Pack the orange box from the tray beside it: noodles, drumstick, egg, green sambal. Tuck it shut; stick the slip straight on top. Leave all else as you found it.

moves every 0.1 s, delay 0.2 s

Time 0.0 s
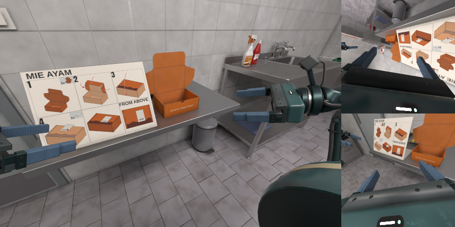C532 R544546334415528544542489590110e597599280 L436553307547544577414503551110e392595234 E474532

hold
R500499500 L500498500
R500495500e500495500 L500495500e500495500
R500489500e500489500 L500490500e500490499
R500485500e499484499 L500485500e501485499
R500481500e500481500 L500481500e500481500
R500477500e502477502 L500476500e499477502
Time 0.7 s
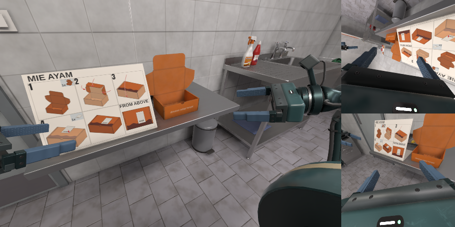C532 R544546334415528544542489590110e597599281 L436553307547544577414503551110e392595234 E474532

R500474500e503475504 L500474500e498475504
R500476500e501477502 L500477500e499477502
R500479500e500480500 L500480500e500480500
R500480500e500480499 L500480500e500480500
R500480500e500480500 L500479500e500479500
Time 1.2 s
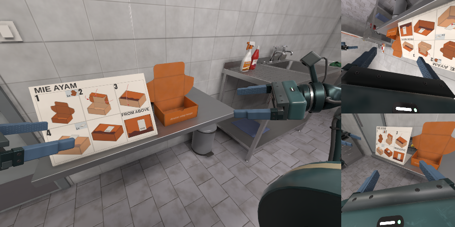C532 R543544334415528543542489590110e598598282 L436551307547544577414503551110e391594235 E474532

R500480500e499480500 L500480500e500480500
R500480500e500480500 L500480500e500480500
R500480500e500480500 L500480500e500480500
R500481500e499480499 L500480500e500480499
R500480500e499480499 L500480500e500480499
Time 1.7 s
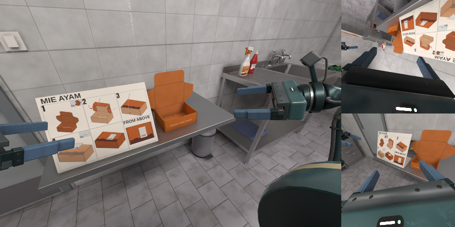C532 R543544334415528543542489590110e598598282 L436551307547544577414503551110e391594235 E474532

R500479500e500479500 L500479500e500479500
R500479500e500480500 L500480500e500480500
R500480500e500480500 L500480500e500480500
R500480500e500480500 L500480500e500480500
R500480500e500480500 L500480500e500480500
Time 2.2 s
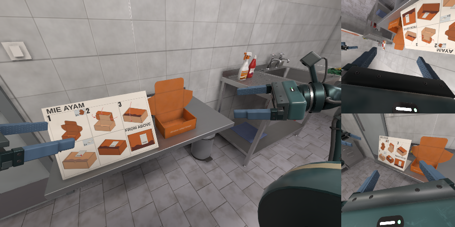C532 R544544334415528543542489590110e598598282 L436551307547544577414503551110e391594235 E474532

R500480500e500480500 L500480500e500480500
R500480500e500480500 L500480500e500480500
R500481500e499481499 L500481500e501481499
R500480500e499480499 L500480500e501480499
R500481500e499480498 L500480500e501480498
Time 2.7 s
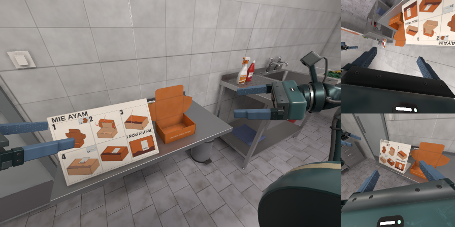C532 R544544334415528543542489590110e598598281 L436551307547544577414503551110e391594235 E474532

R500484500e497483496 L500484500e502483496
R500489500e497489497 L500490500e502488496
R500495500e499495499 L500495500
hold
hold
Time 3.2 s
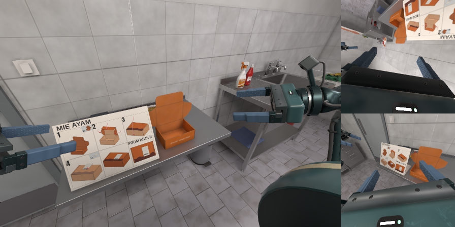C532 R544546334415528544542489590110e597599280 L436553307547544577414503551110e392595234 E474532

hold
R498497498499499501460 L502499499500501499460
R491490488496493506460 L515498492498508494460
R484481477493487513460 L530495484495516489460
R480469467488482520460 L541490474492523483460
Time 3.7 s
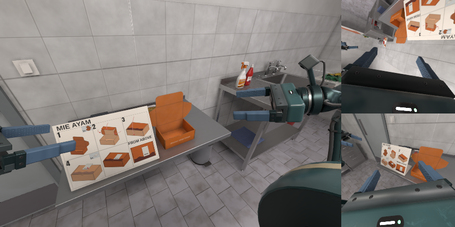C532 R541543330410525536536495593091e597599281 L440553305555542572419509557093e392596234 E474532

R481459461483479525460 L545483465491528478460
R487452464478479527462 L542476458491531475465e525512515
R494449471475480528500 L536468455491531473500e529512517
R501448482473483528500 L527462454490531472500e528510517
R507448493470486527500 L517456454490530471500e528508516
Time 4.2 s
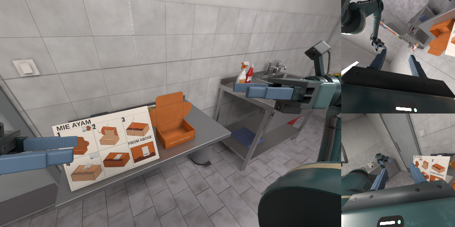C532 R534523314401490502499534594051e593599287 L460542287593521531463543582053e403600242 E474532

R512450507468489526500 L505452458489529470500e530507516
R516454519467492526500 L495449462488528470500e531506515
R520461533466497526500 L484447470486527470500e531504514
R523468544465501525500 L475447479485525469500e531503513
R528477554466506525500 L468450490482523469500e530503511
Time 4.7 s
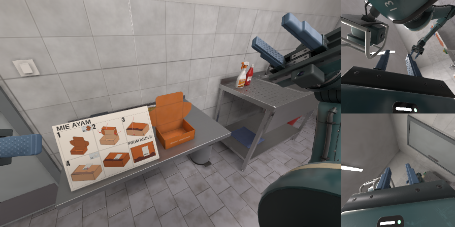C532 R541498319417445505457569558040e595597288 L461516266593468481536561571045e418604250 E474532

R534485560468511525500 L464453502480522470500
R536493555473513523500 L467462514480518474500
R536498545479513520500 L472471522480514479500
R538501540481513520500 L475476528479511481500
R545508542480514524500e531456472 L477480544473509481500
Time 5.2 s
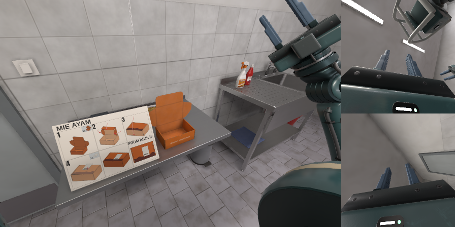C532 R558490347450429550433568529040e609586277 L444494268555421474583548529045e431605254 E474532

R551516543477514529500e522460481 L482486560467506482500
R549525542476509532500e513473491 L491496570465501486500
R540532537477502534500e506484499 L502506573465497491500
R530537531479497536500e502492502 L512514572465494496500
R520541527479493537500e501495503 L519520568466492499500
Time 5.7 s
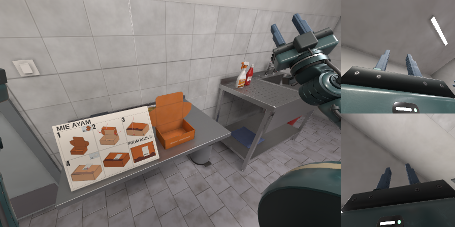C532 R583502370498446584406529516040e619570269 L438489303528408529596529498045e425605251 E474532

R511543523480491536500e501497502 L524528562466491503500
R505545521480490536500e500498503 L527537557466491506500
R499547518479490536500e500498503 L529546550467491510500
R494548514479490536500e501499501 L533552542468492513500
R488549509479491535500e501498501 L536557532468493516500
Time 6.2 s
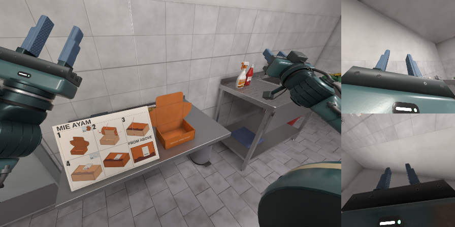C532 R587526381506485599406465500040e619569270 L452508334526444579593535494045e389580249 E474532

R483549506478491535500e501498501 L537561521469495518500
R479546501477491535500e500498502 L536563511471498520500
R475544497477491534500e500498501 L534564503472499521500
R471541492476492534500 L531566494474500522500
R468538488475493534500 L526567487474502523500
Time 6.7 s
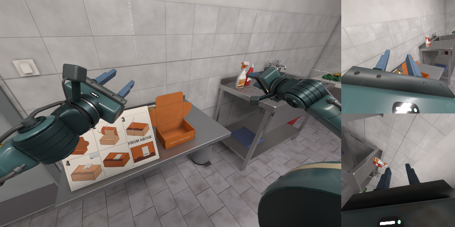C532 R577549382489521597441420511040e620568271 L469537341529496596580555478045e387557258 E474532

R466532484475493533500 L519568481475503525500
R465528480474493533500e500500501 L513566475475503527500e513476514
R464523477473493533500 L505565469476504528500e513478513
R463517474473494532500e500498501 L497563465476505529500e513481511
R463510472472494531500e498505503 L488560461476505529500e512484510
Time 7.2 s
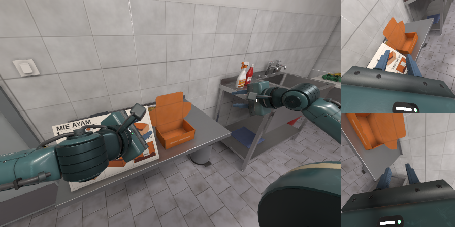C532 R559566373456548576492413549040e619568272 L478573330521550584547570446045e393545265 E474532

R464505470471494531500e497507503 L480556458476505530500
R467497469471494531500e497506502 L472549456477506531500
R469492469471494530500e498505501 L465543455477506532500
R473487470471493528500 L459536453476506531500
R478484473473494526500 L454529453475506531500
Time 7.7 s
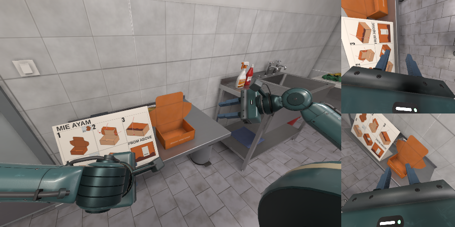C532 R541567357422545544524457587040e618571272 L465602307488584553503554416045e399538270 E474532

R483483478477495522500 L452520455476505530500
R488485483483495516500 L453512458477504528500
R494491491490497509500 L459506465480504523500
L470502474485503516500e504489501
L484500486492501509500e506489502
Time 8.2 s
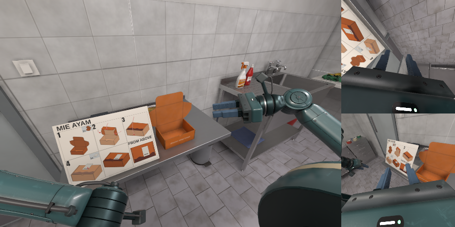C532 R533559346406527522523501597040e617574273 L439611283444581518476505403045e401535271 E474532

R500500500
hold
hold
hold
hold
B502499497
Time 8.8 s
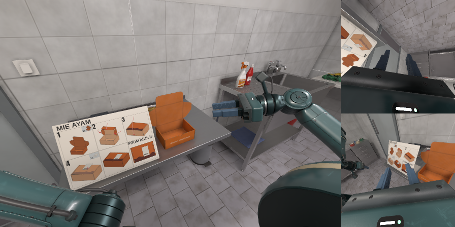C532 R533559346406527522523501597040e617574273 L436611281440579515475500403045e403532271 E474532

B508498491
B517495482
B526492472
B534490463
B541487455
B547485448
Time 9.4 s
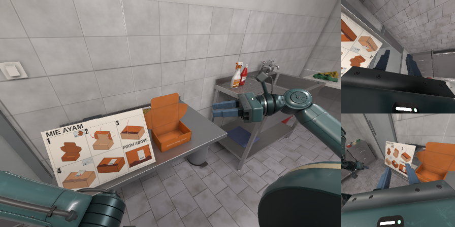C532 R533559346406527522523501597040e617574273 L437611281440579515475500403045e403532275 E474532

B553483442
B558481436
B561479431
B564477428
B566477427
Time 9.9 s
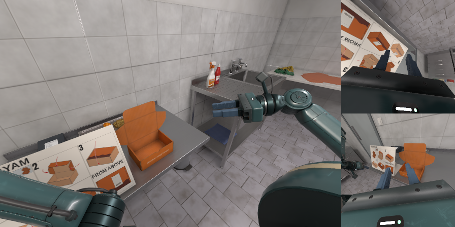C532 R533559346406527522523501597040e618574274 L437611281440579515475500403045e404532278 E474532

B566477426
B566477426
B565477427
B562479430
B559480434
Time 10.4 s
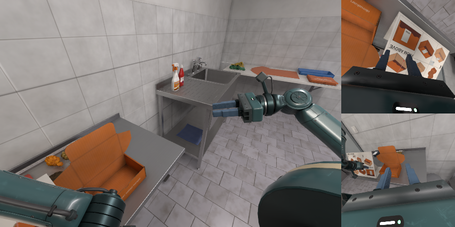C532 R533559346406527522523501597040e618574274 L437611281440579515475500403045e404532278 E474532

B554482440
B549484446
B543486452
B537489459
B528491468
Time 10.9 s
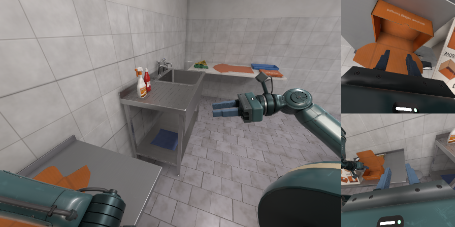C532 R533559346406527522523501597040e617574273 L437611281440579515475500403045e403532271 E474532

B520494478
B512497487
hold
hold
hold
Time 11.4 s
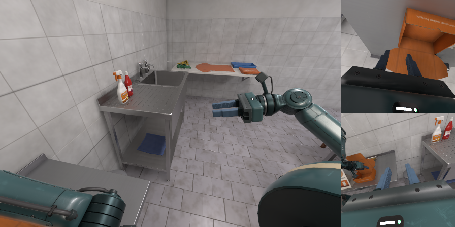C532 R533559346406527522523501597040e617574273 L436611281440579515475499403045e403532271 E474532

L500500500
hold
hold
hold
hold
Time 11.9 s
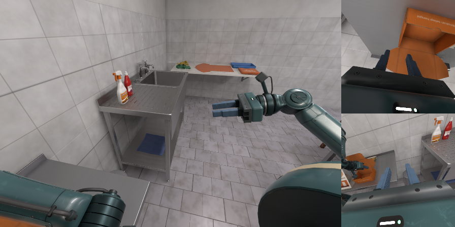C532 R533559346406527522523501597040e617574273 L436611281440579515475500403045e403532271 E474532

E509503
E531510
E562520
E594530
E622539
E642546
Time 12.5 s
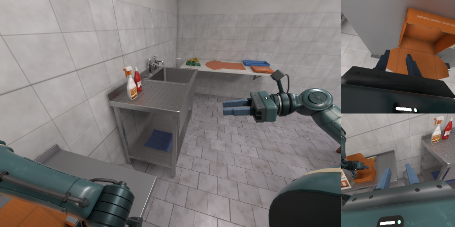C535 R551558340411527536538501593040e623573255 L445610290443579524461500408045e411531286 E483535

E653549
E653549
E643546
E623539
E595530
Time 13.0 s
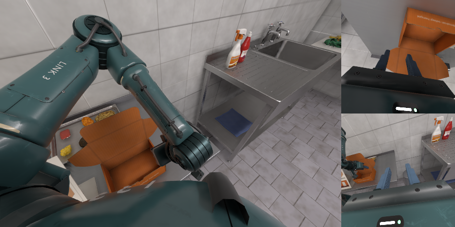C549 R614553274461527588592501540040e607567163 L504605311476579557408500461045e475526332 E527549

E561519
hold
hold
hold
hold
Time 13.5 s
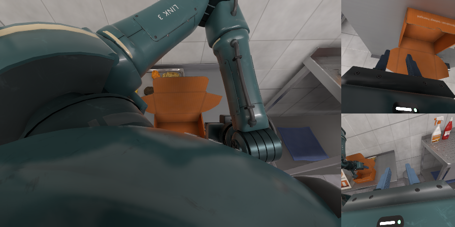C557 R622550225500527596600501500040e570565126 L536602303501579562400500502045e519523334 E551557

hold
hold
L499512505
L498525511500499500500
L496538517500498500500
L495545520
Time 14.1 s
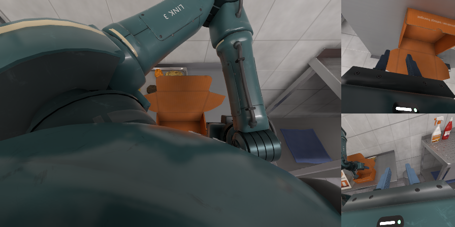C557 R622550224501527596600501499040e569565126 L536607306501579562400500502045e519526335 E551557

L496543518500499500500
L498536515500499500477
L500528512
L500522509e495515504
L500513505e495511504
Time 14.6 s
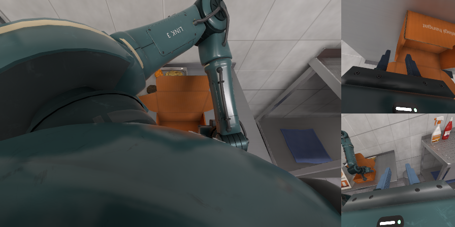C557 R622550224501527596600501499040e569565126 L535629315499578562400499500028e517539337 E551557

hold
hold
L500499499
hold
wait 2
L500500500500500500496
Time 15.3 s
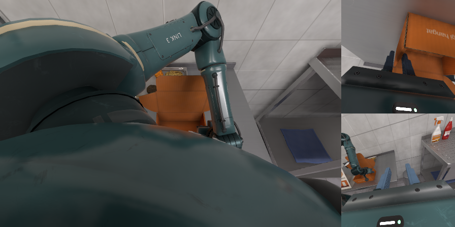C557 R622550224501527596600501499040e569565126 L535631316500579562400500500022e516541338 E551557

hold
L500500500500500500496
L500500500500500500496
L500500500500500500496
L500500500500500500496
L500500500500500500497
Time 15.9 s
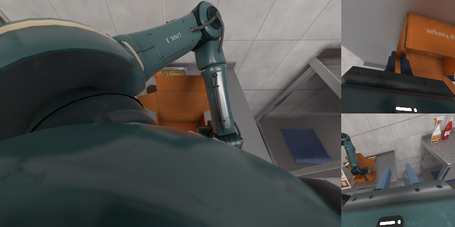C557 R622550224501527596600501499040e569565126 L535631316500579562400500500012e516541338 E551557

L500500500500500500497
hold
hold
L507500500500500500497
L518500500
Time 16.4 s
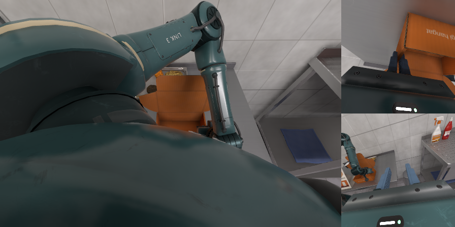C557 R622550224501527596600501499040e569565126 L535631316500579562400500500007e516541338 E551557

L530500500
L537500500
L541500500
L542500500
L542500500
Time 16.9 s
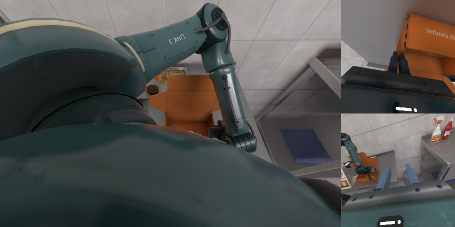C557 R622550224501527596600501499040e569565126 L548631316499579562400499500006e521542333 E551557

L542500499
L541500499
L541500500
L542500500e514505478
L542500500e515506475
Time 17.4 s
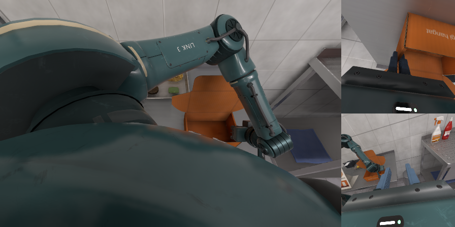C557 R622550224501527596600501499040e569565126 L571631316499578562400499500006e528545324 E551557

L538500500e513509476
L533500500499500499500e509510480
L522500500499500499520e505510487
L510501500
hold
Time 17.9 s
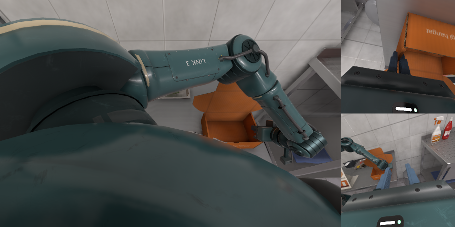C557 R622550224501527596600501499040e569565126 L591631316499579561400500499010e534550313 E551557

hold
hold
hold
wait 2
L500485498
L498470495500500500540
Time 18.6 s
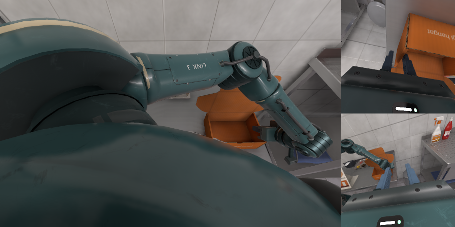C557 R622550224501527596600501499040e569565126 L592631316500579561400500500026e534550313 E551557

L485461494500496500540
L469461495500491500540
L451475499499486499540e483479530
L438493503498483498540e477488534
L432502505499481498500e474494534
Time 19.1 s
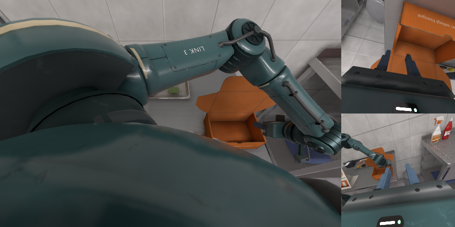C557 R622550224501527596600501499040e569565126 L583615313496579561400501491050e530538323 E551557

L431503505499480498500
L430503504499480499500
L431503504498481499500
L430504504498481498500
L431504504499480498500
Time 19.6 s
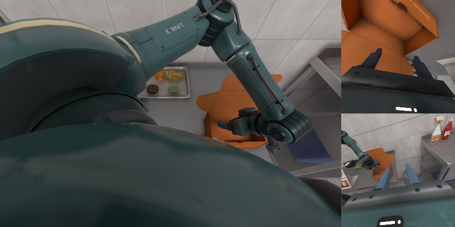C557 R622549224501527596600501499040e570564126 L547614316480581555409505458085e514536340 E551557

L431504504499480499500
L431504506498480499500e452502522
L434504512498479498500
L438504521498478498500
L446505534498479498500
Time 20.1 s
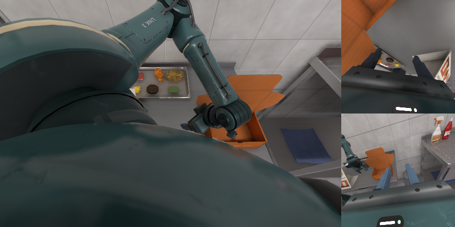C557 R622550224501527596600501499040e569565126 L511616318466584542430507429085e488538353 E551557

L457505545498479497500
L469505553498480497500
L479505559498482497500
L484505561498483497500
L485505562498483497500
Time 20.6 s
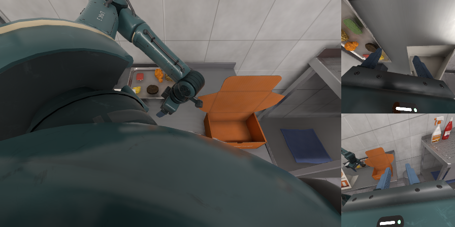C557 R622550224501527596600501499040e570565126 L487619341458588524462507408085e447536354 E551557

L486504562498484497500
L486504562498484497500
L487505562499483497500
L487505562499483497500
L488505560498484497500
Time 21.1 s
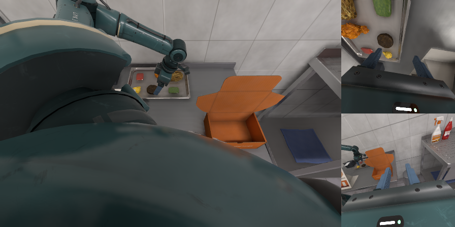C557 R622550224501527596600501499040e569565126 L478622377459591505496503400085e438537352 E551557

L489505558498485497500
L491504548499488498500
L494503536500491498500
L498502520500495499500
hold
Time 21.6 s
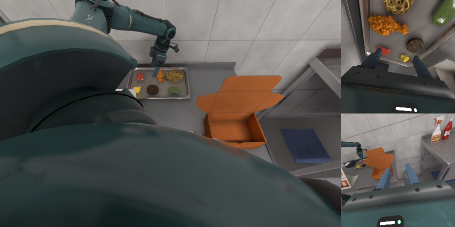C557 R622550224501527596600501499040e569565125 L472624404463593492522500402085e450541355 E551557

hold
hold
hold
B500501490
B501501474
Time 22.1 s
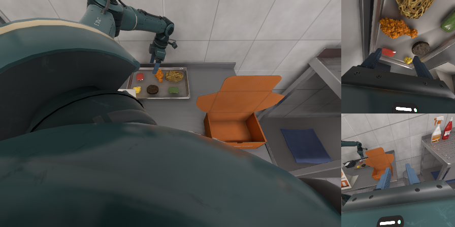C557 R622550224501527596600501499040e569565126 L472624406464593491523500403085e452541355 E551557

B501502459
B502502455
B501502463
B501501481
hold
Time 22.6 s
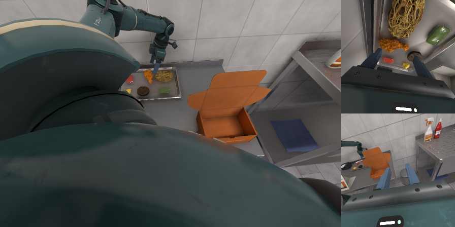C557 R622550224501527596600501499040e568565125 L472624406464593491523500403085e454541356 E551557

hold
hold
hold
hold
L507514503502499494500
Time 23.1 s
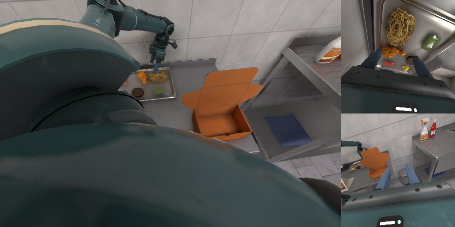C557 R622550224501527596600501499040e569565126 L472624406464593491523500403085e452541355 E551557

L513528506503498487500
L513537507504498485500
L510539506504498487500
L506534503502499491500
L502525501501500495500
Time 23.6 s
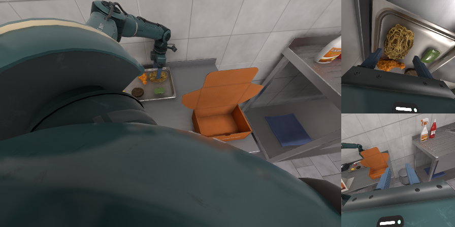C557 R622550224501527596600501499040e569565126 L477641409483598495526500403085e453548355 E551557

L499514500501500498500
hold
hold
hold
L499502500
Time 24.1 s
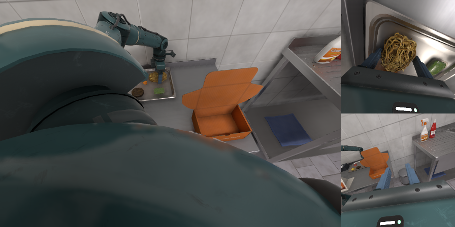C557 R622550224501527596600501499040e569565126 L477645409487599497526500403085e454551355 E551557

L500501500499500500460
L500501500499500500460
L500501499499500500460
L500501498499500501460
hold
hold
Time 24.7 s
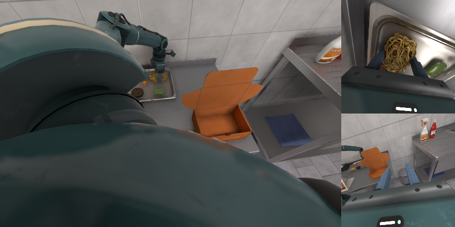C557 R622550224501527596600501499040e569565126 L477645409487599497526500404059e454551354 E551557

hold
hold
L500499499500501500497
L500487499
L500471499
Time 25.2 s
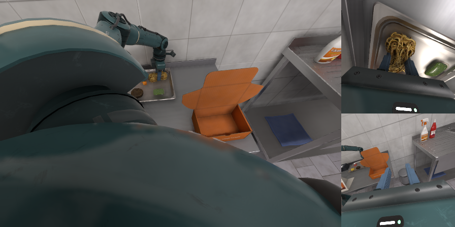C557 R622550224501527596600501499040e569565126 L477645409486599497526500403033e454551354 E551557

L500453498e479474500
L501442495500501501500e475470497
L502440485500504504500
L505443474501508507500
L507450464502511509500
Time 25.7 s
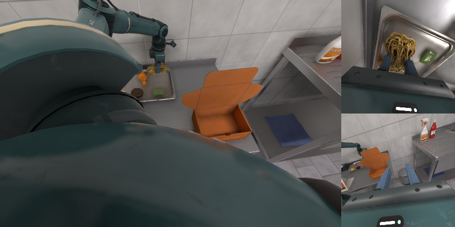C557 R622550224501527596600501499040e569565126 L478624407485599497524501403033e442539353 E551557

L509456457502513511500
L510459454503514512500
L511460453503514513500
L510460452502514513500
L511461453502514513500
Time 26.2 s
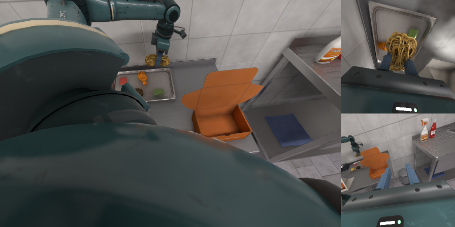C557 R622550224501527596600501499040e569565126 L483596384466594509499509400032e433534350 E551557

L511466457502513511500e514491505
L511472460501512509500e516483505
L512475458501512509500e522471505
L515477452501514509500e530464505
L517479446501515508500e538463504
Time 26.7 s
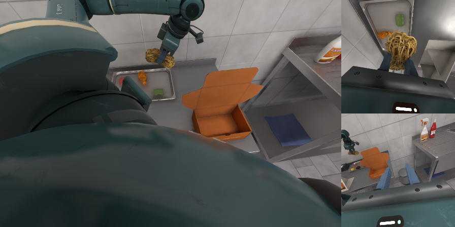C557 R622550224501527596600501499040e570565125 L488580363454586522476511404032e440526352 E551557

L519485443501516506500e546462501
L521492442501516505500e556460497
L524498441500517504500e566458489
L529504444498518502500e572466483
L538512451496519501500e572483482
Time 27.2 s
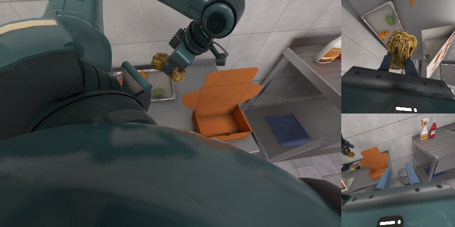C557 R622550224501527596600501499040e570565125 L499571331454579541445511417032e466505350 E551557

L546521463493520500500e566500483
L553530478491520499500
L557535492490520498500
L557538502489519498500
L557539507489518497500
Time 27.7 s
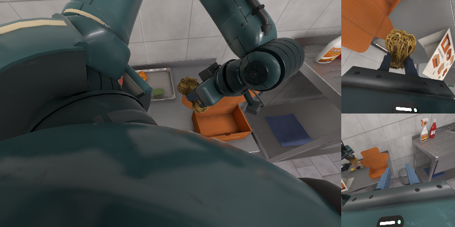C557 R622550224501527596600501499040e569565126 L520581316469583547421505439032e496505344 E551557

L557539508490517497500
L556539508490517497500
L555539508490518497500
L550535508490516497500
L541528506492513497500
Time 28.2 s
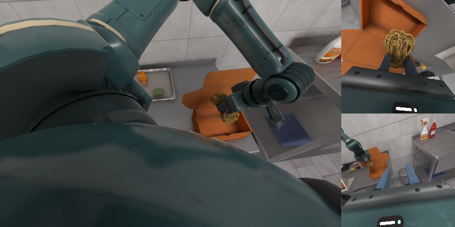C557 R622550224501527596600501499040e569565126 L550601320486591538406500466032e507520343 E551557

L528519504495509498500
L514510501
L505504500499502499500
L501501499
hold
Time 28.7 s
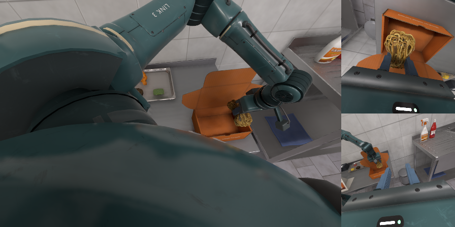C557 R622550224501527596600501499040e569565125 L565611323494595531402499482032e510527342 E551557

hold
L500511501
L499523501
L499536502
L499543502e507523496
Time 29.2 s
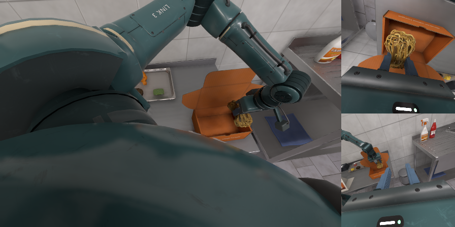C557 R622550224501527596600501499040e569565126 L565615323495595531401500483032e511530342 E551557

L498546502e506525495
L499542503e506526494
L499534502e504520495
L500524501500501500528
L500511501
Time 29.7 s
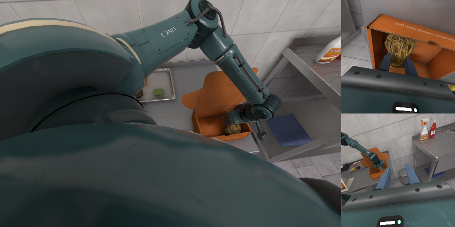C557 R622550224501527596600501499040e569565125 L564637324494595531401500483032e514544339 E551557

hold
hold
hold
hold
hold
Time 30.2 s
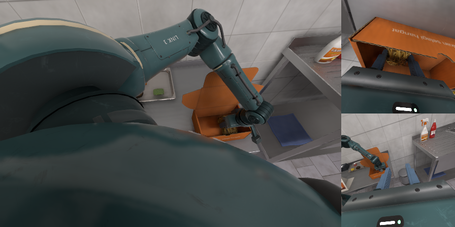C557 R622550224501527596600501499040e570565126 L564641324495595531401500484060e514545339 E551557

hold
L501486498
L501469496
L500452494500499500500
L496443493500497500512e493465506
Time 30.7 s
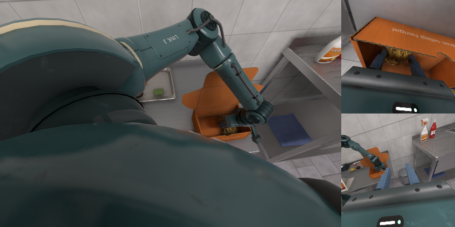C557 R622550224501527596600501499040e569565125 L564637324495595531401500484060e514541340 E551557

L484446489501488501500e492465505
L469456486502478503500
L459470485503472504500
L455478485504469504500
L453483485504468505500e490492505
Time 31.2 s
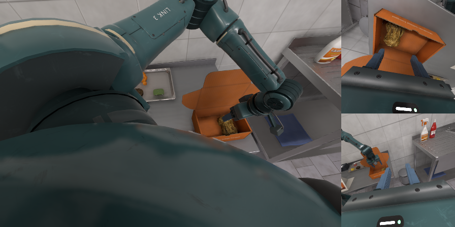C557 R622550224501527596600501499040e569565126 L556611318487594531407499463072e508526343 E551557

L451484486504468505500e486491507
L445486490504469505500e478492511
L438488496505471506500e470493514
L435492505505477507500e461495517
L434497514504484507500e453498517
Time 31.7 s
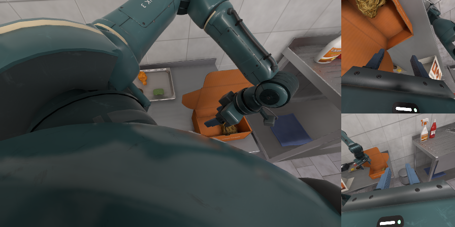C557 R622550224501527596600501499040e569565126 L525601312462590523446499416072e498522348 E551557

L437502523503491507500e447501516
L439506529503497507500e445505512
L441508533503500507500e441507508
L443509535503502507500e436511504
L447511540503505506500e429521498
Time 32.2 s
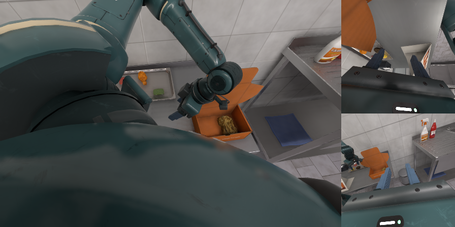C557 R622550224501527596600501499040e569565125 L495602322450584521460499409072e469522356 E551557

L452512545503508505500e425529490
L458514551503512504500e426532482
Re500500500 L466515557503515504500e435527476
L474516562503518503500e450518474
L480516566503521502500
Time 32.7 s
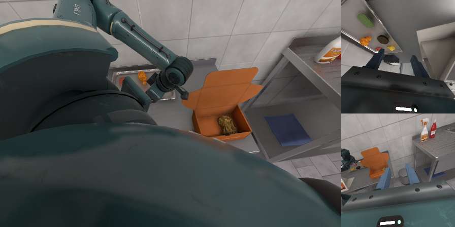C557 R622550224501527596600501499040e570565125 L471608345447579532447499415072e432536349 E551557

L485516567503523502500
L487517566502523502500
L488517565502523501500
L488516563502522501500
L490513552502518501500
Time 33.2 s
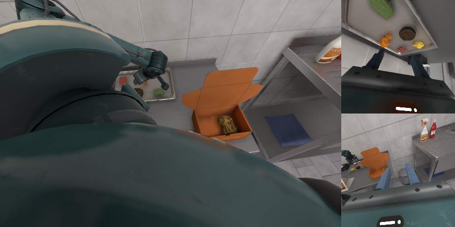C557 R622550224501527596600501499040e569565126 L462616379461576552419500441072e417539340 E551557

L492510538502514501500
L495506521501508501500
hold
hold
hold
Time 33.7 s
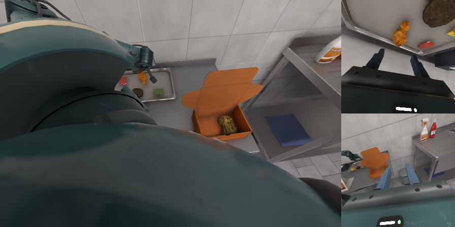C557 R622550224501527596600501499040e569565125 L458621399474574562408500462072e416539338 E551557

hold
hold
hold
L500501500
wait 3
L496512510500501500500
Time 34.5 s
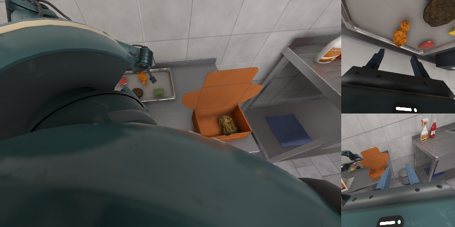C557 R622550224501527596600501499040e569565125 L458622399474574562408500462072e416539339 E551557

L492525519500502500500
L490536523500502500500
L492539520500502499486
L495535513e522510512
L497527506e516512508
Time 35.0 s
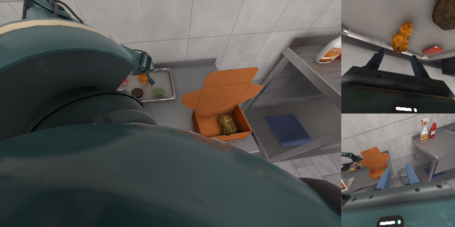C557 R622550224501527596600501499040e569565125 L454635408476574563406500465072e424540345 E551557

L499515502
L500505501
hold
hold
hold
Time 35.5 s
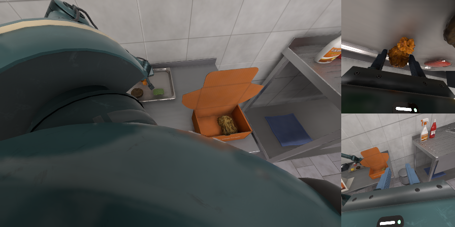C557 R622550224501527596600501499040e569565125 L454643410477574563406500465058e429543347 E551557

hold
hold
hold
L500499500
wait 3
L500500500500500500497
hold
L500500500500500500497
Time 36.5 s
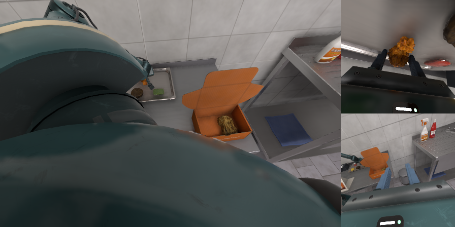C557 R622550224501527596600501499040e569565125 L454643410477574563406500465056e429543347 E551557

hold
L500500500500500500497
hold
L500500500500500500497
hold
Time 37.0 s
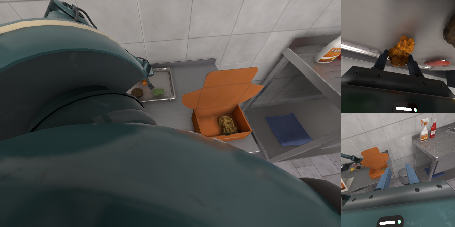C557 R622550224501527596600501499040e569565126 L454643410477574563406500465049e429543347 E551557

L500500500500500500497
hold
L500492500500500500497
L500478500500500500497
L502462497500499500497
L506449491500497500500
L512446481499495500497
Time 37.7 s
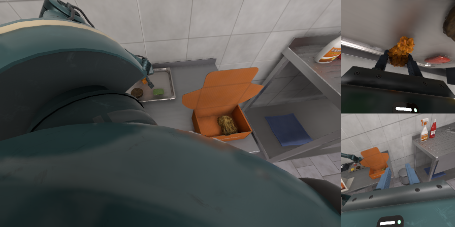C557 R622550224501527596600501499040e569565125 L454634409476574562407500464047e423540344 E551557

L519451470499491500500
L524458462499488499500
L527462457498487499497
L528464455498486499500
L529465455498486499500
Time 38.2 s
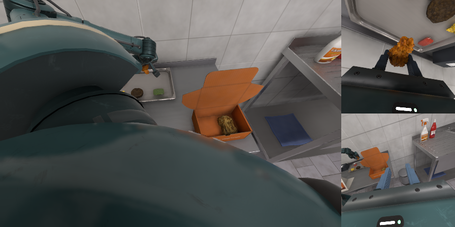C557 R622550224501527596600501499040e569565125 L463611395469576557413501451047e417537339 E551557

L529465455498486499500
L530465454498486499500
L526469460498488500500
Re500499500 L518479471498491500500e523494513
Re500500500 L512487479499494499500e518491509
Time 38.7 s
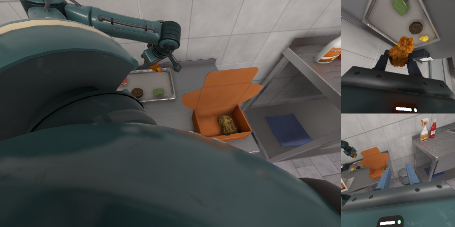C557 R622550224501527596600501499040e569565125 L478592371458578546427501431047e428537347 E551557

Re500500500 L511490482499495499500e517485508
L511489482499496500500e517482507
L512488480499495500500e519480507
L517485466499494499500e528475508
L522482451498494499500e540468508
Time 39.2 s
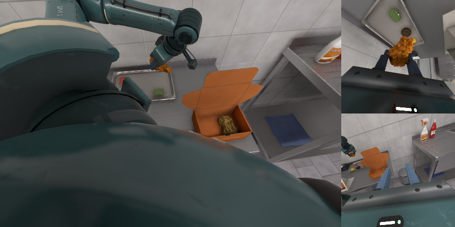C557 R622550224501527596600501499040e569565125 L485584360454579540435500424047e438529351 E551557

L523485443498496499500e547466505
L521491440498499499500e552466501
L522499440498502498500e560471497
L527507443498505498500e568471491
L536518455497511498500e573483486
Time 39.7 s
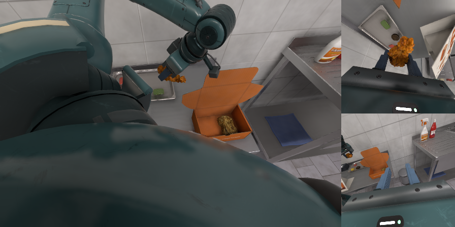C557 R622550224501527596600501499040e569564125 L495577333453581535440500420047e464512353 E551557

L546527470497517498500e568500486
L552535489496521498500e555515489
L554539504496523498500e540521492
L554540513497524498500e528527497
L554541515497524498500
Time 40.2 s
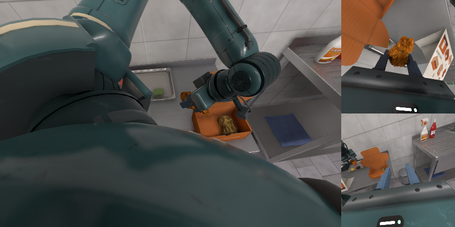C557 R622550224501527596600501499040e569565126 L517590317466583543421499439047e496512347 E551557

L553541515497524498500
L552539514498523498500
L543531512498519498500
L531523508499515498500
L517513504499509498500
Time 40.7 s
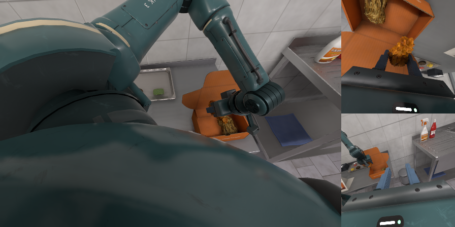C557 R622550224501527596600501499040e569564125 L546611326488586550402499479047e507524344 E551557

hold
hold
hold
L501515501
L500532503
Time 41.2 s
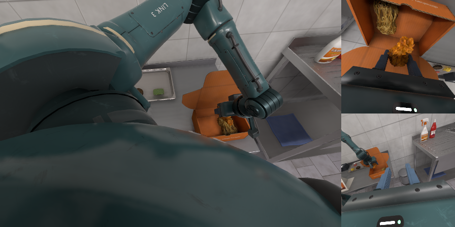C557 R622550224501527596600501499040e569565125 L550615327493587550401500486047e508527343 E551557

L500547504
L500553505500499500500e505543496
L499547504e502540496
L499533502500500500513
L501516501
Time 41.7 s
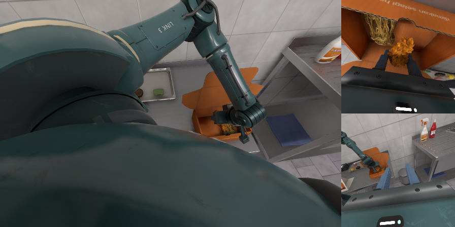C557 R622550224501527596600501499040e569564125 L550637329492586550401499485047e511544342 E551557

L500505500
hold
hold
hold
hold
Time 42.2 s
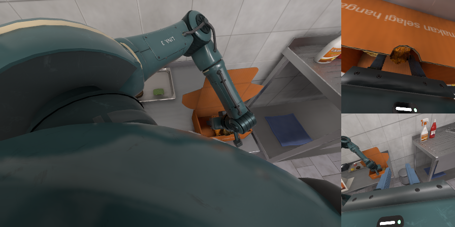C557 R622550224501527596600501499040e569565125 L550642329493586550401500486059e511547341 E551557

L501486498
L501469497
L501452495
Re500500500 L497444493500498500504e493464506
L482450490500488501500
L465464487500478502500
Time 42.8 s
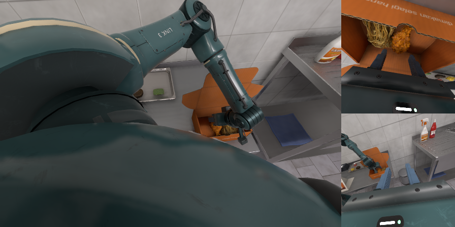C557 R622550224501527596600501499040e569565125 L550626327493587550401500486060e508535344 E551557

L454481487500471503500
L450493487500468503500
L449499486500468503500e482505510
L449499485500468503500e481505509
L450499485500467503500
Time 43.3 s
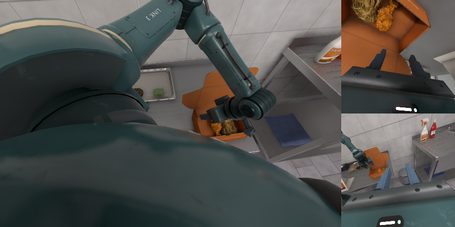C557 R622550224501527596600501499040e569565125 L527613320467586539421497439064e500532349 E551557

L450499485500467503500
L450499485500468504500
L451499485500468503500
L451500489500468503500
L450500496500468503500e438500508
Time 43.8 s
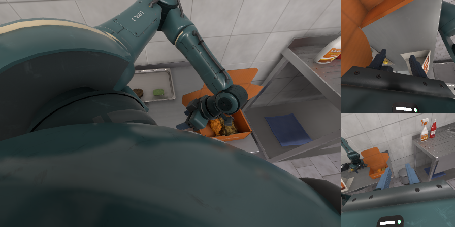C557 R622551224501527596600501499040e569565125 L503613312448584516464495407064e482537355 E551557

L448502508500469503500e424499501
L448503521500471504500e412500492
L453505535500477504500e415504482
L459507546500483504500e430506477
L464507553500487504500e450504478
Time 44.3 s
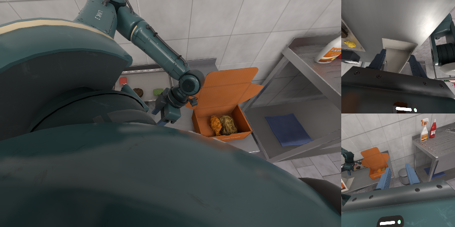C557 R622550224501527596600501499040e569565125 L476613316443581484520494402064e441537353 E551557

L467507556501490503500
L468508557501491503500
L468508558501491503500
L469508557500491503500
L469508557500491503500
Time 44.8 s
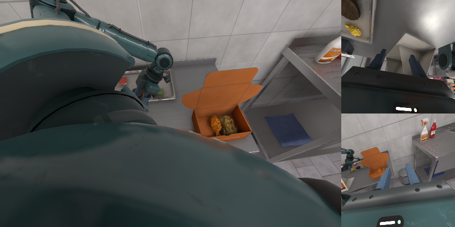C557 R622550224501527596600501499040e569565126 L457617344444578470542496409064e423538344 E551557

L470508557501491503500
L471507555501492503500
L476506546501494503500e521501513
L483504534501496502500
L493501520501498501500
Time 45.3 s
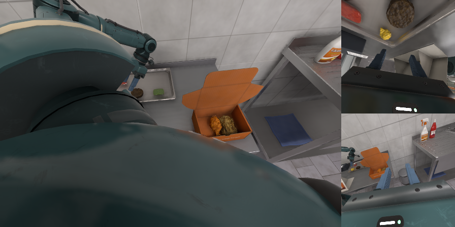C557 R622550224501527596600501499040e569565125 L440621373446575460558498419064e429539348 E551557

L498501507
hold
hold
hold
hold
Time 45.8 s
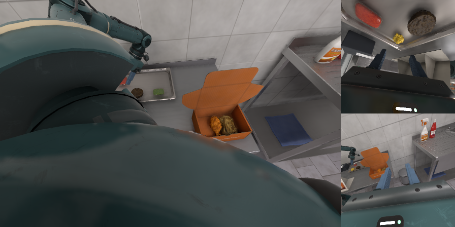C557 R622550224501527596600501499040e569565125 L437622379446574459560500420064e433539349 E551557

L496505497501508498500
L490512493501516497500
L485518489502524496500
L482523488503528495500
L482529489502528494500
L485533491502524495500
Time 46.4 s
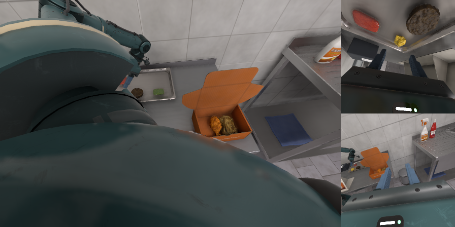C557 R622550224501527596600501499040e569565125 L432628376441577476537499407064e423539344 E551557

L491531494501515497500
L495525497500506498500
L498515500
hold
hold
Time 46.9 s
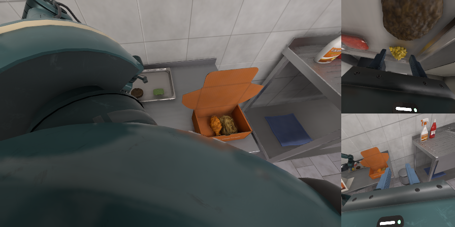C557 R622550224501527596600501499040e569565125 L426643373442581495508499400064e422540344 E551557

L499500500500500500460
L499500500500500500460
L500500499500500500461
hold
hold
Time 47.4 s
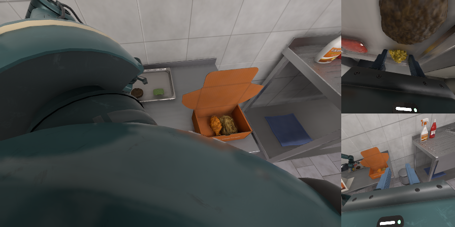C557 R622550224501527596600501499040e569565125 L426643373443582495508500400043e422540343 E551557

hold
hold
L500500501500500500497
hold
L500500500
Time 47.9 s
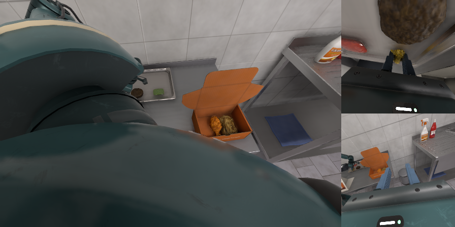C557 R622550224501527596600501499040e569565125 L426643372442582495508500400021e422540344 E551557

L500498500
L500485500
L501470499
L507457492501504502500
Re500500500 L515452483502508504500e478491482
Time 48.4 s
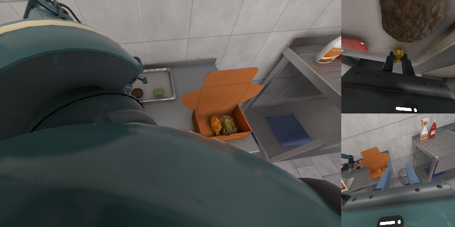C557 R622550224501527596600501499040e569565125 L426639372442582495508500400021e418539340 E551557

L528463472503514507500e493495494
L537479462504518511500
L544489458505520512500
L544493456504521512500
L544494456504521511500
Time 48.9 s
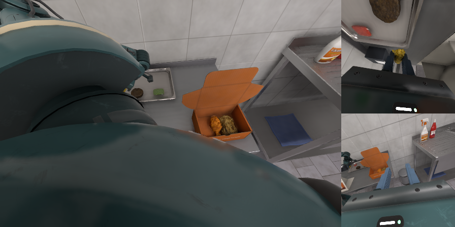C557 R622550224501527596600501499040e569564126 L440621359434574514485505401021e418538340 E551557

L543494457504520511500e567523532
L541495459503518510500e583518529
L538494464502517509500e596508521
L535494467503516509500e603505508
L535493466504515509500e605505494
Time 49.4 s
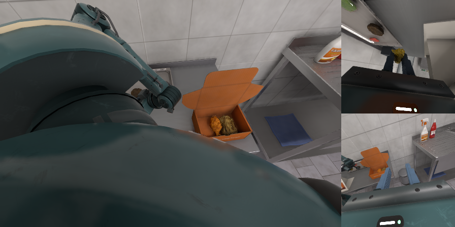C557 R622550224501527596600501499040e569565125 L463618336432559544449506414021e456548355 E551557

L537494465503516509500e602507478
L544495466501518508500e594504466
L553495467498520506500e583498457
L561496476492521502500e562482462
L566499487486522498500
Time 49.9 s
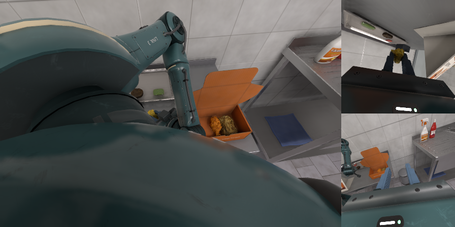C557 R622550224501527596600501499040e569565125 L484615319443546568423500436021e508550342 E551557

L566501500480520493500
L564502510476518490500
L561502516474516488500
L558502517475514488500
L549501515479512490500e467483519
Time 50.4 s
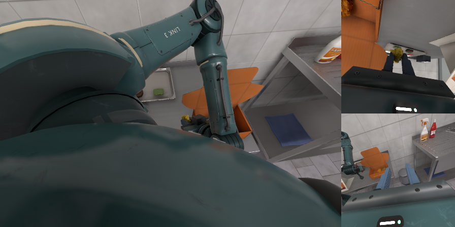C557 R622550224501527596600501499040e569564125 L519614316474572565405493469021e510533343 E551557

L536500512484509492500e475488513
L520500507491505495500e484495508
L507500503e494499503
hold
L500499500500500499500
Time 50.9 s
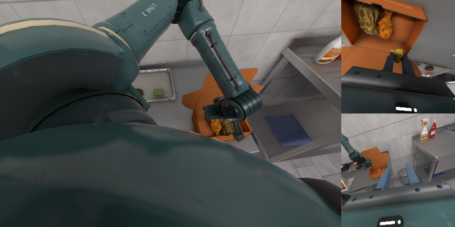C557 R622550224501527596600501499040e569564125 L538615322493590543401499486021e500528349 E551557

hold
hold
hold
L500515499498500500500
L500532498496500500500
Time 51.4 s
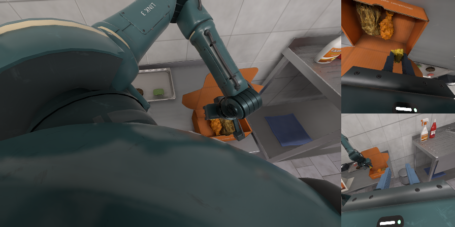C557 R622550224501527596600501499040e569565125 L538615322494590543401500486021e499528349 E551557

L499547498494500499500
L499553498493500499500
L499546499495500499500
L500532500498500499521
L500516501
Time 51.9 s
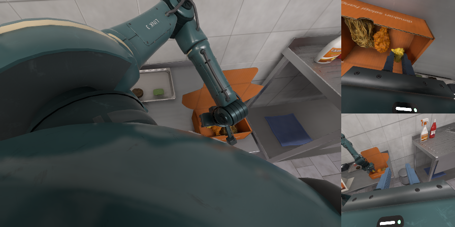C557 R622550224501527596600501499040e569565125 L537636321494593535401499486021e500543349 E551557

L500505500
hold
hold
hold
hold
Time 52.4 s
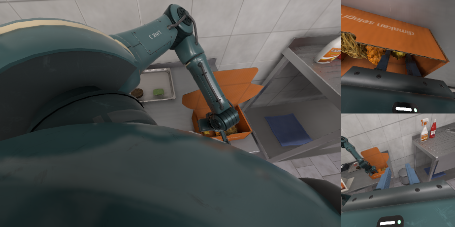C557 R622550224501527596600501499040e569565125 L537642321495594534401500486042e500546348 E551557

hold
L500485499
L501469497
L501452495
L498443494500498501526
L486441497500491502500
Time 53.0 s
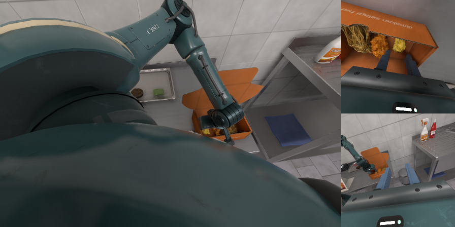C557 R622550224501527596600501499040e569565125 L537630320495594534401500486042e498539350 E551557

L473445500501482503500
L462452503502474504500
L456459505502469505500
L454463505502468505500e465482506
L454463506502468505500e461483504
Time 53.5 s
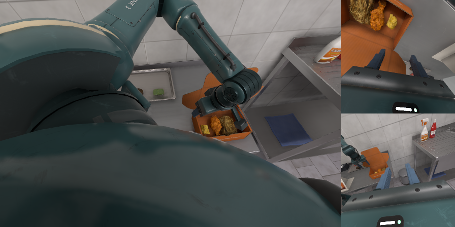C557 R622550224501527596600501499040e569565125 L523602320479593532412496452068e485525354 E551557

L455466508502467506500e457487503
L457472512502467506500
L461483523503468507500
L466496534503470507500
L477514544503475507500
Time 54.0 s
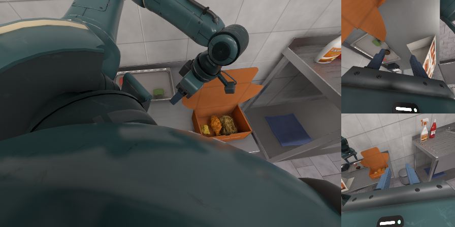C557 R622550224501527596600501499040e569565126 L500586327456589516454493411068e461520355 E551557

L487528550503481507500
L494536552503485506500e500513502
L498539552503488505500e510510503
L499540553503489505500e518509503
L499540553503490505500
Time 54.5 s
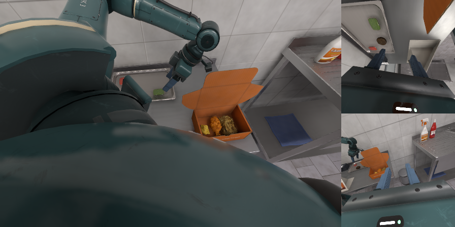C557 R622550224501527596600501499040e569564125 L493602355443582501491495401068e454528356 E551557

L500539552503490505500
L500538549503490504500
L499532541503492503500
L500524531503494503500
L500513517
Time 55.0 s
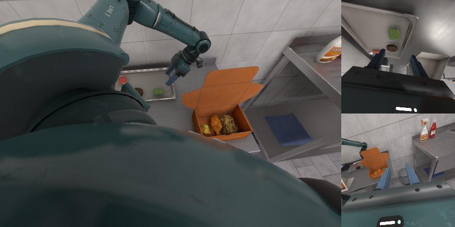C557 R622549224501527596600501499040e570564125 L492618378437577494508498400068e468535357 E551557

hold
hold
hold
L493508498500498500503
L484516495500495501500
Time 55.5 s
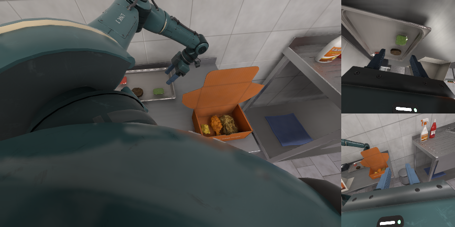C557 R622549224501527596600501499040e570564125 L492621382436576493510500401068e471538357 E551557

L475525492499493502500e485517499
L472530492499493502500
L476531494500494502500
L486529496500496501491
L493525497
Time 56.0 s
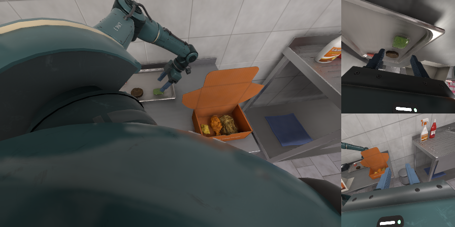C557 R622549224501527596600501499040e570564125 L481634378435574486521500402071e466546356 E551557

L496519499
L498511500
L500504500
hold
L501501500500500500500
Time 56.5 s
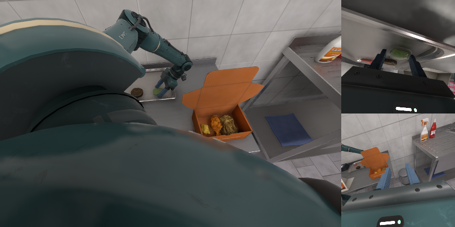C557 R622549224501527596600501499040e570564126 L478643378435574485523500403062e468551355 E551557

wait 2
L500501500500500499497
hold
L500501499499501500497
hold
L500501499499500500497
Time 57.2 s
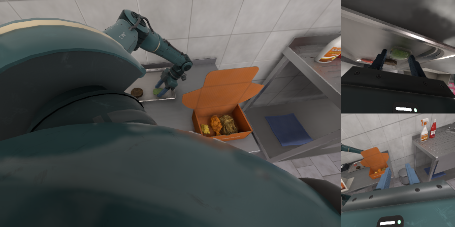C557 R622549224501527596600501499040e570564126 L478643378435574485523501403057e468551355 E551557

hold
L500501499500500499497
hold
L500501499499500500497
hold
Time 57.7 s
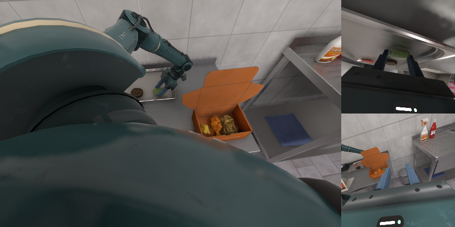C557 R622549224501527596600501499040e570564126 L478643378435575486522501403051e468551355 E551557

L500501499499500500497
hold
L500501499500500500497
hold
L500501499499500500497
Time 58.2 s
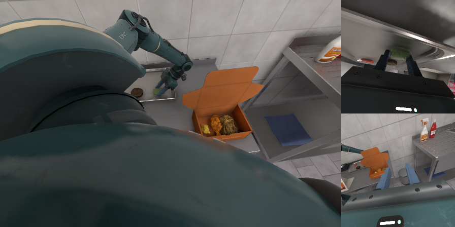C557 R622549224501527596600501499040e570564126 L478642378435574485523500403044e468551355 E551557

hold
L500501499500500499497
hold
hold
L500501500499500500497
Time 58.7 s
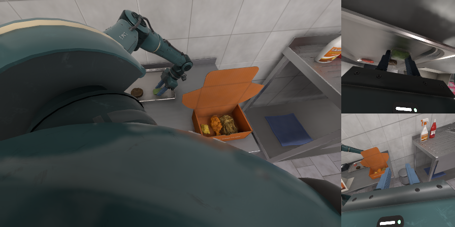C557 R622549224501527596600501499040e570564125 L478643378435574485523501403039e468551355 E551557

L500493500
L500479499
L501461498500501500497e484475504
L502447495500503500500e478467503
L504441488499507499500
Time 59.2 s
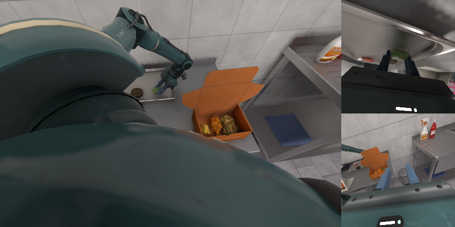C557 R622549224501527596600501499040e570564125 L479634377435574485522500402035e464545356 E551557

L507441480499511499500
L509443474499515499497
L511444470499517499496
L512446468499518499500
L512448467498518499500e493481497
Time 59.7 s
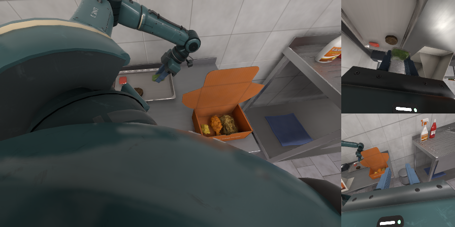C557 R622549224501527596600501499040e570564125 L482606368435576497503499400033e450532355 E551557

L513452463498518499500e502477498
L515458457498519499500e512471498
L517468450499520499500e522471499
L518478445499520499500e533471498
L520489442498520499500e546469496
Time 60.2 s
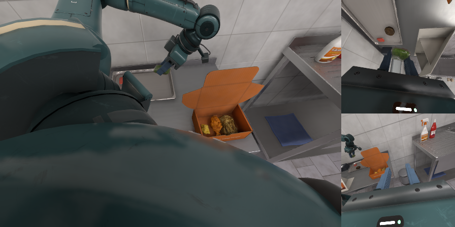C557 R622549224501527596600501499040e570564125 L489581348440578517469497405033e452519354 E551557

L523498442498519499500e559473493
L532507448498520499500e571483490
L543517459497522499500e575495486
L552526474497522498500e568506484
L557531491497521498500e553514486
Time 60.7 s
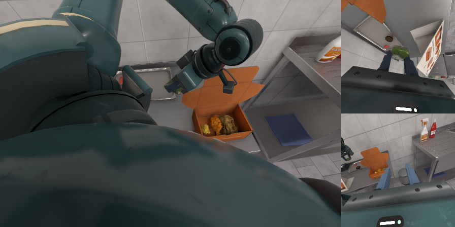C557 R622549224501527596600501499040e570564125 L503578320452580537436497423033e484508349 E551557

L559533503497520498500e541518488
L560534510497519497500e532520490
L560535512498518497500e529522490
L560535512498518498500
L559534511498518498500
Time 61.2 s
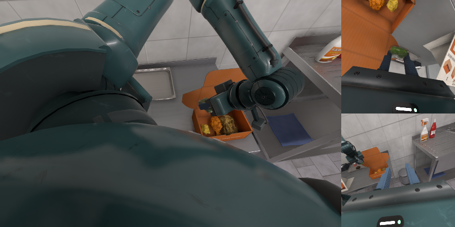C557 R622549224501527596600501499040e570564125 L536596319472583549411497454033e506517343 E551557

L558534512499518497500
L552531510499516497500
L541525508499513498500
L526516505499509498500
L512507502
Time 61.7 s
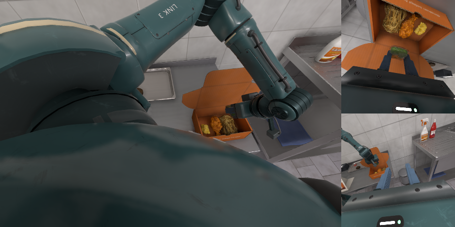C557 R622549224501527596600501499040e570564125 L561611325488584553402499480033e517528337 E551557

L504502500
hold
hold
hold
L500512502
L500526504
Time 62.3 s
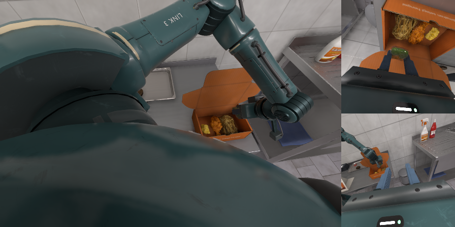C557 R622549224501527596600501499040e570564125 L566614326492585553401500485033e518530336 E551557

L499538505
L500542505
L500537504
L500527502500500500519
L500514501
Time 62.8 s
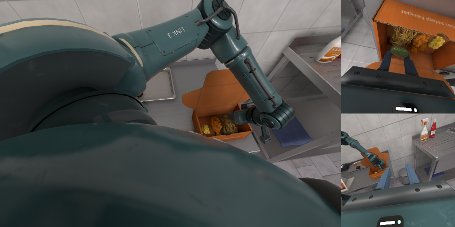C557 R622549224501527596600501499040e570564125 L566630328492585553401500485033e520542334 E551557

hold
hold
hold
hold
L500486498
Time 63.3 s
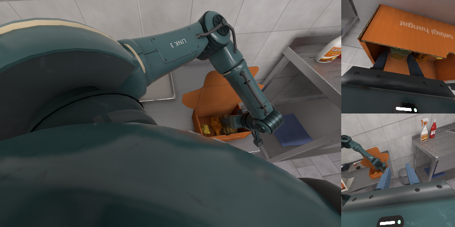C557 R622549224501527596600501499040e570564125 L566636328492585553401500485052e520544334 E551557

L500471496e498478504
L502456493499499499500e497470506
L504449490497497497460e494468506
L508454485493490491460
L513464481488484486460
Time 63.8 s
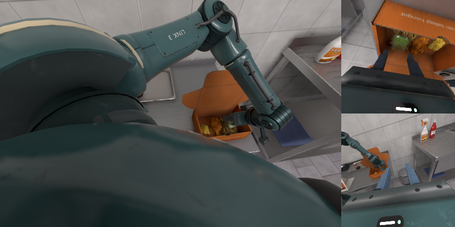C557 R622550224501527596600501499040e570564125 L567622326493586551401501484052e518533336 E551557

L515475480486481483467
L516482480486480482500
L517485480485481482500
L517485481485481483500
L517484481485481483500e489500508
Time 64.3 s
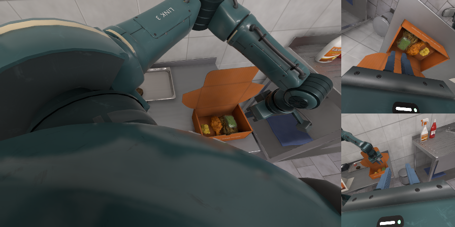C557 R622549224501527596600501499040e570564125 L574605316506595531414521453008e512529341 E551557

L517484481486481482500
L518483482486481482500
L518483481485480482500
L518483482485480482500
L517482482486481482500
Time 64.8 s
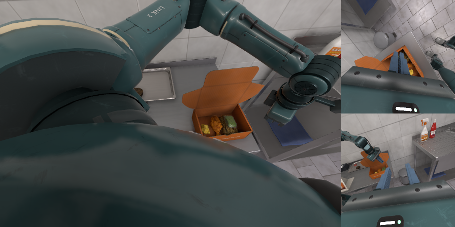C557 R622549224501527596600501499040e570564125 L583597305531595511445527421004e507531345 E551557

L517482483486481482500
L518482484485481482500
L517482484485481483500
L516482485486482484500e504510497
L513485488489485486500e504510497
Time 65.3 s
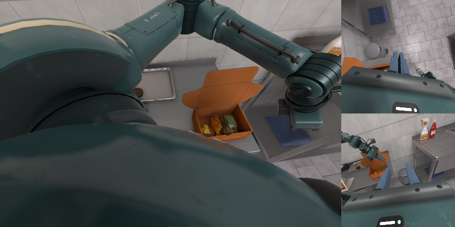C557 R622549224501527596600501499040e570564125 L593587296558581503485514402004e506536345 E551557

Re501502500 L509490491492489490500e504509497
L505495496496494495500
L502498499499498498500
hold
hold
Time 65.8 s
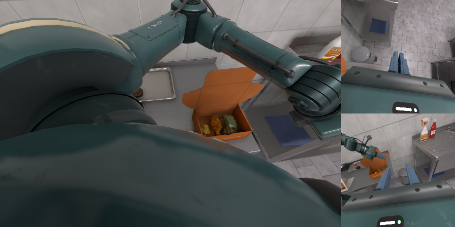C557 R622549224501527596600501499040e570564125 L598581291572569505507500400004e508539344 E551557

hold
hold
L500501500
hold
L500501500
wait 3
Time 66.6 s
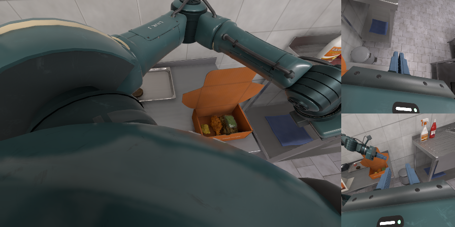C557 R622549224501527596600501499040e570564125 L598581291572569505507500400004e508540344 E551557

B500499501
B500497505
B500493511
B500489517
B500486522
B500483528
B500479533
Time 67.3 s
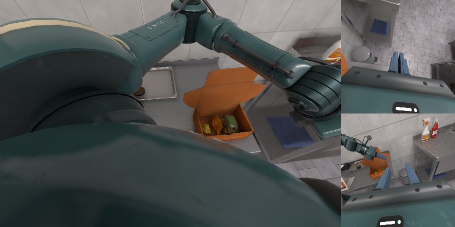C557 R622549224501527596600501499040e571564125 L598581291572569505507500400004e507540344 E551557

B500476538
B501473542
B501471546
B501469550
B501467553
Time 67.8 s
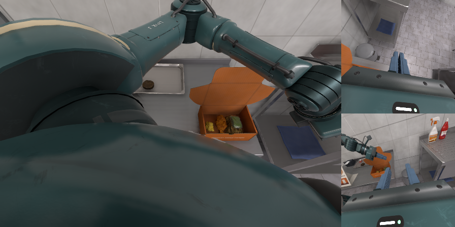C557 R622549224501527596600501499040e573564126 L598581291572569505507500400004e507540343 E551557

B501464556
B501463558
B501462560
B502462561
B502461562
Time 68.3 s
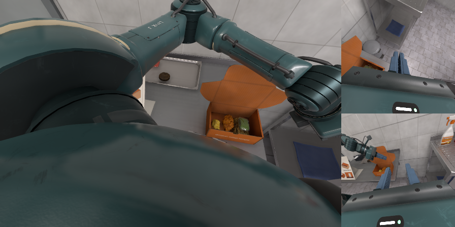C557 R622549224501527596600501499040e573564126 L598581291572569505507500400004e506540343 E551557

B502461562
B501461562
B501462561
B501463560
B502464557
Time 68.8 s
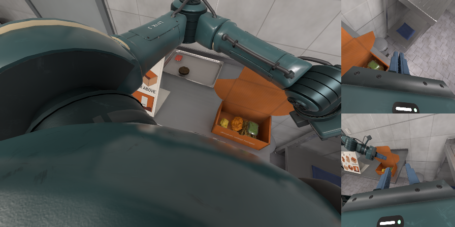C557 R622549224501527596600501499040e570564125 L598581291572569505507500400004e508540344 E551557

B502465555
B501467552
B500470548
B500472544
B501475540
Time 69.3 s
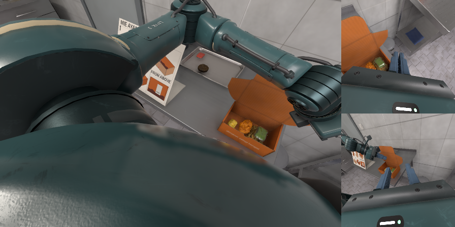C557 R622549224500527596600501499040e572564126 L598581291572569505507500400004e507540343 E551557

B501478535
B500481530
B500484525
B500488520
B500491514
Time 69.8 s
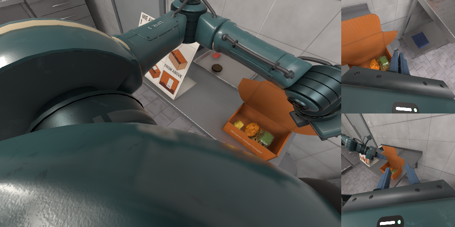C557 R622549224501527596600501499040e571564125 L598581291572569505507500400004e507540344 E551557

B500495508
hold
hold
hold
E489498
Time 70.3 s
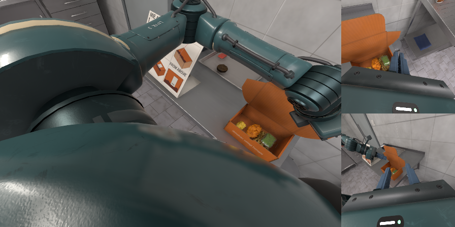C557 R622549224501527596600501499040e570564126 L598581291572569505507500400004e508540344 E551557

E464493
E430486
E397480
E375476
E367474
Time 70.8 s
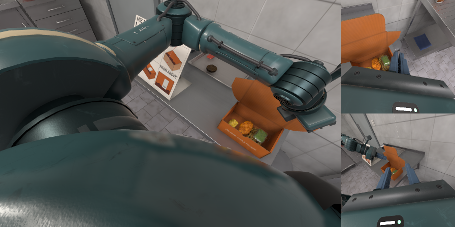C554 R620550253478527594597501523040e593565145 L581582312569569522530500405004e481541343 E537554

E374476
E397480
E432487
hold
hold
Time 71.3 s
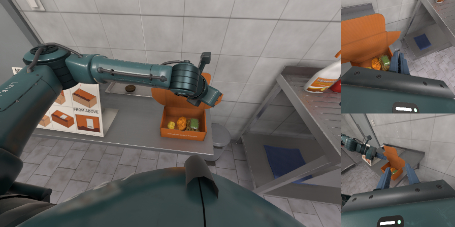C547 R585552318428527564566501575040e625567214 L519584344543569557580500440004e419543311 E502547

hold
hold
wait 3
R500503500e500503500 L500503500e500503500
R500510500e500510500 L500510500e500510500
R500519500e500518500 L500519500e500518500
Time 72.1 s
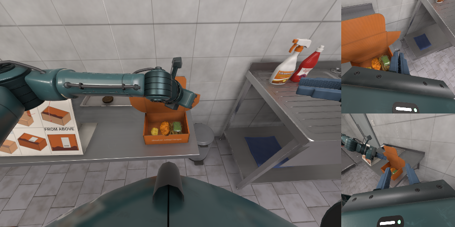C547 R580552322425527560563501578040e626568220 L513585345541569560583500444004e416544307 E499547

R500524500e500523499 L500525500e500524500
R500526500e499524499 L500526500e500525500
R500524500e499523500 L500524500e500523500
R500521500e500521500 L500520500e500521500
R500515500e501519502 L500515500e500518500
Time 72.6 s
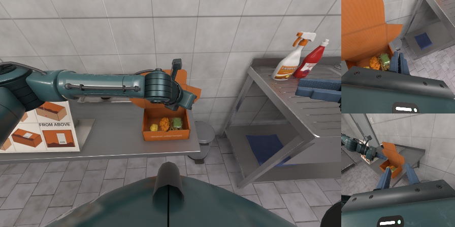C547 R580554322425527560563501578040e625569220 L513586345541569559583500444004e416545307 E499547

hold
R500501500
hold
hold
hold
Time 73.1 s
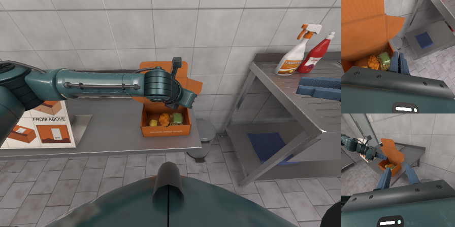C547 R580552322425527560563501578040e625568220 L513585345541569560583500444004e416543307 E499547

hold
Le501517499
R500500500 Le500536496
Le503542494
L500500501e506540493
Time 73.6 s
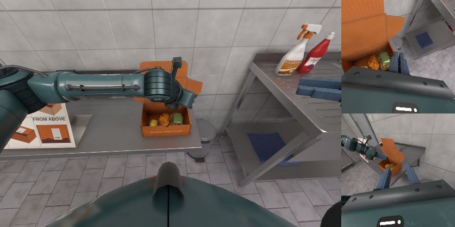C547 R580552322425527560563501578040e626568220 L513584345541570559583500444004e416551306 E499547

Le508540491
L499501501e511540489
Le513540487
Le516538486
Le519535485
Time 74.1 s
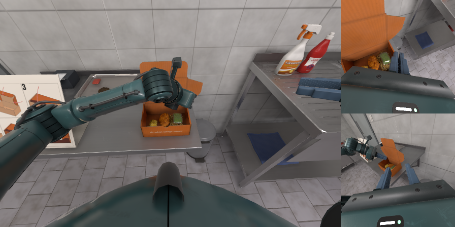C547 R580552322425527560563501578040e626568220 L513585345541570559583500444004e421572301 E499547

Le521534484
L499501500e521530484
Le514517490
hold
hold
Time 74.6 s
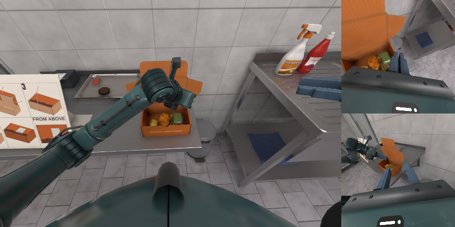C547 R580552322425527560563501578040e626568220 L513584345541569559583500444004e430587294 E499547

R495512504 L498510501500499500500
R489526509 L496520502
R484539514500500501500 L494531503500499500500
R480548517e500502506 L493535503500498500500
R478553519500500501500e501502511 L493532503
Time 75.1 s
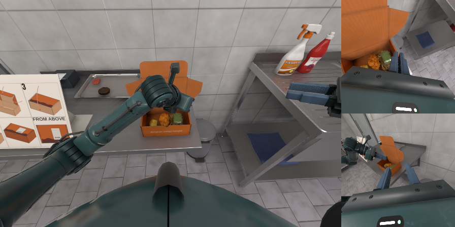C547 R576562325424526560562501578040e625569221 L512592346540569560583500445004e428591290 E499547

R477553520 L495523502500499500500
R475548522500498501500 L497512501
R472541525501495502500 L499504500
R469525528501492503500e484532540
R467508529502489504500e476537545
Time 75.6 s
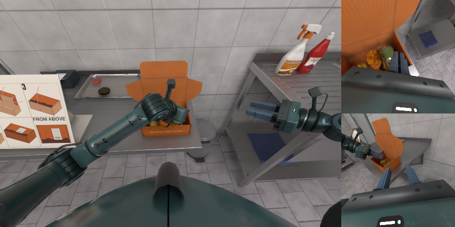C547 R561589338421523556558503581040e624574233 L509603346539569561584500446004e424595286 E499547

R465496530502486505500e473530551
R462484532502483505500e471519559
R460473534502481506500e468509567
R461467535503480506500
R462465534503480506500
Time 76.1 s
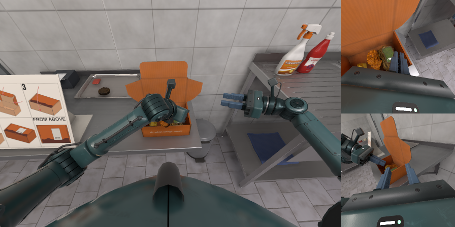C547 R542583355406512530531504595040e609588262 L509603346539569561584500446004e425594286 E499547

R463464533503480506500
R466466531503481506500
R473473525503485505500
R481482517501490503500
R491491509
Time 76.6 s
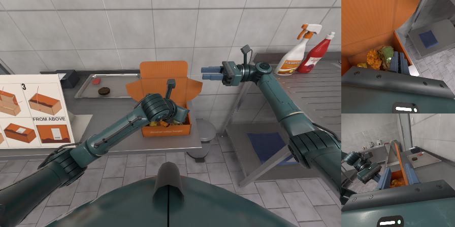C547 R526567370400501499499500600040e585576296 L509602346539569561584500446004e425594285 E499547

R498497503500499500500
hold
hold
R487500500 L500510501
R475499498500500500467 L500519501
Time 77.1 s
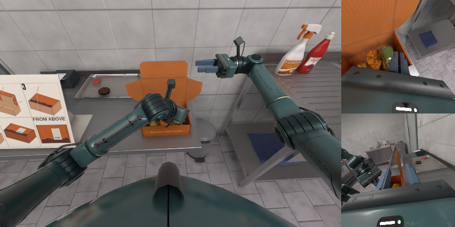C547 R523565372400500495495500600040e581572300 L509602346539569561584500446004e425594286 E499547

R468499497 L500525500
R472498498500499500500 L500526499500499500500
R483498499 L500520495
R494499500 L500512490
L501505492
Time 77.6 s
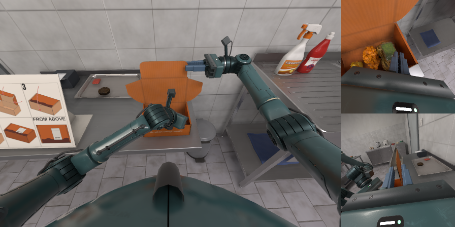C547 R510564371400500494494500600010e576574301 L509614346538570561585500447004e424598281 E499547

hold
hold
R501501495508500501500
R501502490516500501500
R501503485525500501500
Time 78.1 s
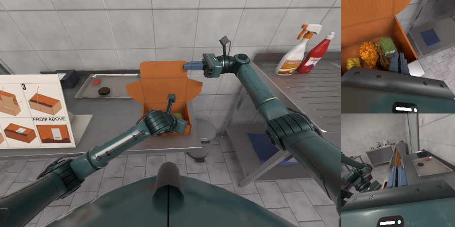C547 R510564370400500494494496600004e576575300 L510615344538570561585500447003e423599279 E499547

R501503481531500502500
R502506479534500502500e511518483
R501509480535500501500e509517484
R501511482535500501500e506517484
R501514484535501500500
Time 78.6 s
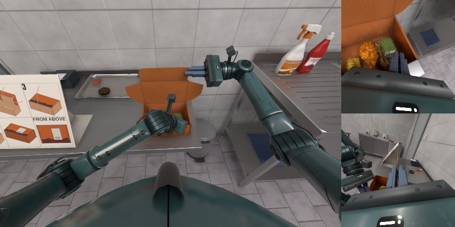C547 R511566361400500495496443582006e581584293 L510615344538569561585500447003e423599280 E499547

R501515488535503499500
R501515491535505498500
R501516493535506499500
R500517496535506500500
R500517499535506500500
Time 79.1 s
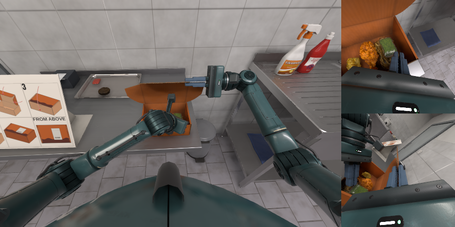C547 R511573354400502502499405530005e583594283 L510615344538570561585500447004e423599280 E499547

R500516501534507501500
R499516502534507502500
R499516503535507503500
R498515505535506504500
R498514507534506505500
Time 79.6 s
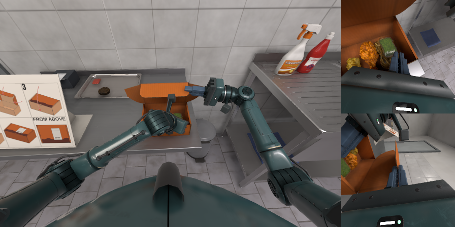C547 R511581354401493514502406466004e577602274 L509615344538570561585500447004e423599280 E499547

R498514509533505505500
R498512510532504505500
R499509509527504505500
R499505506518503504500 L500498500
R500500501504500500500 L500486496
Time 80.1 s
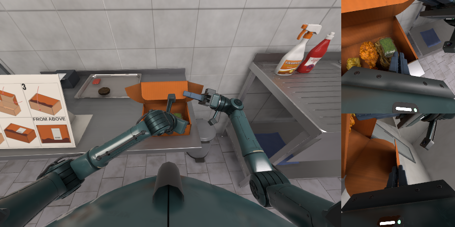C547 R511587358405473514505441420004e565604276 L510615344538570561585500447004e423599280 E499547

R501496496490498497522 L497473492500502500537
R501491492480497494500 L481468490502508500500
R501487491475496493500e523499493 L462471488503515500500
R501481491476494493500 L447477489504520500500
R504479493481492493537 L442483489504523500500
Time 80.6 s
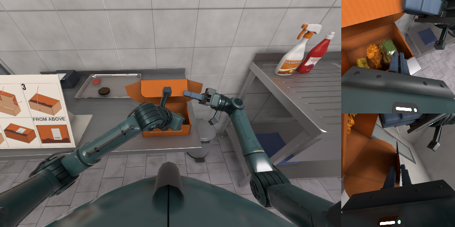C547 R511584356403482514504426432025e570604274 L501603340545568558578501438004e413595280 E499547

R520482498494490491500 L440486490504524499500
R534487502507489488500 L441483493504524499540
R530490505517490487500 L446477502505524500537
R516491506522491486500 L451469513505524499500
R508491507525492485500 L460463524504524499500
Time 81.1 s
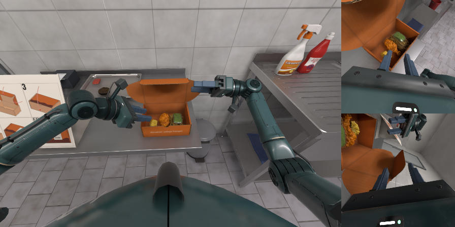C547 R521576355400502499499424435061e581594284 L471594336566565538545507411043e379575266 E499547

R507490507526492484500 L469458532504523499500
R508491508525492484500 L476462539504521499500
R508493509525492485500 L480471544504517499500
R507496510526493485500 L487487541502510500500
R508499511526493484500 L494500534501504500500
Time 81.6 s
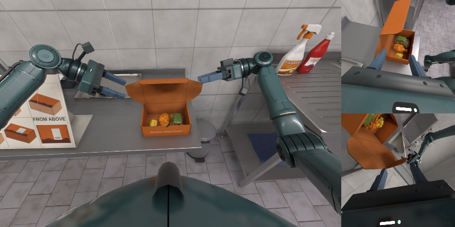C547 R526571359406532492495463407062e584580294 L453574354578561515508513401062e385567280 E499547

R509503512525493484500 L498505520
R509506513523493486500
R507506511519494488500
R505505509515496491500 L500501500
R503503505509498495500
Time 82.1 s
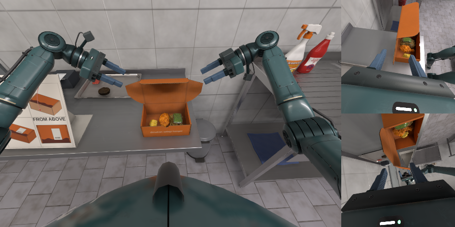C547 R530573366418558501503506400062e586572298 L452574364578561512504514401062e391565288 E499547

R501501502
hold
hold
R497512502498500500500 L502512503498500500500
R494525505496500500460 L504525505497500500460
R491536508494500500460 L506536507496499500460
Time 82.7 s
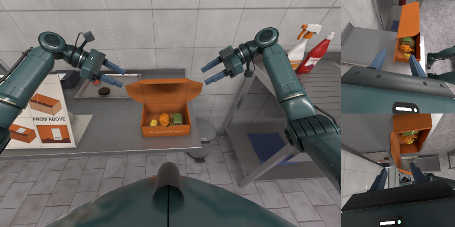C547 R531574367421561504505514401062e586572298 L452575364578561512505514401062e392566288 E499547

R490538508494500500460 L507539508495499500460
R492535507495500499460 L506535507496499500460
R494528505496500499466 L505528505497500500466
R496516503 L503517503498500500500
R499506501
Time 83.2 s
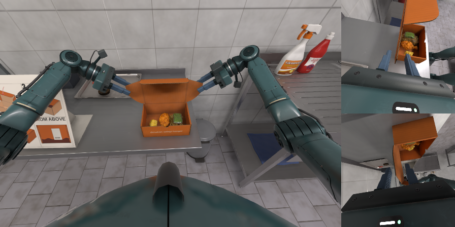C547 R526592371421561498506504400028e579575300 L455593367578562508506506400028e398571290 E499547

hold
hold
hold
hold
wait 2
L500499500
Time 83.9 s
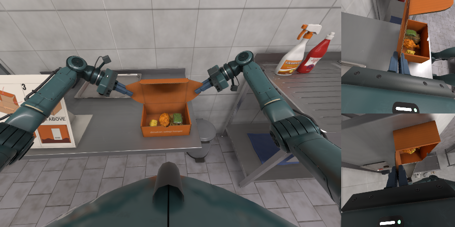C547 R526594371421562497506503400005e578575300 L455596368578562508505505400005e398572290 E499547

hold
L500499500
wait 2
R499500498500506500497 L500500498500494500500e490502491
R499500496500513500500 L501501495500487499500
R499500492500520501500e522525473 L501501492500480499500
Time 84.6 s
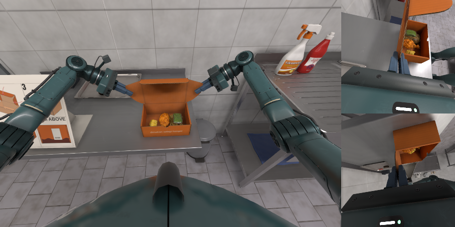C547 R525594371421562500502503400004e579576298 L456595367578562510509505401005e397572289 E499547

R499500490500525501500 L502501491500475499500
R497500489500527501500 L504500490500473498500
R496500490500528502500 L505501490500472498500
R494500490500528502500 L506501491500472498500
R493499490500528501500 L507501491500472498500
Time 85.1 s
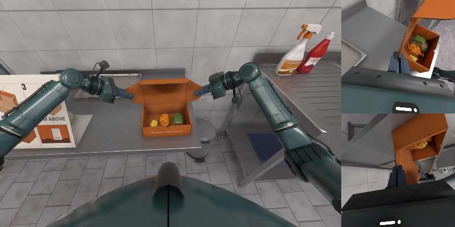C547 R525595366429561535458503409001e590589283 L457596363567560544551505414006e385575274 E499547

R491499491499527501500 L509501492499472498500
R490500492499527502500e484519488 L509501493499472498500
R490500493500527502500 L509500495500472498500
R490499494500528501500 L509500496501471498500
R489499495500528501500 L509500498500471498500
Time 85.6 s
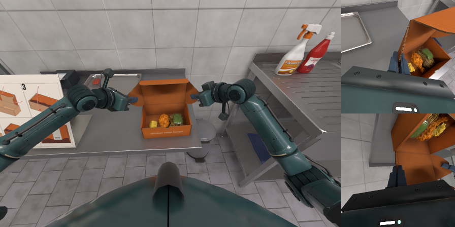C547 R521595362455559566418502443001e585599274 L461596358539559571587503450005e386582270 E499547

R489499496500528501500 L509501498500471499500
R488499497500528501500 L509501499500471499500
R488500497501527501500 L510502499500472499500
R490504495506523502500 L509505497505475498500
R493508491512517503500 L507508494511480499500
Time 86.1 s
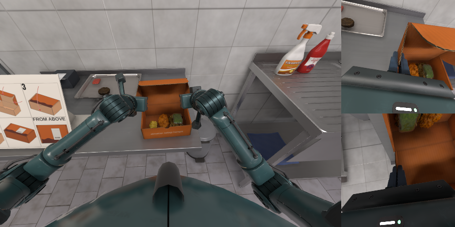C547 R515595359497557582400500496001e564606274 L467596357496556583600499505005e408595276 E499547

R495511488517509503500 L505512490516488500500e508514485
R497514487520502502500 L502514488520496501500e492511477
R499516487522498500500 L500516489521501501500e485509473
R500518488520496499506 L499516490520503502500e485507476
R500517492516496499500 L500513492517503502500e489505482
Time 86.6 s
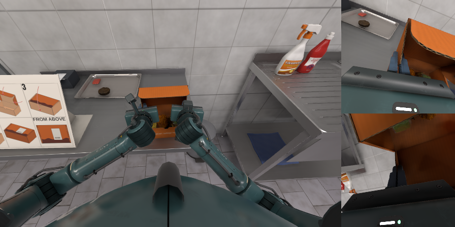C547 R514600354505529596400493507001e565612258 L469602352484530594598494518005e412602268 E499547

R499514494510498499500 L500510495513502502500e494503488
R498509497505499499500 L500505498507501501500
R499506499 L500502499
hold
hold
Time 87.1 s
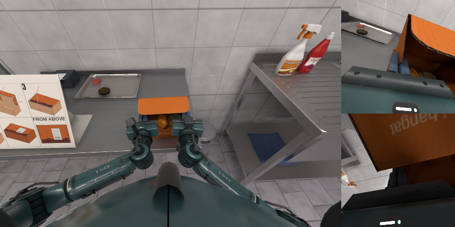C547 R514604351502509600400493503001e570614251 L469606350487511599599494514005e408604262 E499547

hold
hold
L500499500500500500511
hold
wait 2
L501500493498500500500
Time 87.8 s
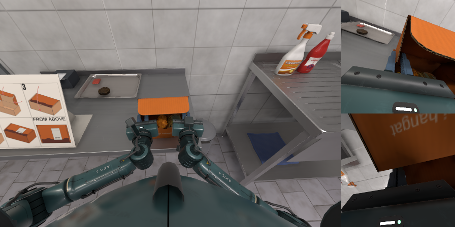C547 R514604351502509600400493503001e571613251 L469606349487511599599494514016e408604262 E499547

L503498480494500500500
L503495470491503502514
L502491465490509507500
L499488472493516512500e466482495
L496486486498521515500e456470501
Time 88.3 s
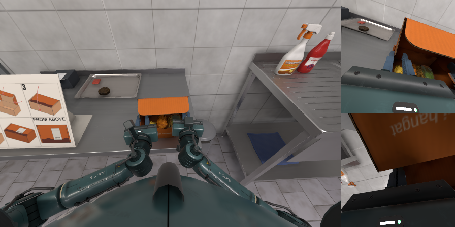C547 R514604351502509600400493503001e571613251 L470604338492522597600499508030e405604258 E499547

L493486496501524517500e452461502
L493486498502525518500e454455500
L493486498502525518500
L493486497502525518500
L493487497501525518500
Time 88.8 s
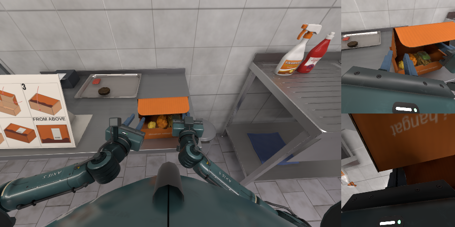C547 R514604351502509600400493503001e571613251 L467596334526525593589530467030e381583258 E499547

L493488496501525518500
L494488496501525518526
L496487497502524518500
L504484500502521520500
L517480503501517523500
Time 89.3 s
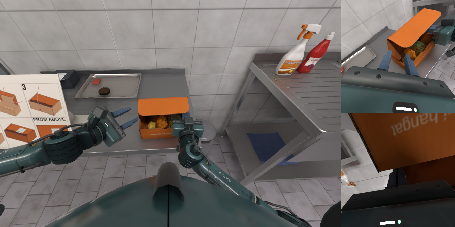C547 R514604351502509600400493503001e571613251 L463590332555537575551556435043e368557255 E499547

L532478507501512524500
L543478510501507524500e534488569
L543480510501503521500e543487569
L534483509502501516500e541485553
L521489506501500510500e528489532
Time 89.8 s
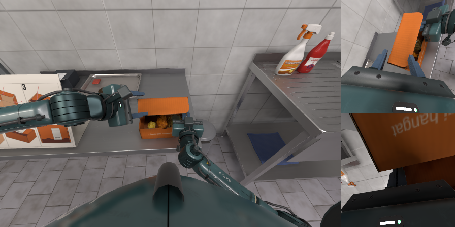C547 R514604351502510600400493503001e570614251 L482577336547559565508571430056e380548281 E499547

L509495503
hold
hold
hold
hold
hold
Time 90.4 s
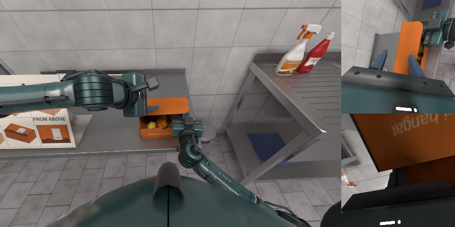C547 R514604351502510600400493503001e571614251 L485576337543561566504572430056e387545290 E499547

hold
L500501501
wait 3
L502508507497499500497
L504516514493498500492
L505521516493499500500
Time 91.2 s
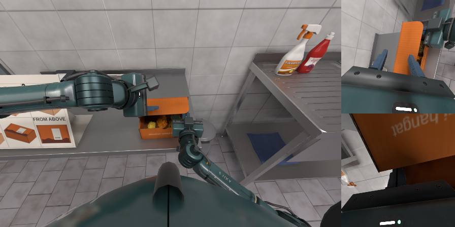C547 R514604351502510600400493503001e571614251 L486577338543562565505571429054e388546290 E499547

L503521514494499500496
L501520511
L500518509
L500512506
hold
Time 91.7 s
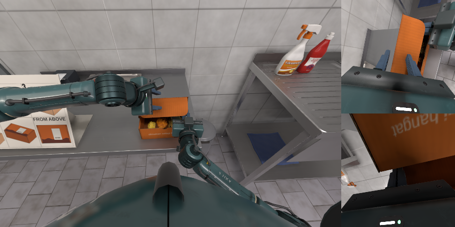C547 R514605351502510600400493503001e571614251 L487587345542568560506564424044e391550293 E499547

hold
R500501501499500499514
hold
hold
hold
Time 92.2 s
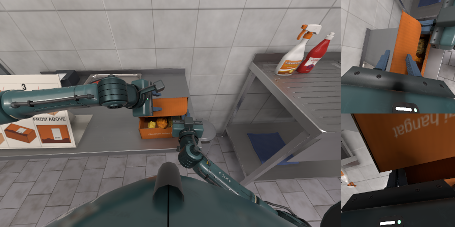C547 R514605351502510599400494503013e571613251 L487589345542568560506564424044e391550293 E499547

R500499498
R499498486
R501497473500500500514e509502484
R513494466
R526491467 L500501500
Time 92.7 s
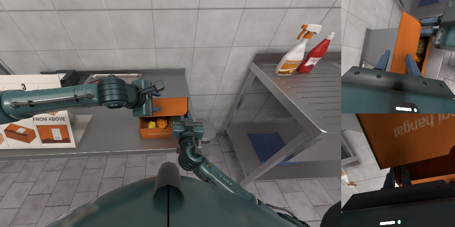C547 R514604345502511599400494503018e572614247 L487588345542568560506564424044e391550293 E499547

R532491479 L500508497
R529493492 L499516494
R518496499 L499520493500501499500
L499522492
L499523492
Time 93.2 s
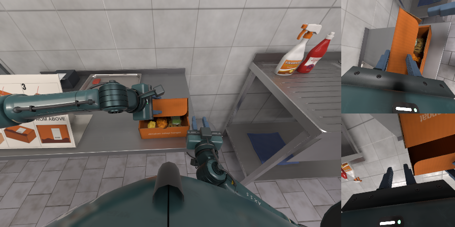C547 R527600336502511599400494502030e586610238 L487593343543568560506564424045e390553291 E499547

L500523494
L501522496e502508499
L501520497500500501497e502508499
L500512499e501505499
L500504500499500500500
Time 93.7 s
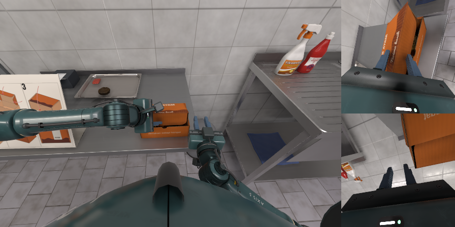C547 R528600336502510599400494503030e586610238 L487605340543567560505565424044e390559290 E499547

hold
hold
hold
hold
R507502509499499494500 L500499500493500499500
R515504518499497486500e520490517 L500498499485500499510
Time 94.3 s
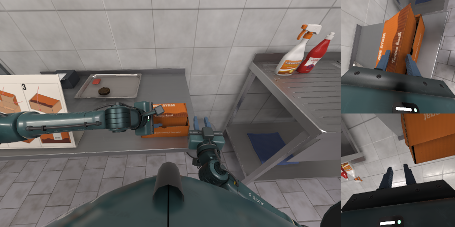C547 R528600336502510599400494503030e586610238 L487606340543568560505564423042e391560289 E499547

R522507527498495478500e529483525 L501499497481500499500
R526509533497494472500e531478527 L501500495482500499516
R529509536497494470500e530475527 L501501493486500499500
R530510536497493470500e528473526 L501503492491500499500
R530510536497493470500e524473525 L501508493
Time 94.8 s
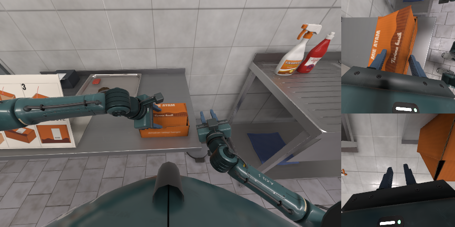C547 R539604350498514599406535493030e599601250 L487606338544581538507540408062e392553292 E499547

R531509536497493469500e520473524 L501512495498500500500
R530509536497494469500e516475523 L500514496
R530510536497494469500e512476522 L500515497
R530510535497493470500 L500515498
R530509535497493470500 L500514498
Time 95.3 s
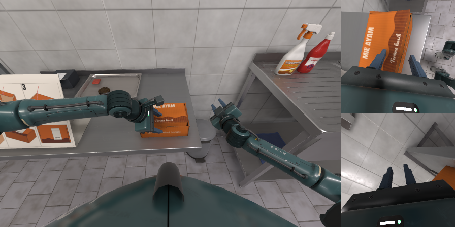C547 R555609370496522598442579480030e609587263 L487611335544583535507536407062e392556292 E499547

R530509536497493470500 L500510499
R529509534497494471500 L500506500
R524507527498495476500 L500505500
R517506520498496483500 L500505500
R509504511499498491500
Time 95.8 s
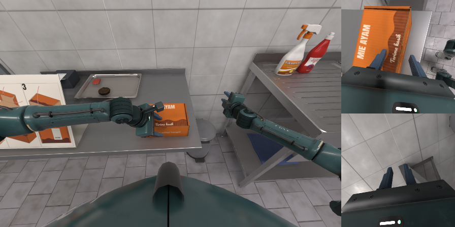C547 R570613388498528596492596472030e610578274 L487615335545582536507537407062e392558292 E499547

hold
hold
R500500500500500500500
R500499500
R500495500e501493501 L500500500e501495501
R500488501e500486502 L500492500e501487501
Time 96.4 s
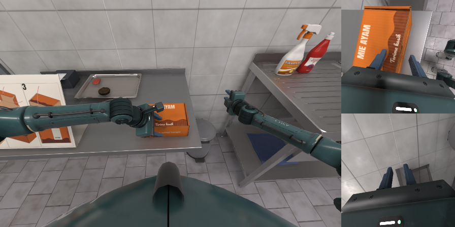C547 R573614391498529596500596471030e609577276 L487615335544582536507537407062e392558292 E499547

R500480501e500480501 L500482500e500480500
R499475499e501476501 L500474500e499476500
R500475499e501476500 L500474500e499476500
R500476500e501477500 L500475500e499476500
R500478501e500479500 L500478500e499478500
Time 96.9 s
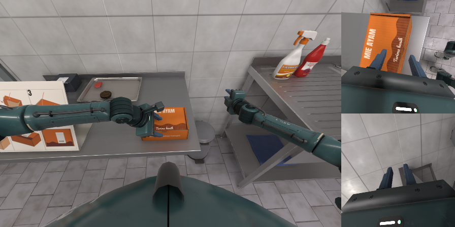C547 R572613391498529596500596471030e610575276 L487615335544583535507536407062e392557292 E499547

R500480500e499480500 L500481500e500480500
R500486500e497482500 L500486500e500482499
R500494500
hold
hold
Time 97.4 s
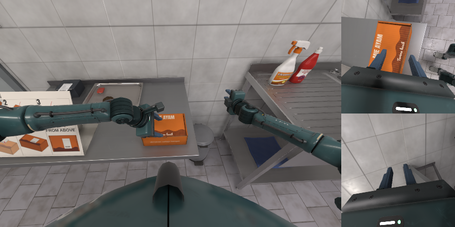C547 R573615391498529596500596471030e609576276 L487617335544583535507536407062e393558292 E499547

hold
hold
L509499488498501499460
L521499474495503498460
L533500459493504497460
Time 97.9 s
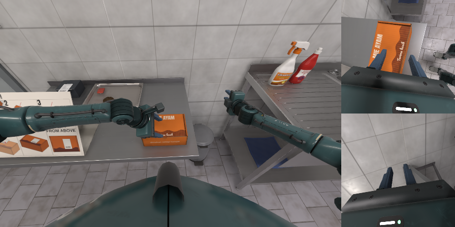C547 R573614391498529596500596471030e609576276 L489616333545583534506535406058e393559292 E499547

L540500450492505497460
L543500446491505497500
L543499445490506496500e531514513
L543499444490506496500e534515512
L543500445490505496500e538518510
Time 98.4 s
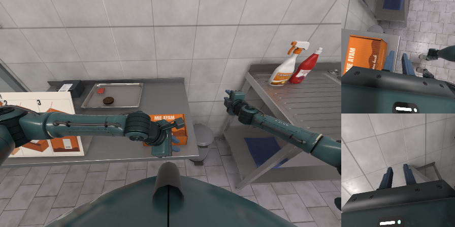C547 R572614391498529596500596471030e609576276 L509616307552584516499520402013e405565298 E499547

L543500445490505496500
L541499448490505497500
L533499457492505497500
L524499469494504498500
L513499483
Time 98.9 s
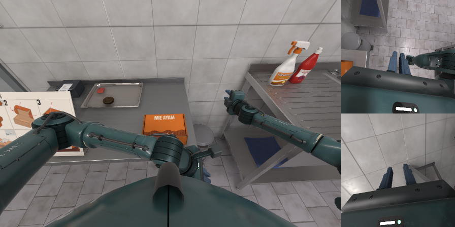C547 R572614391498529596500596471030e609576276 L531615279558582497491503400007e426575301 E499547

hold
hold
hold
hold
B500500501
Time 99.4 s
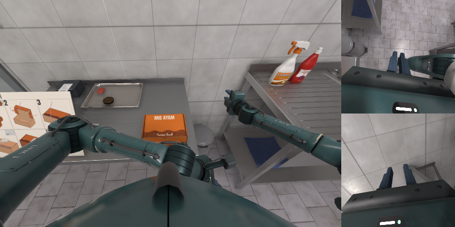C547 R572614391498529596500596471030e609576276 L534615275558581494489500401007e430577301 E499547

B503501506
B508504515
B515508526
B521512536
B526515545
B530518554
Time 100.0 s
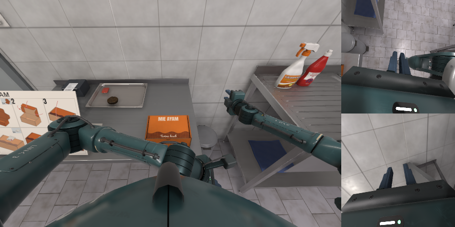C547 R572614391498529596500596471030e607576279 L534615275558581494489500401007e428577301 E499547

B534521562
B538523569
B540524573
B542526577
B543527579
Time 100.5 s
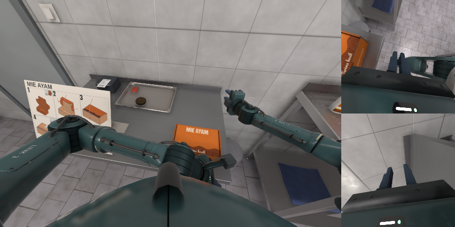C547 R572614391498529596500596471030e606576282 L534615275558581494489500401007e427577301 E499547

B544527580
B544527580
B542526577
B540525573
L500500499 B537523568
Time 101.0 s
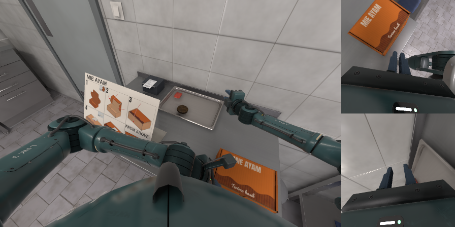C547 R572614391498529596500596471030e606576281 L534615275558581494489500401007e426577301 E499547

B534521562
B530518555
B525515546
B520511536
B515508526
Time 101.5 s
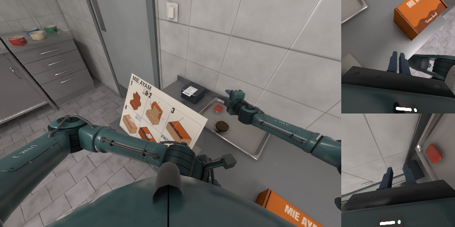C547 R573614391498529596500596471030e608576279 L534615275558581494489500401007e428577301 E499547

B509505515
hold
hold
hold
hold
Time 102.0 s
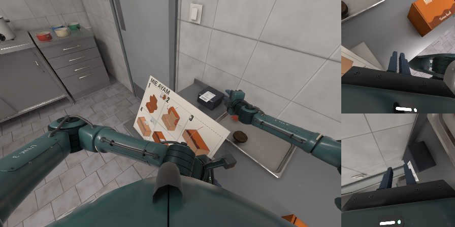C547 R573614391498529596500596471030e609576276 L534615275558581494489500401007e430577301 E499547

hold
hold
hold
R487500500500499500500
R472500501500497500500
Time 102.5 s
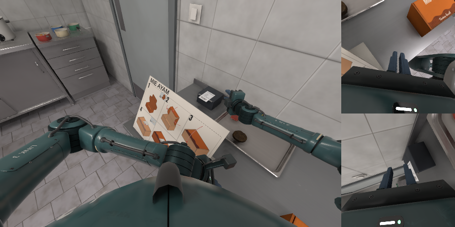C547 R572614391498529596500596471030e609576276 L534615275558581494489500401007e430577301 E499547

R458500501500495500500
R452500502500495500500
R456500501500496500500
R467500501500497499500
R483500500
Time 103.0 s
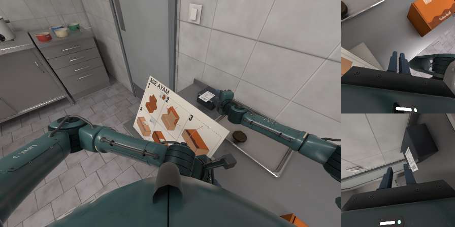C547 R554614391491529595502596471030e602580282 L534615275558581494489500401007e430577301 E499547

R495500500500499500500
hold
hold
hold
hold
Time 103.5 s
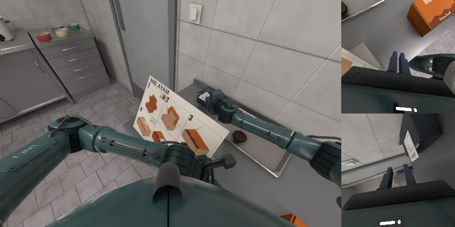C547 R548614391489529595503596471030e600580283 L534615275558581494489500401007e430577301 E499547

R500510501502500500500
R499521501504500501500e488517495
R497532503507500501500e480526493
R497536506508501501500e472529494
R497531511505500500500e470522499
R498518517503500500483e472511507
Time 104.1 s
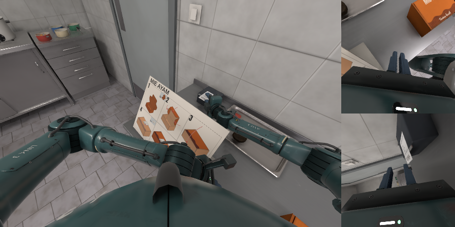C547 R547624393490522597502598479030e592590281 L534615275558581494489500401007e430577301 E499547

R498508519
R498504516
R499501510
hold
hold
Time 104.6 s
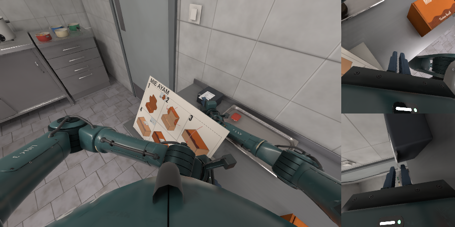C547 R546632401490517598502598483013e581593285 L534615275558581494489500401007e430577301 E499547

hold
hold
hold
R500500500500500500487
hold
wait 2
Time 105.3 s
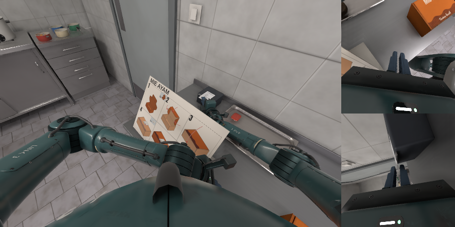C547 R546631401490517598502599483001e581593285 L534615275558581494489500401007e430577301 E499547

R499496499
R497484497
R497469492
R500462484500498501500
R506467471500496502500
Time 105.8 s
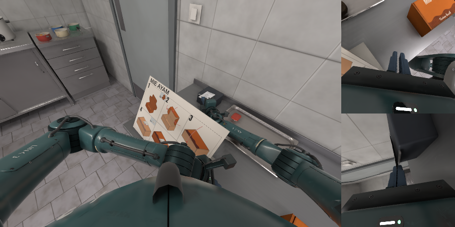C547 R545626400490517598502598483000e586591284 L534615275558581494489500401007e430577301 E499547

R514480457500494503500e548485472
R521490448499492503500e549485462
R524495445499491503500e546485455
R524496444499491504500e541483452
R525497443499491504500e536480450
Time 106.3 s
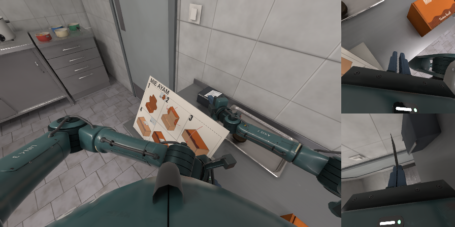C547 R552614380480518596500598482000e610583268 L534615275558581494489500401007e430577301 E499547

R525497443500491504500e531476450
R526497444500491504500e527471452
R527497444499491503500e525460459
R526497443499491503500e523447471
R525497443499491504500
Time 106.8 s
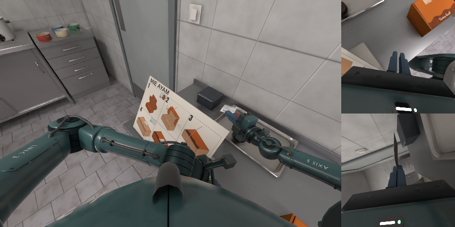C547 R565611350463517591496598481000e627567243 L534615275558581494489500401007e430577301 E499547

R524497443499491504500
R524496443499491504500
R524496444499491504500
R521497450499491503500
R517498461499493502500
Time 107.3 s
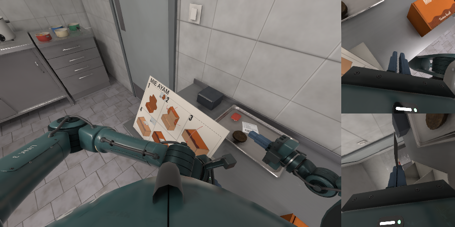C547 R578609319448515584493597478000e632536240 L534615275558581494489500401007e430577301 E499547

R511499475500495502500
R505500489
hold
hold
hold
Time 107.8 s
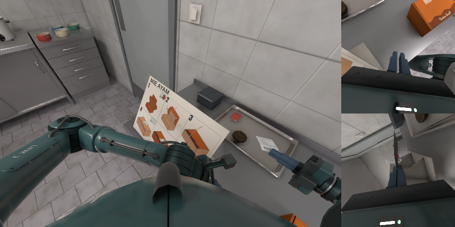C547 R584608305441514579492597477000e632529241 L534615275558581494489500401007e430577301 E499547

B498498496
B491494486
B481489472
B472484458
B464479446
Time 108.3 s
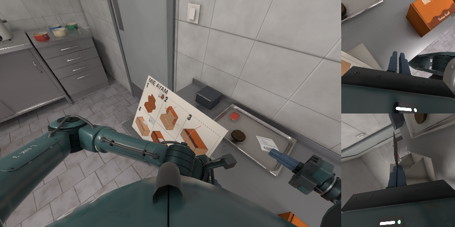C547 R584608305441514579492597477000e632529240 L534615275558581494489500401007e431577300 E499547

B458476436
B454474430
B452473427
B452474428
B455475432
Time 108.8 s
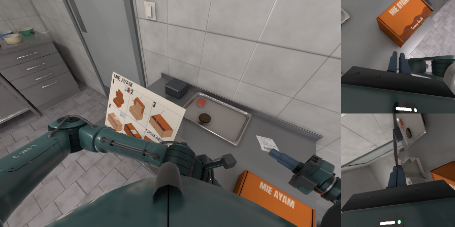C547 R584608305440514579492597477000e634529235 L534615275558581494489500401007e434577300 E499547

B460478439
B467481449
B475485461
B484490475
R499500501 B494496490
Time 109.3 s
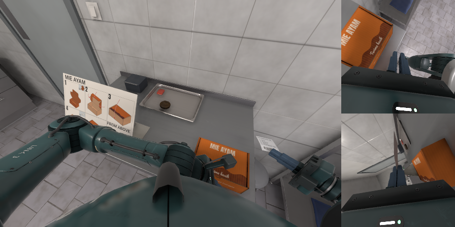C547 R584608305440514579492597477000e632529239 L534615275558581494489500401007e432577301 E499547

hold
hold
hold
hold
hold
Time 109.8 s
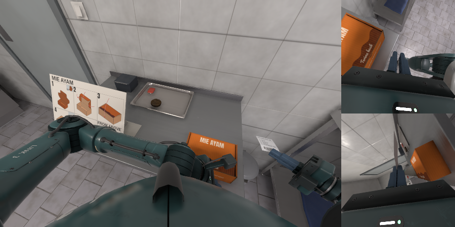C547 R584608305440514579492597477000e632529241 L534615275558581494489500401007e430577300 E499547

hold
R488502500 L499500512
R474504500 L499500526
R460506501500499500500 L499500542
R450508501 L498500552500501500500
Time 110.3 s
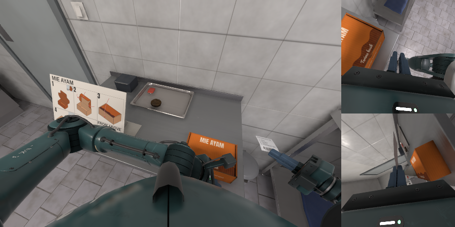C547 R580608305441514579492597477000e632532241 L534615279558581494489500401007e429575302 E499547

R445509501500499500500 L498500557
R443509501500499500500 L498500558
R444508500 L497500557
R447507500500498500500 L497500554
R457506500 L498500543500501499500
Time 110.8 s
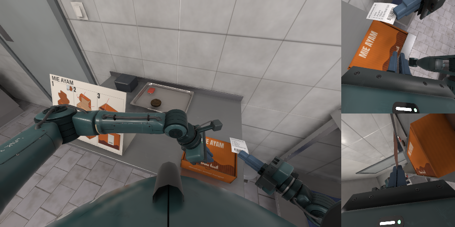C547 R553613306440514579493597477000e631554236 L533615307558581493488500401007e426569304 E499547

R469505500 L499500531
R484503499 L500500516
hold
R500500500
hold
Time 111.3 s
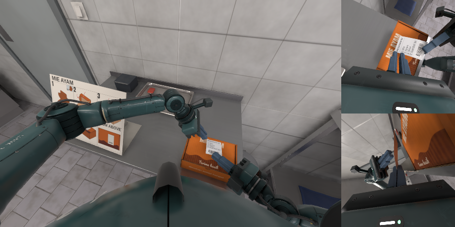C547 R536615306439514578493597477000e627568234 L532615324559581492487500401007e429568305 E499547

R500502501 L501502500
R500511501500501500500 L510509499
R500520502500502500500 L520517497e520504501
R500524504500502500500 L527525495
R500522504500502500500 L527529495
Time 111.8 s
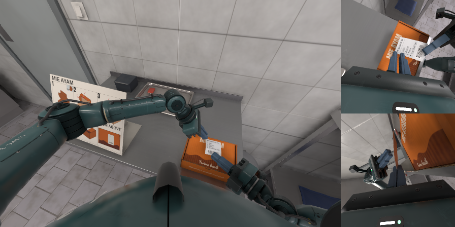C547 R536619306440514579493597477000e625572233 L537619324559581493487500401007e433569305 E499547

R499513502 L518528496
L508522498
R500501500 L502512500
hold
hold
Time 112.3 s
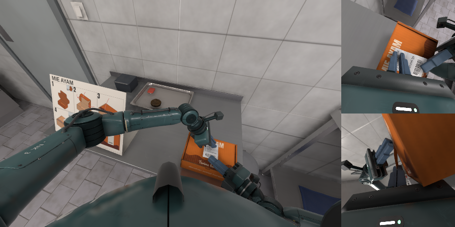C547 R536625307441514580492597478000e623576233 L545630322559580493487500401008e442575303 E499547

hold
R501497501500500500513
R503493501
R511493494
R523495486 L499504499
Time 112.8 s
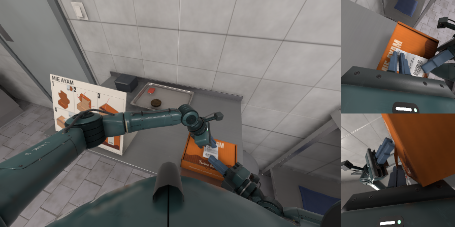C547 R536624308441514580492597477007e624575233 L545630322559580493487501401007e442575303 E499547

R539493481 L496497493
R550489482 L494492486
R556482485500500500500 L494497485
R556477487 L494508486
R547479491 L497509491
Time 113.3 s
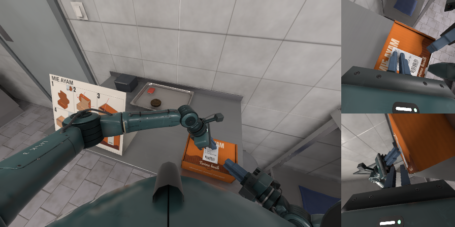C547 R554620300441514580492597477013e631552235 L543628318559581493488500401007e438574303 E499547

R534484494 L498502495
R519491498 L497495491
L495490486
L495498485
R500500500 L495510486
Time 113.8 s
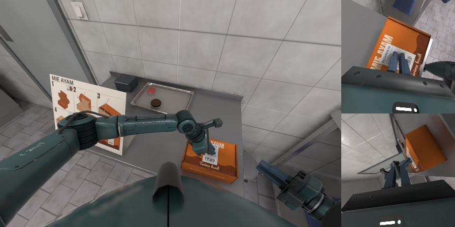C547 R572611296441514579492597477013e632535240 L541628312559581493487500401007e435575302 E499547

L497510491
L499504497
hold
hold
R506494493500500500537 L499491499499500501532
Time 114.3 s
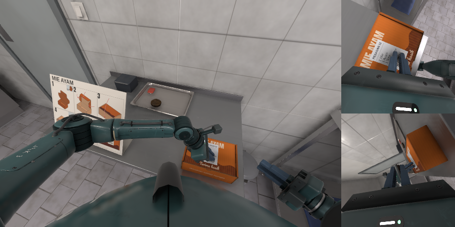C547 R572611296441514580492597477013e632535240 L540630309559580493487501401008e433576301 E499547

R512486484 L498479499499500501540e497486507
R518478475 L490466496500500500540
R521475472 L479461490500500500538
R518477475 L467464484
R514483481 L459472480
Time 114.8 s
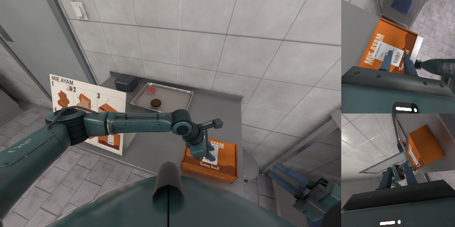C547 R579603287441514580492597477041e630523244 L535618306559581493488500401040e428570304 E499547

R508491490 L457477479
L459479480
R500500500 L467483483500501501500
L476488488
L488494494
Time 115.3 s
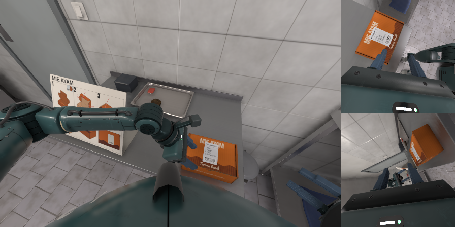C547 R583599282441514580492597477050e629518246 L514605296558581493488500401060e407564299 E499547

L496498498
hold
hold
hold
hold
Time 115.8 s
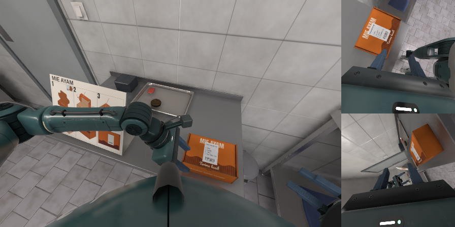C547 R583599282441514580492597477050e629518246 L511603294558581492487500401060e404562298 E499547

hold
hold
hold
hold
hold
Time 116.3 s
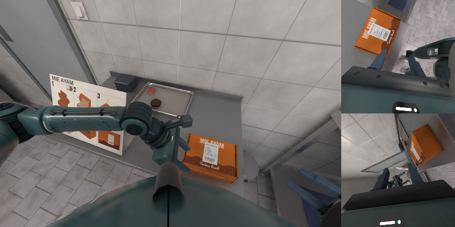C547 R583599282441514580492597477050e629518246 L511604295558581492487500401060e404562298 E499547

done
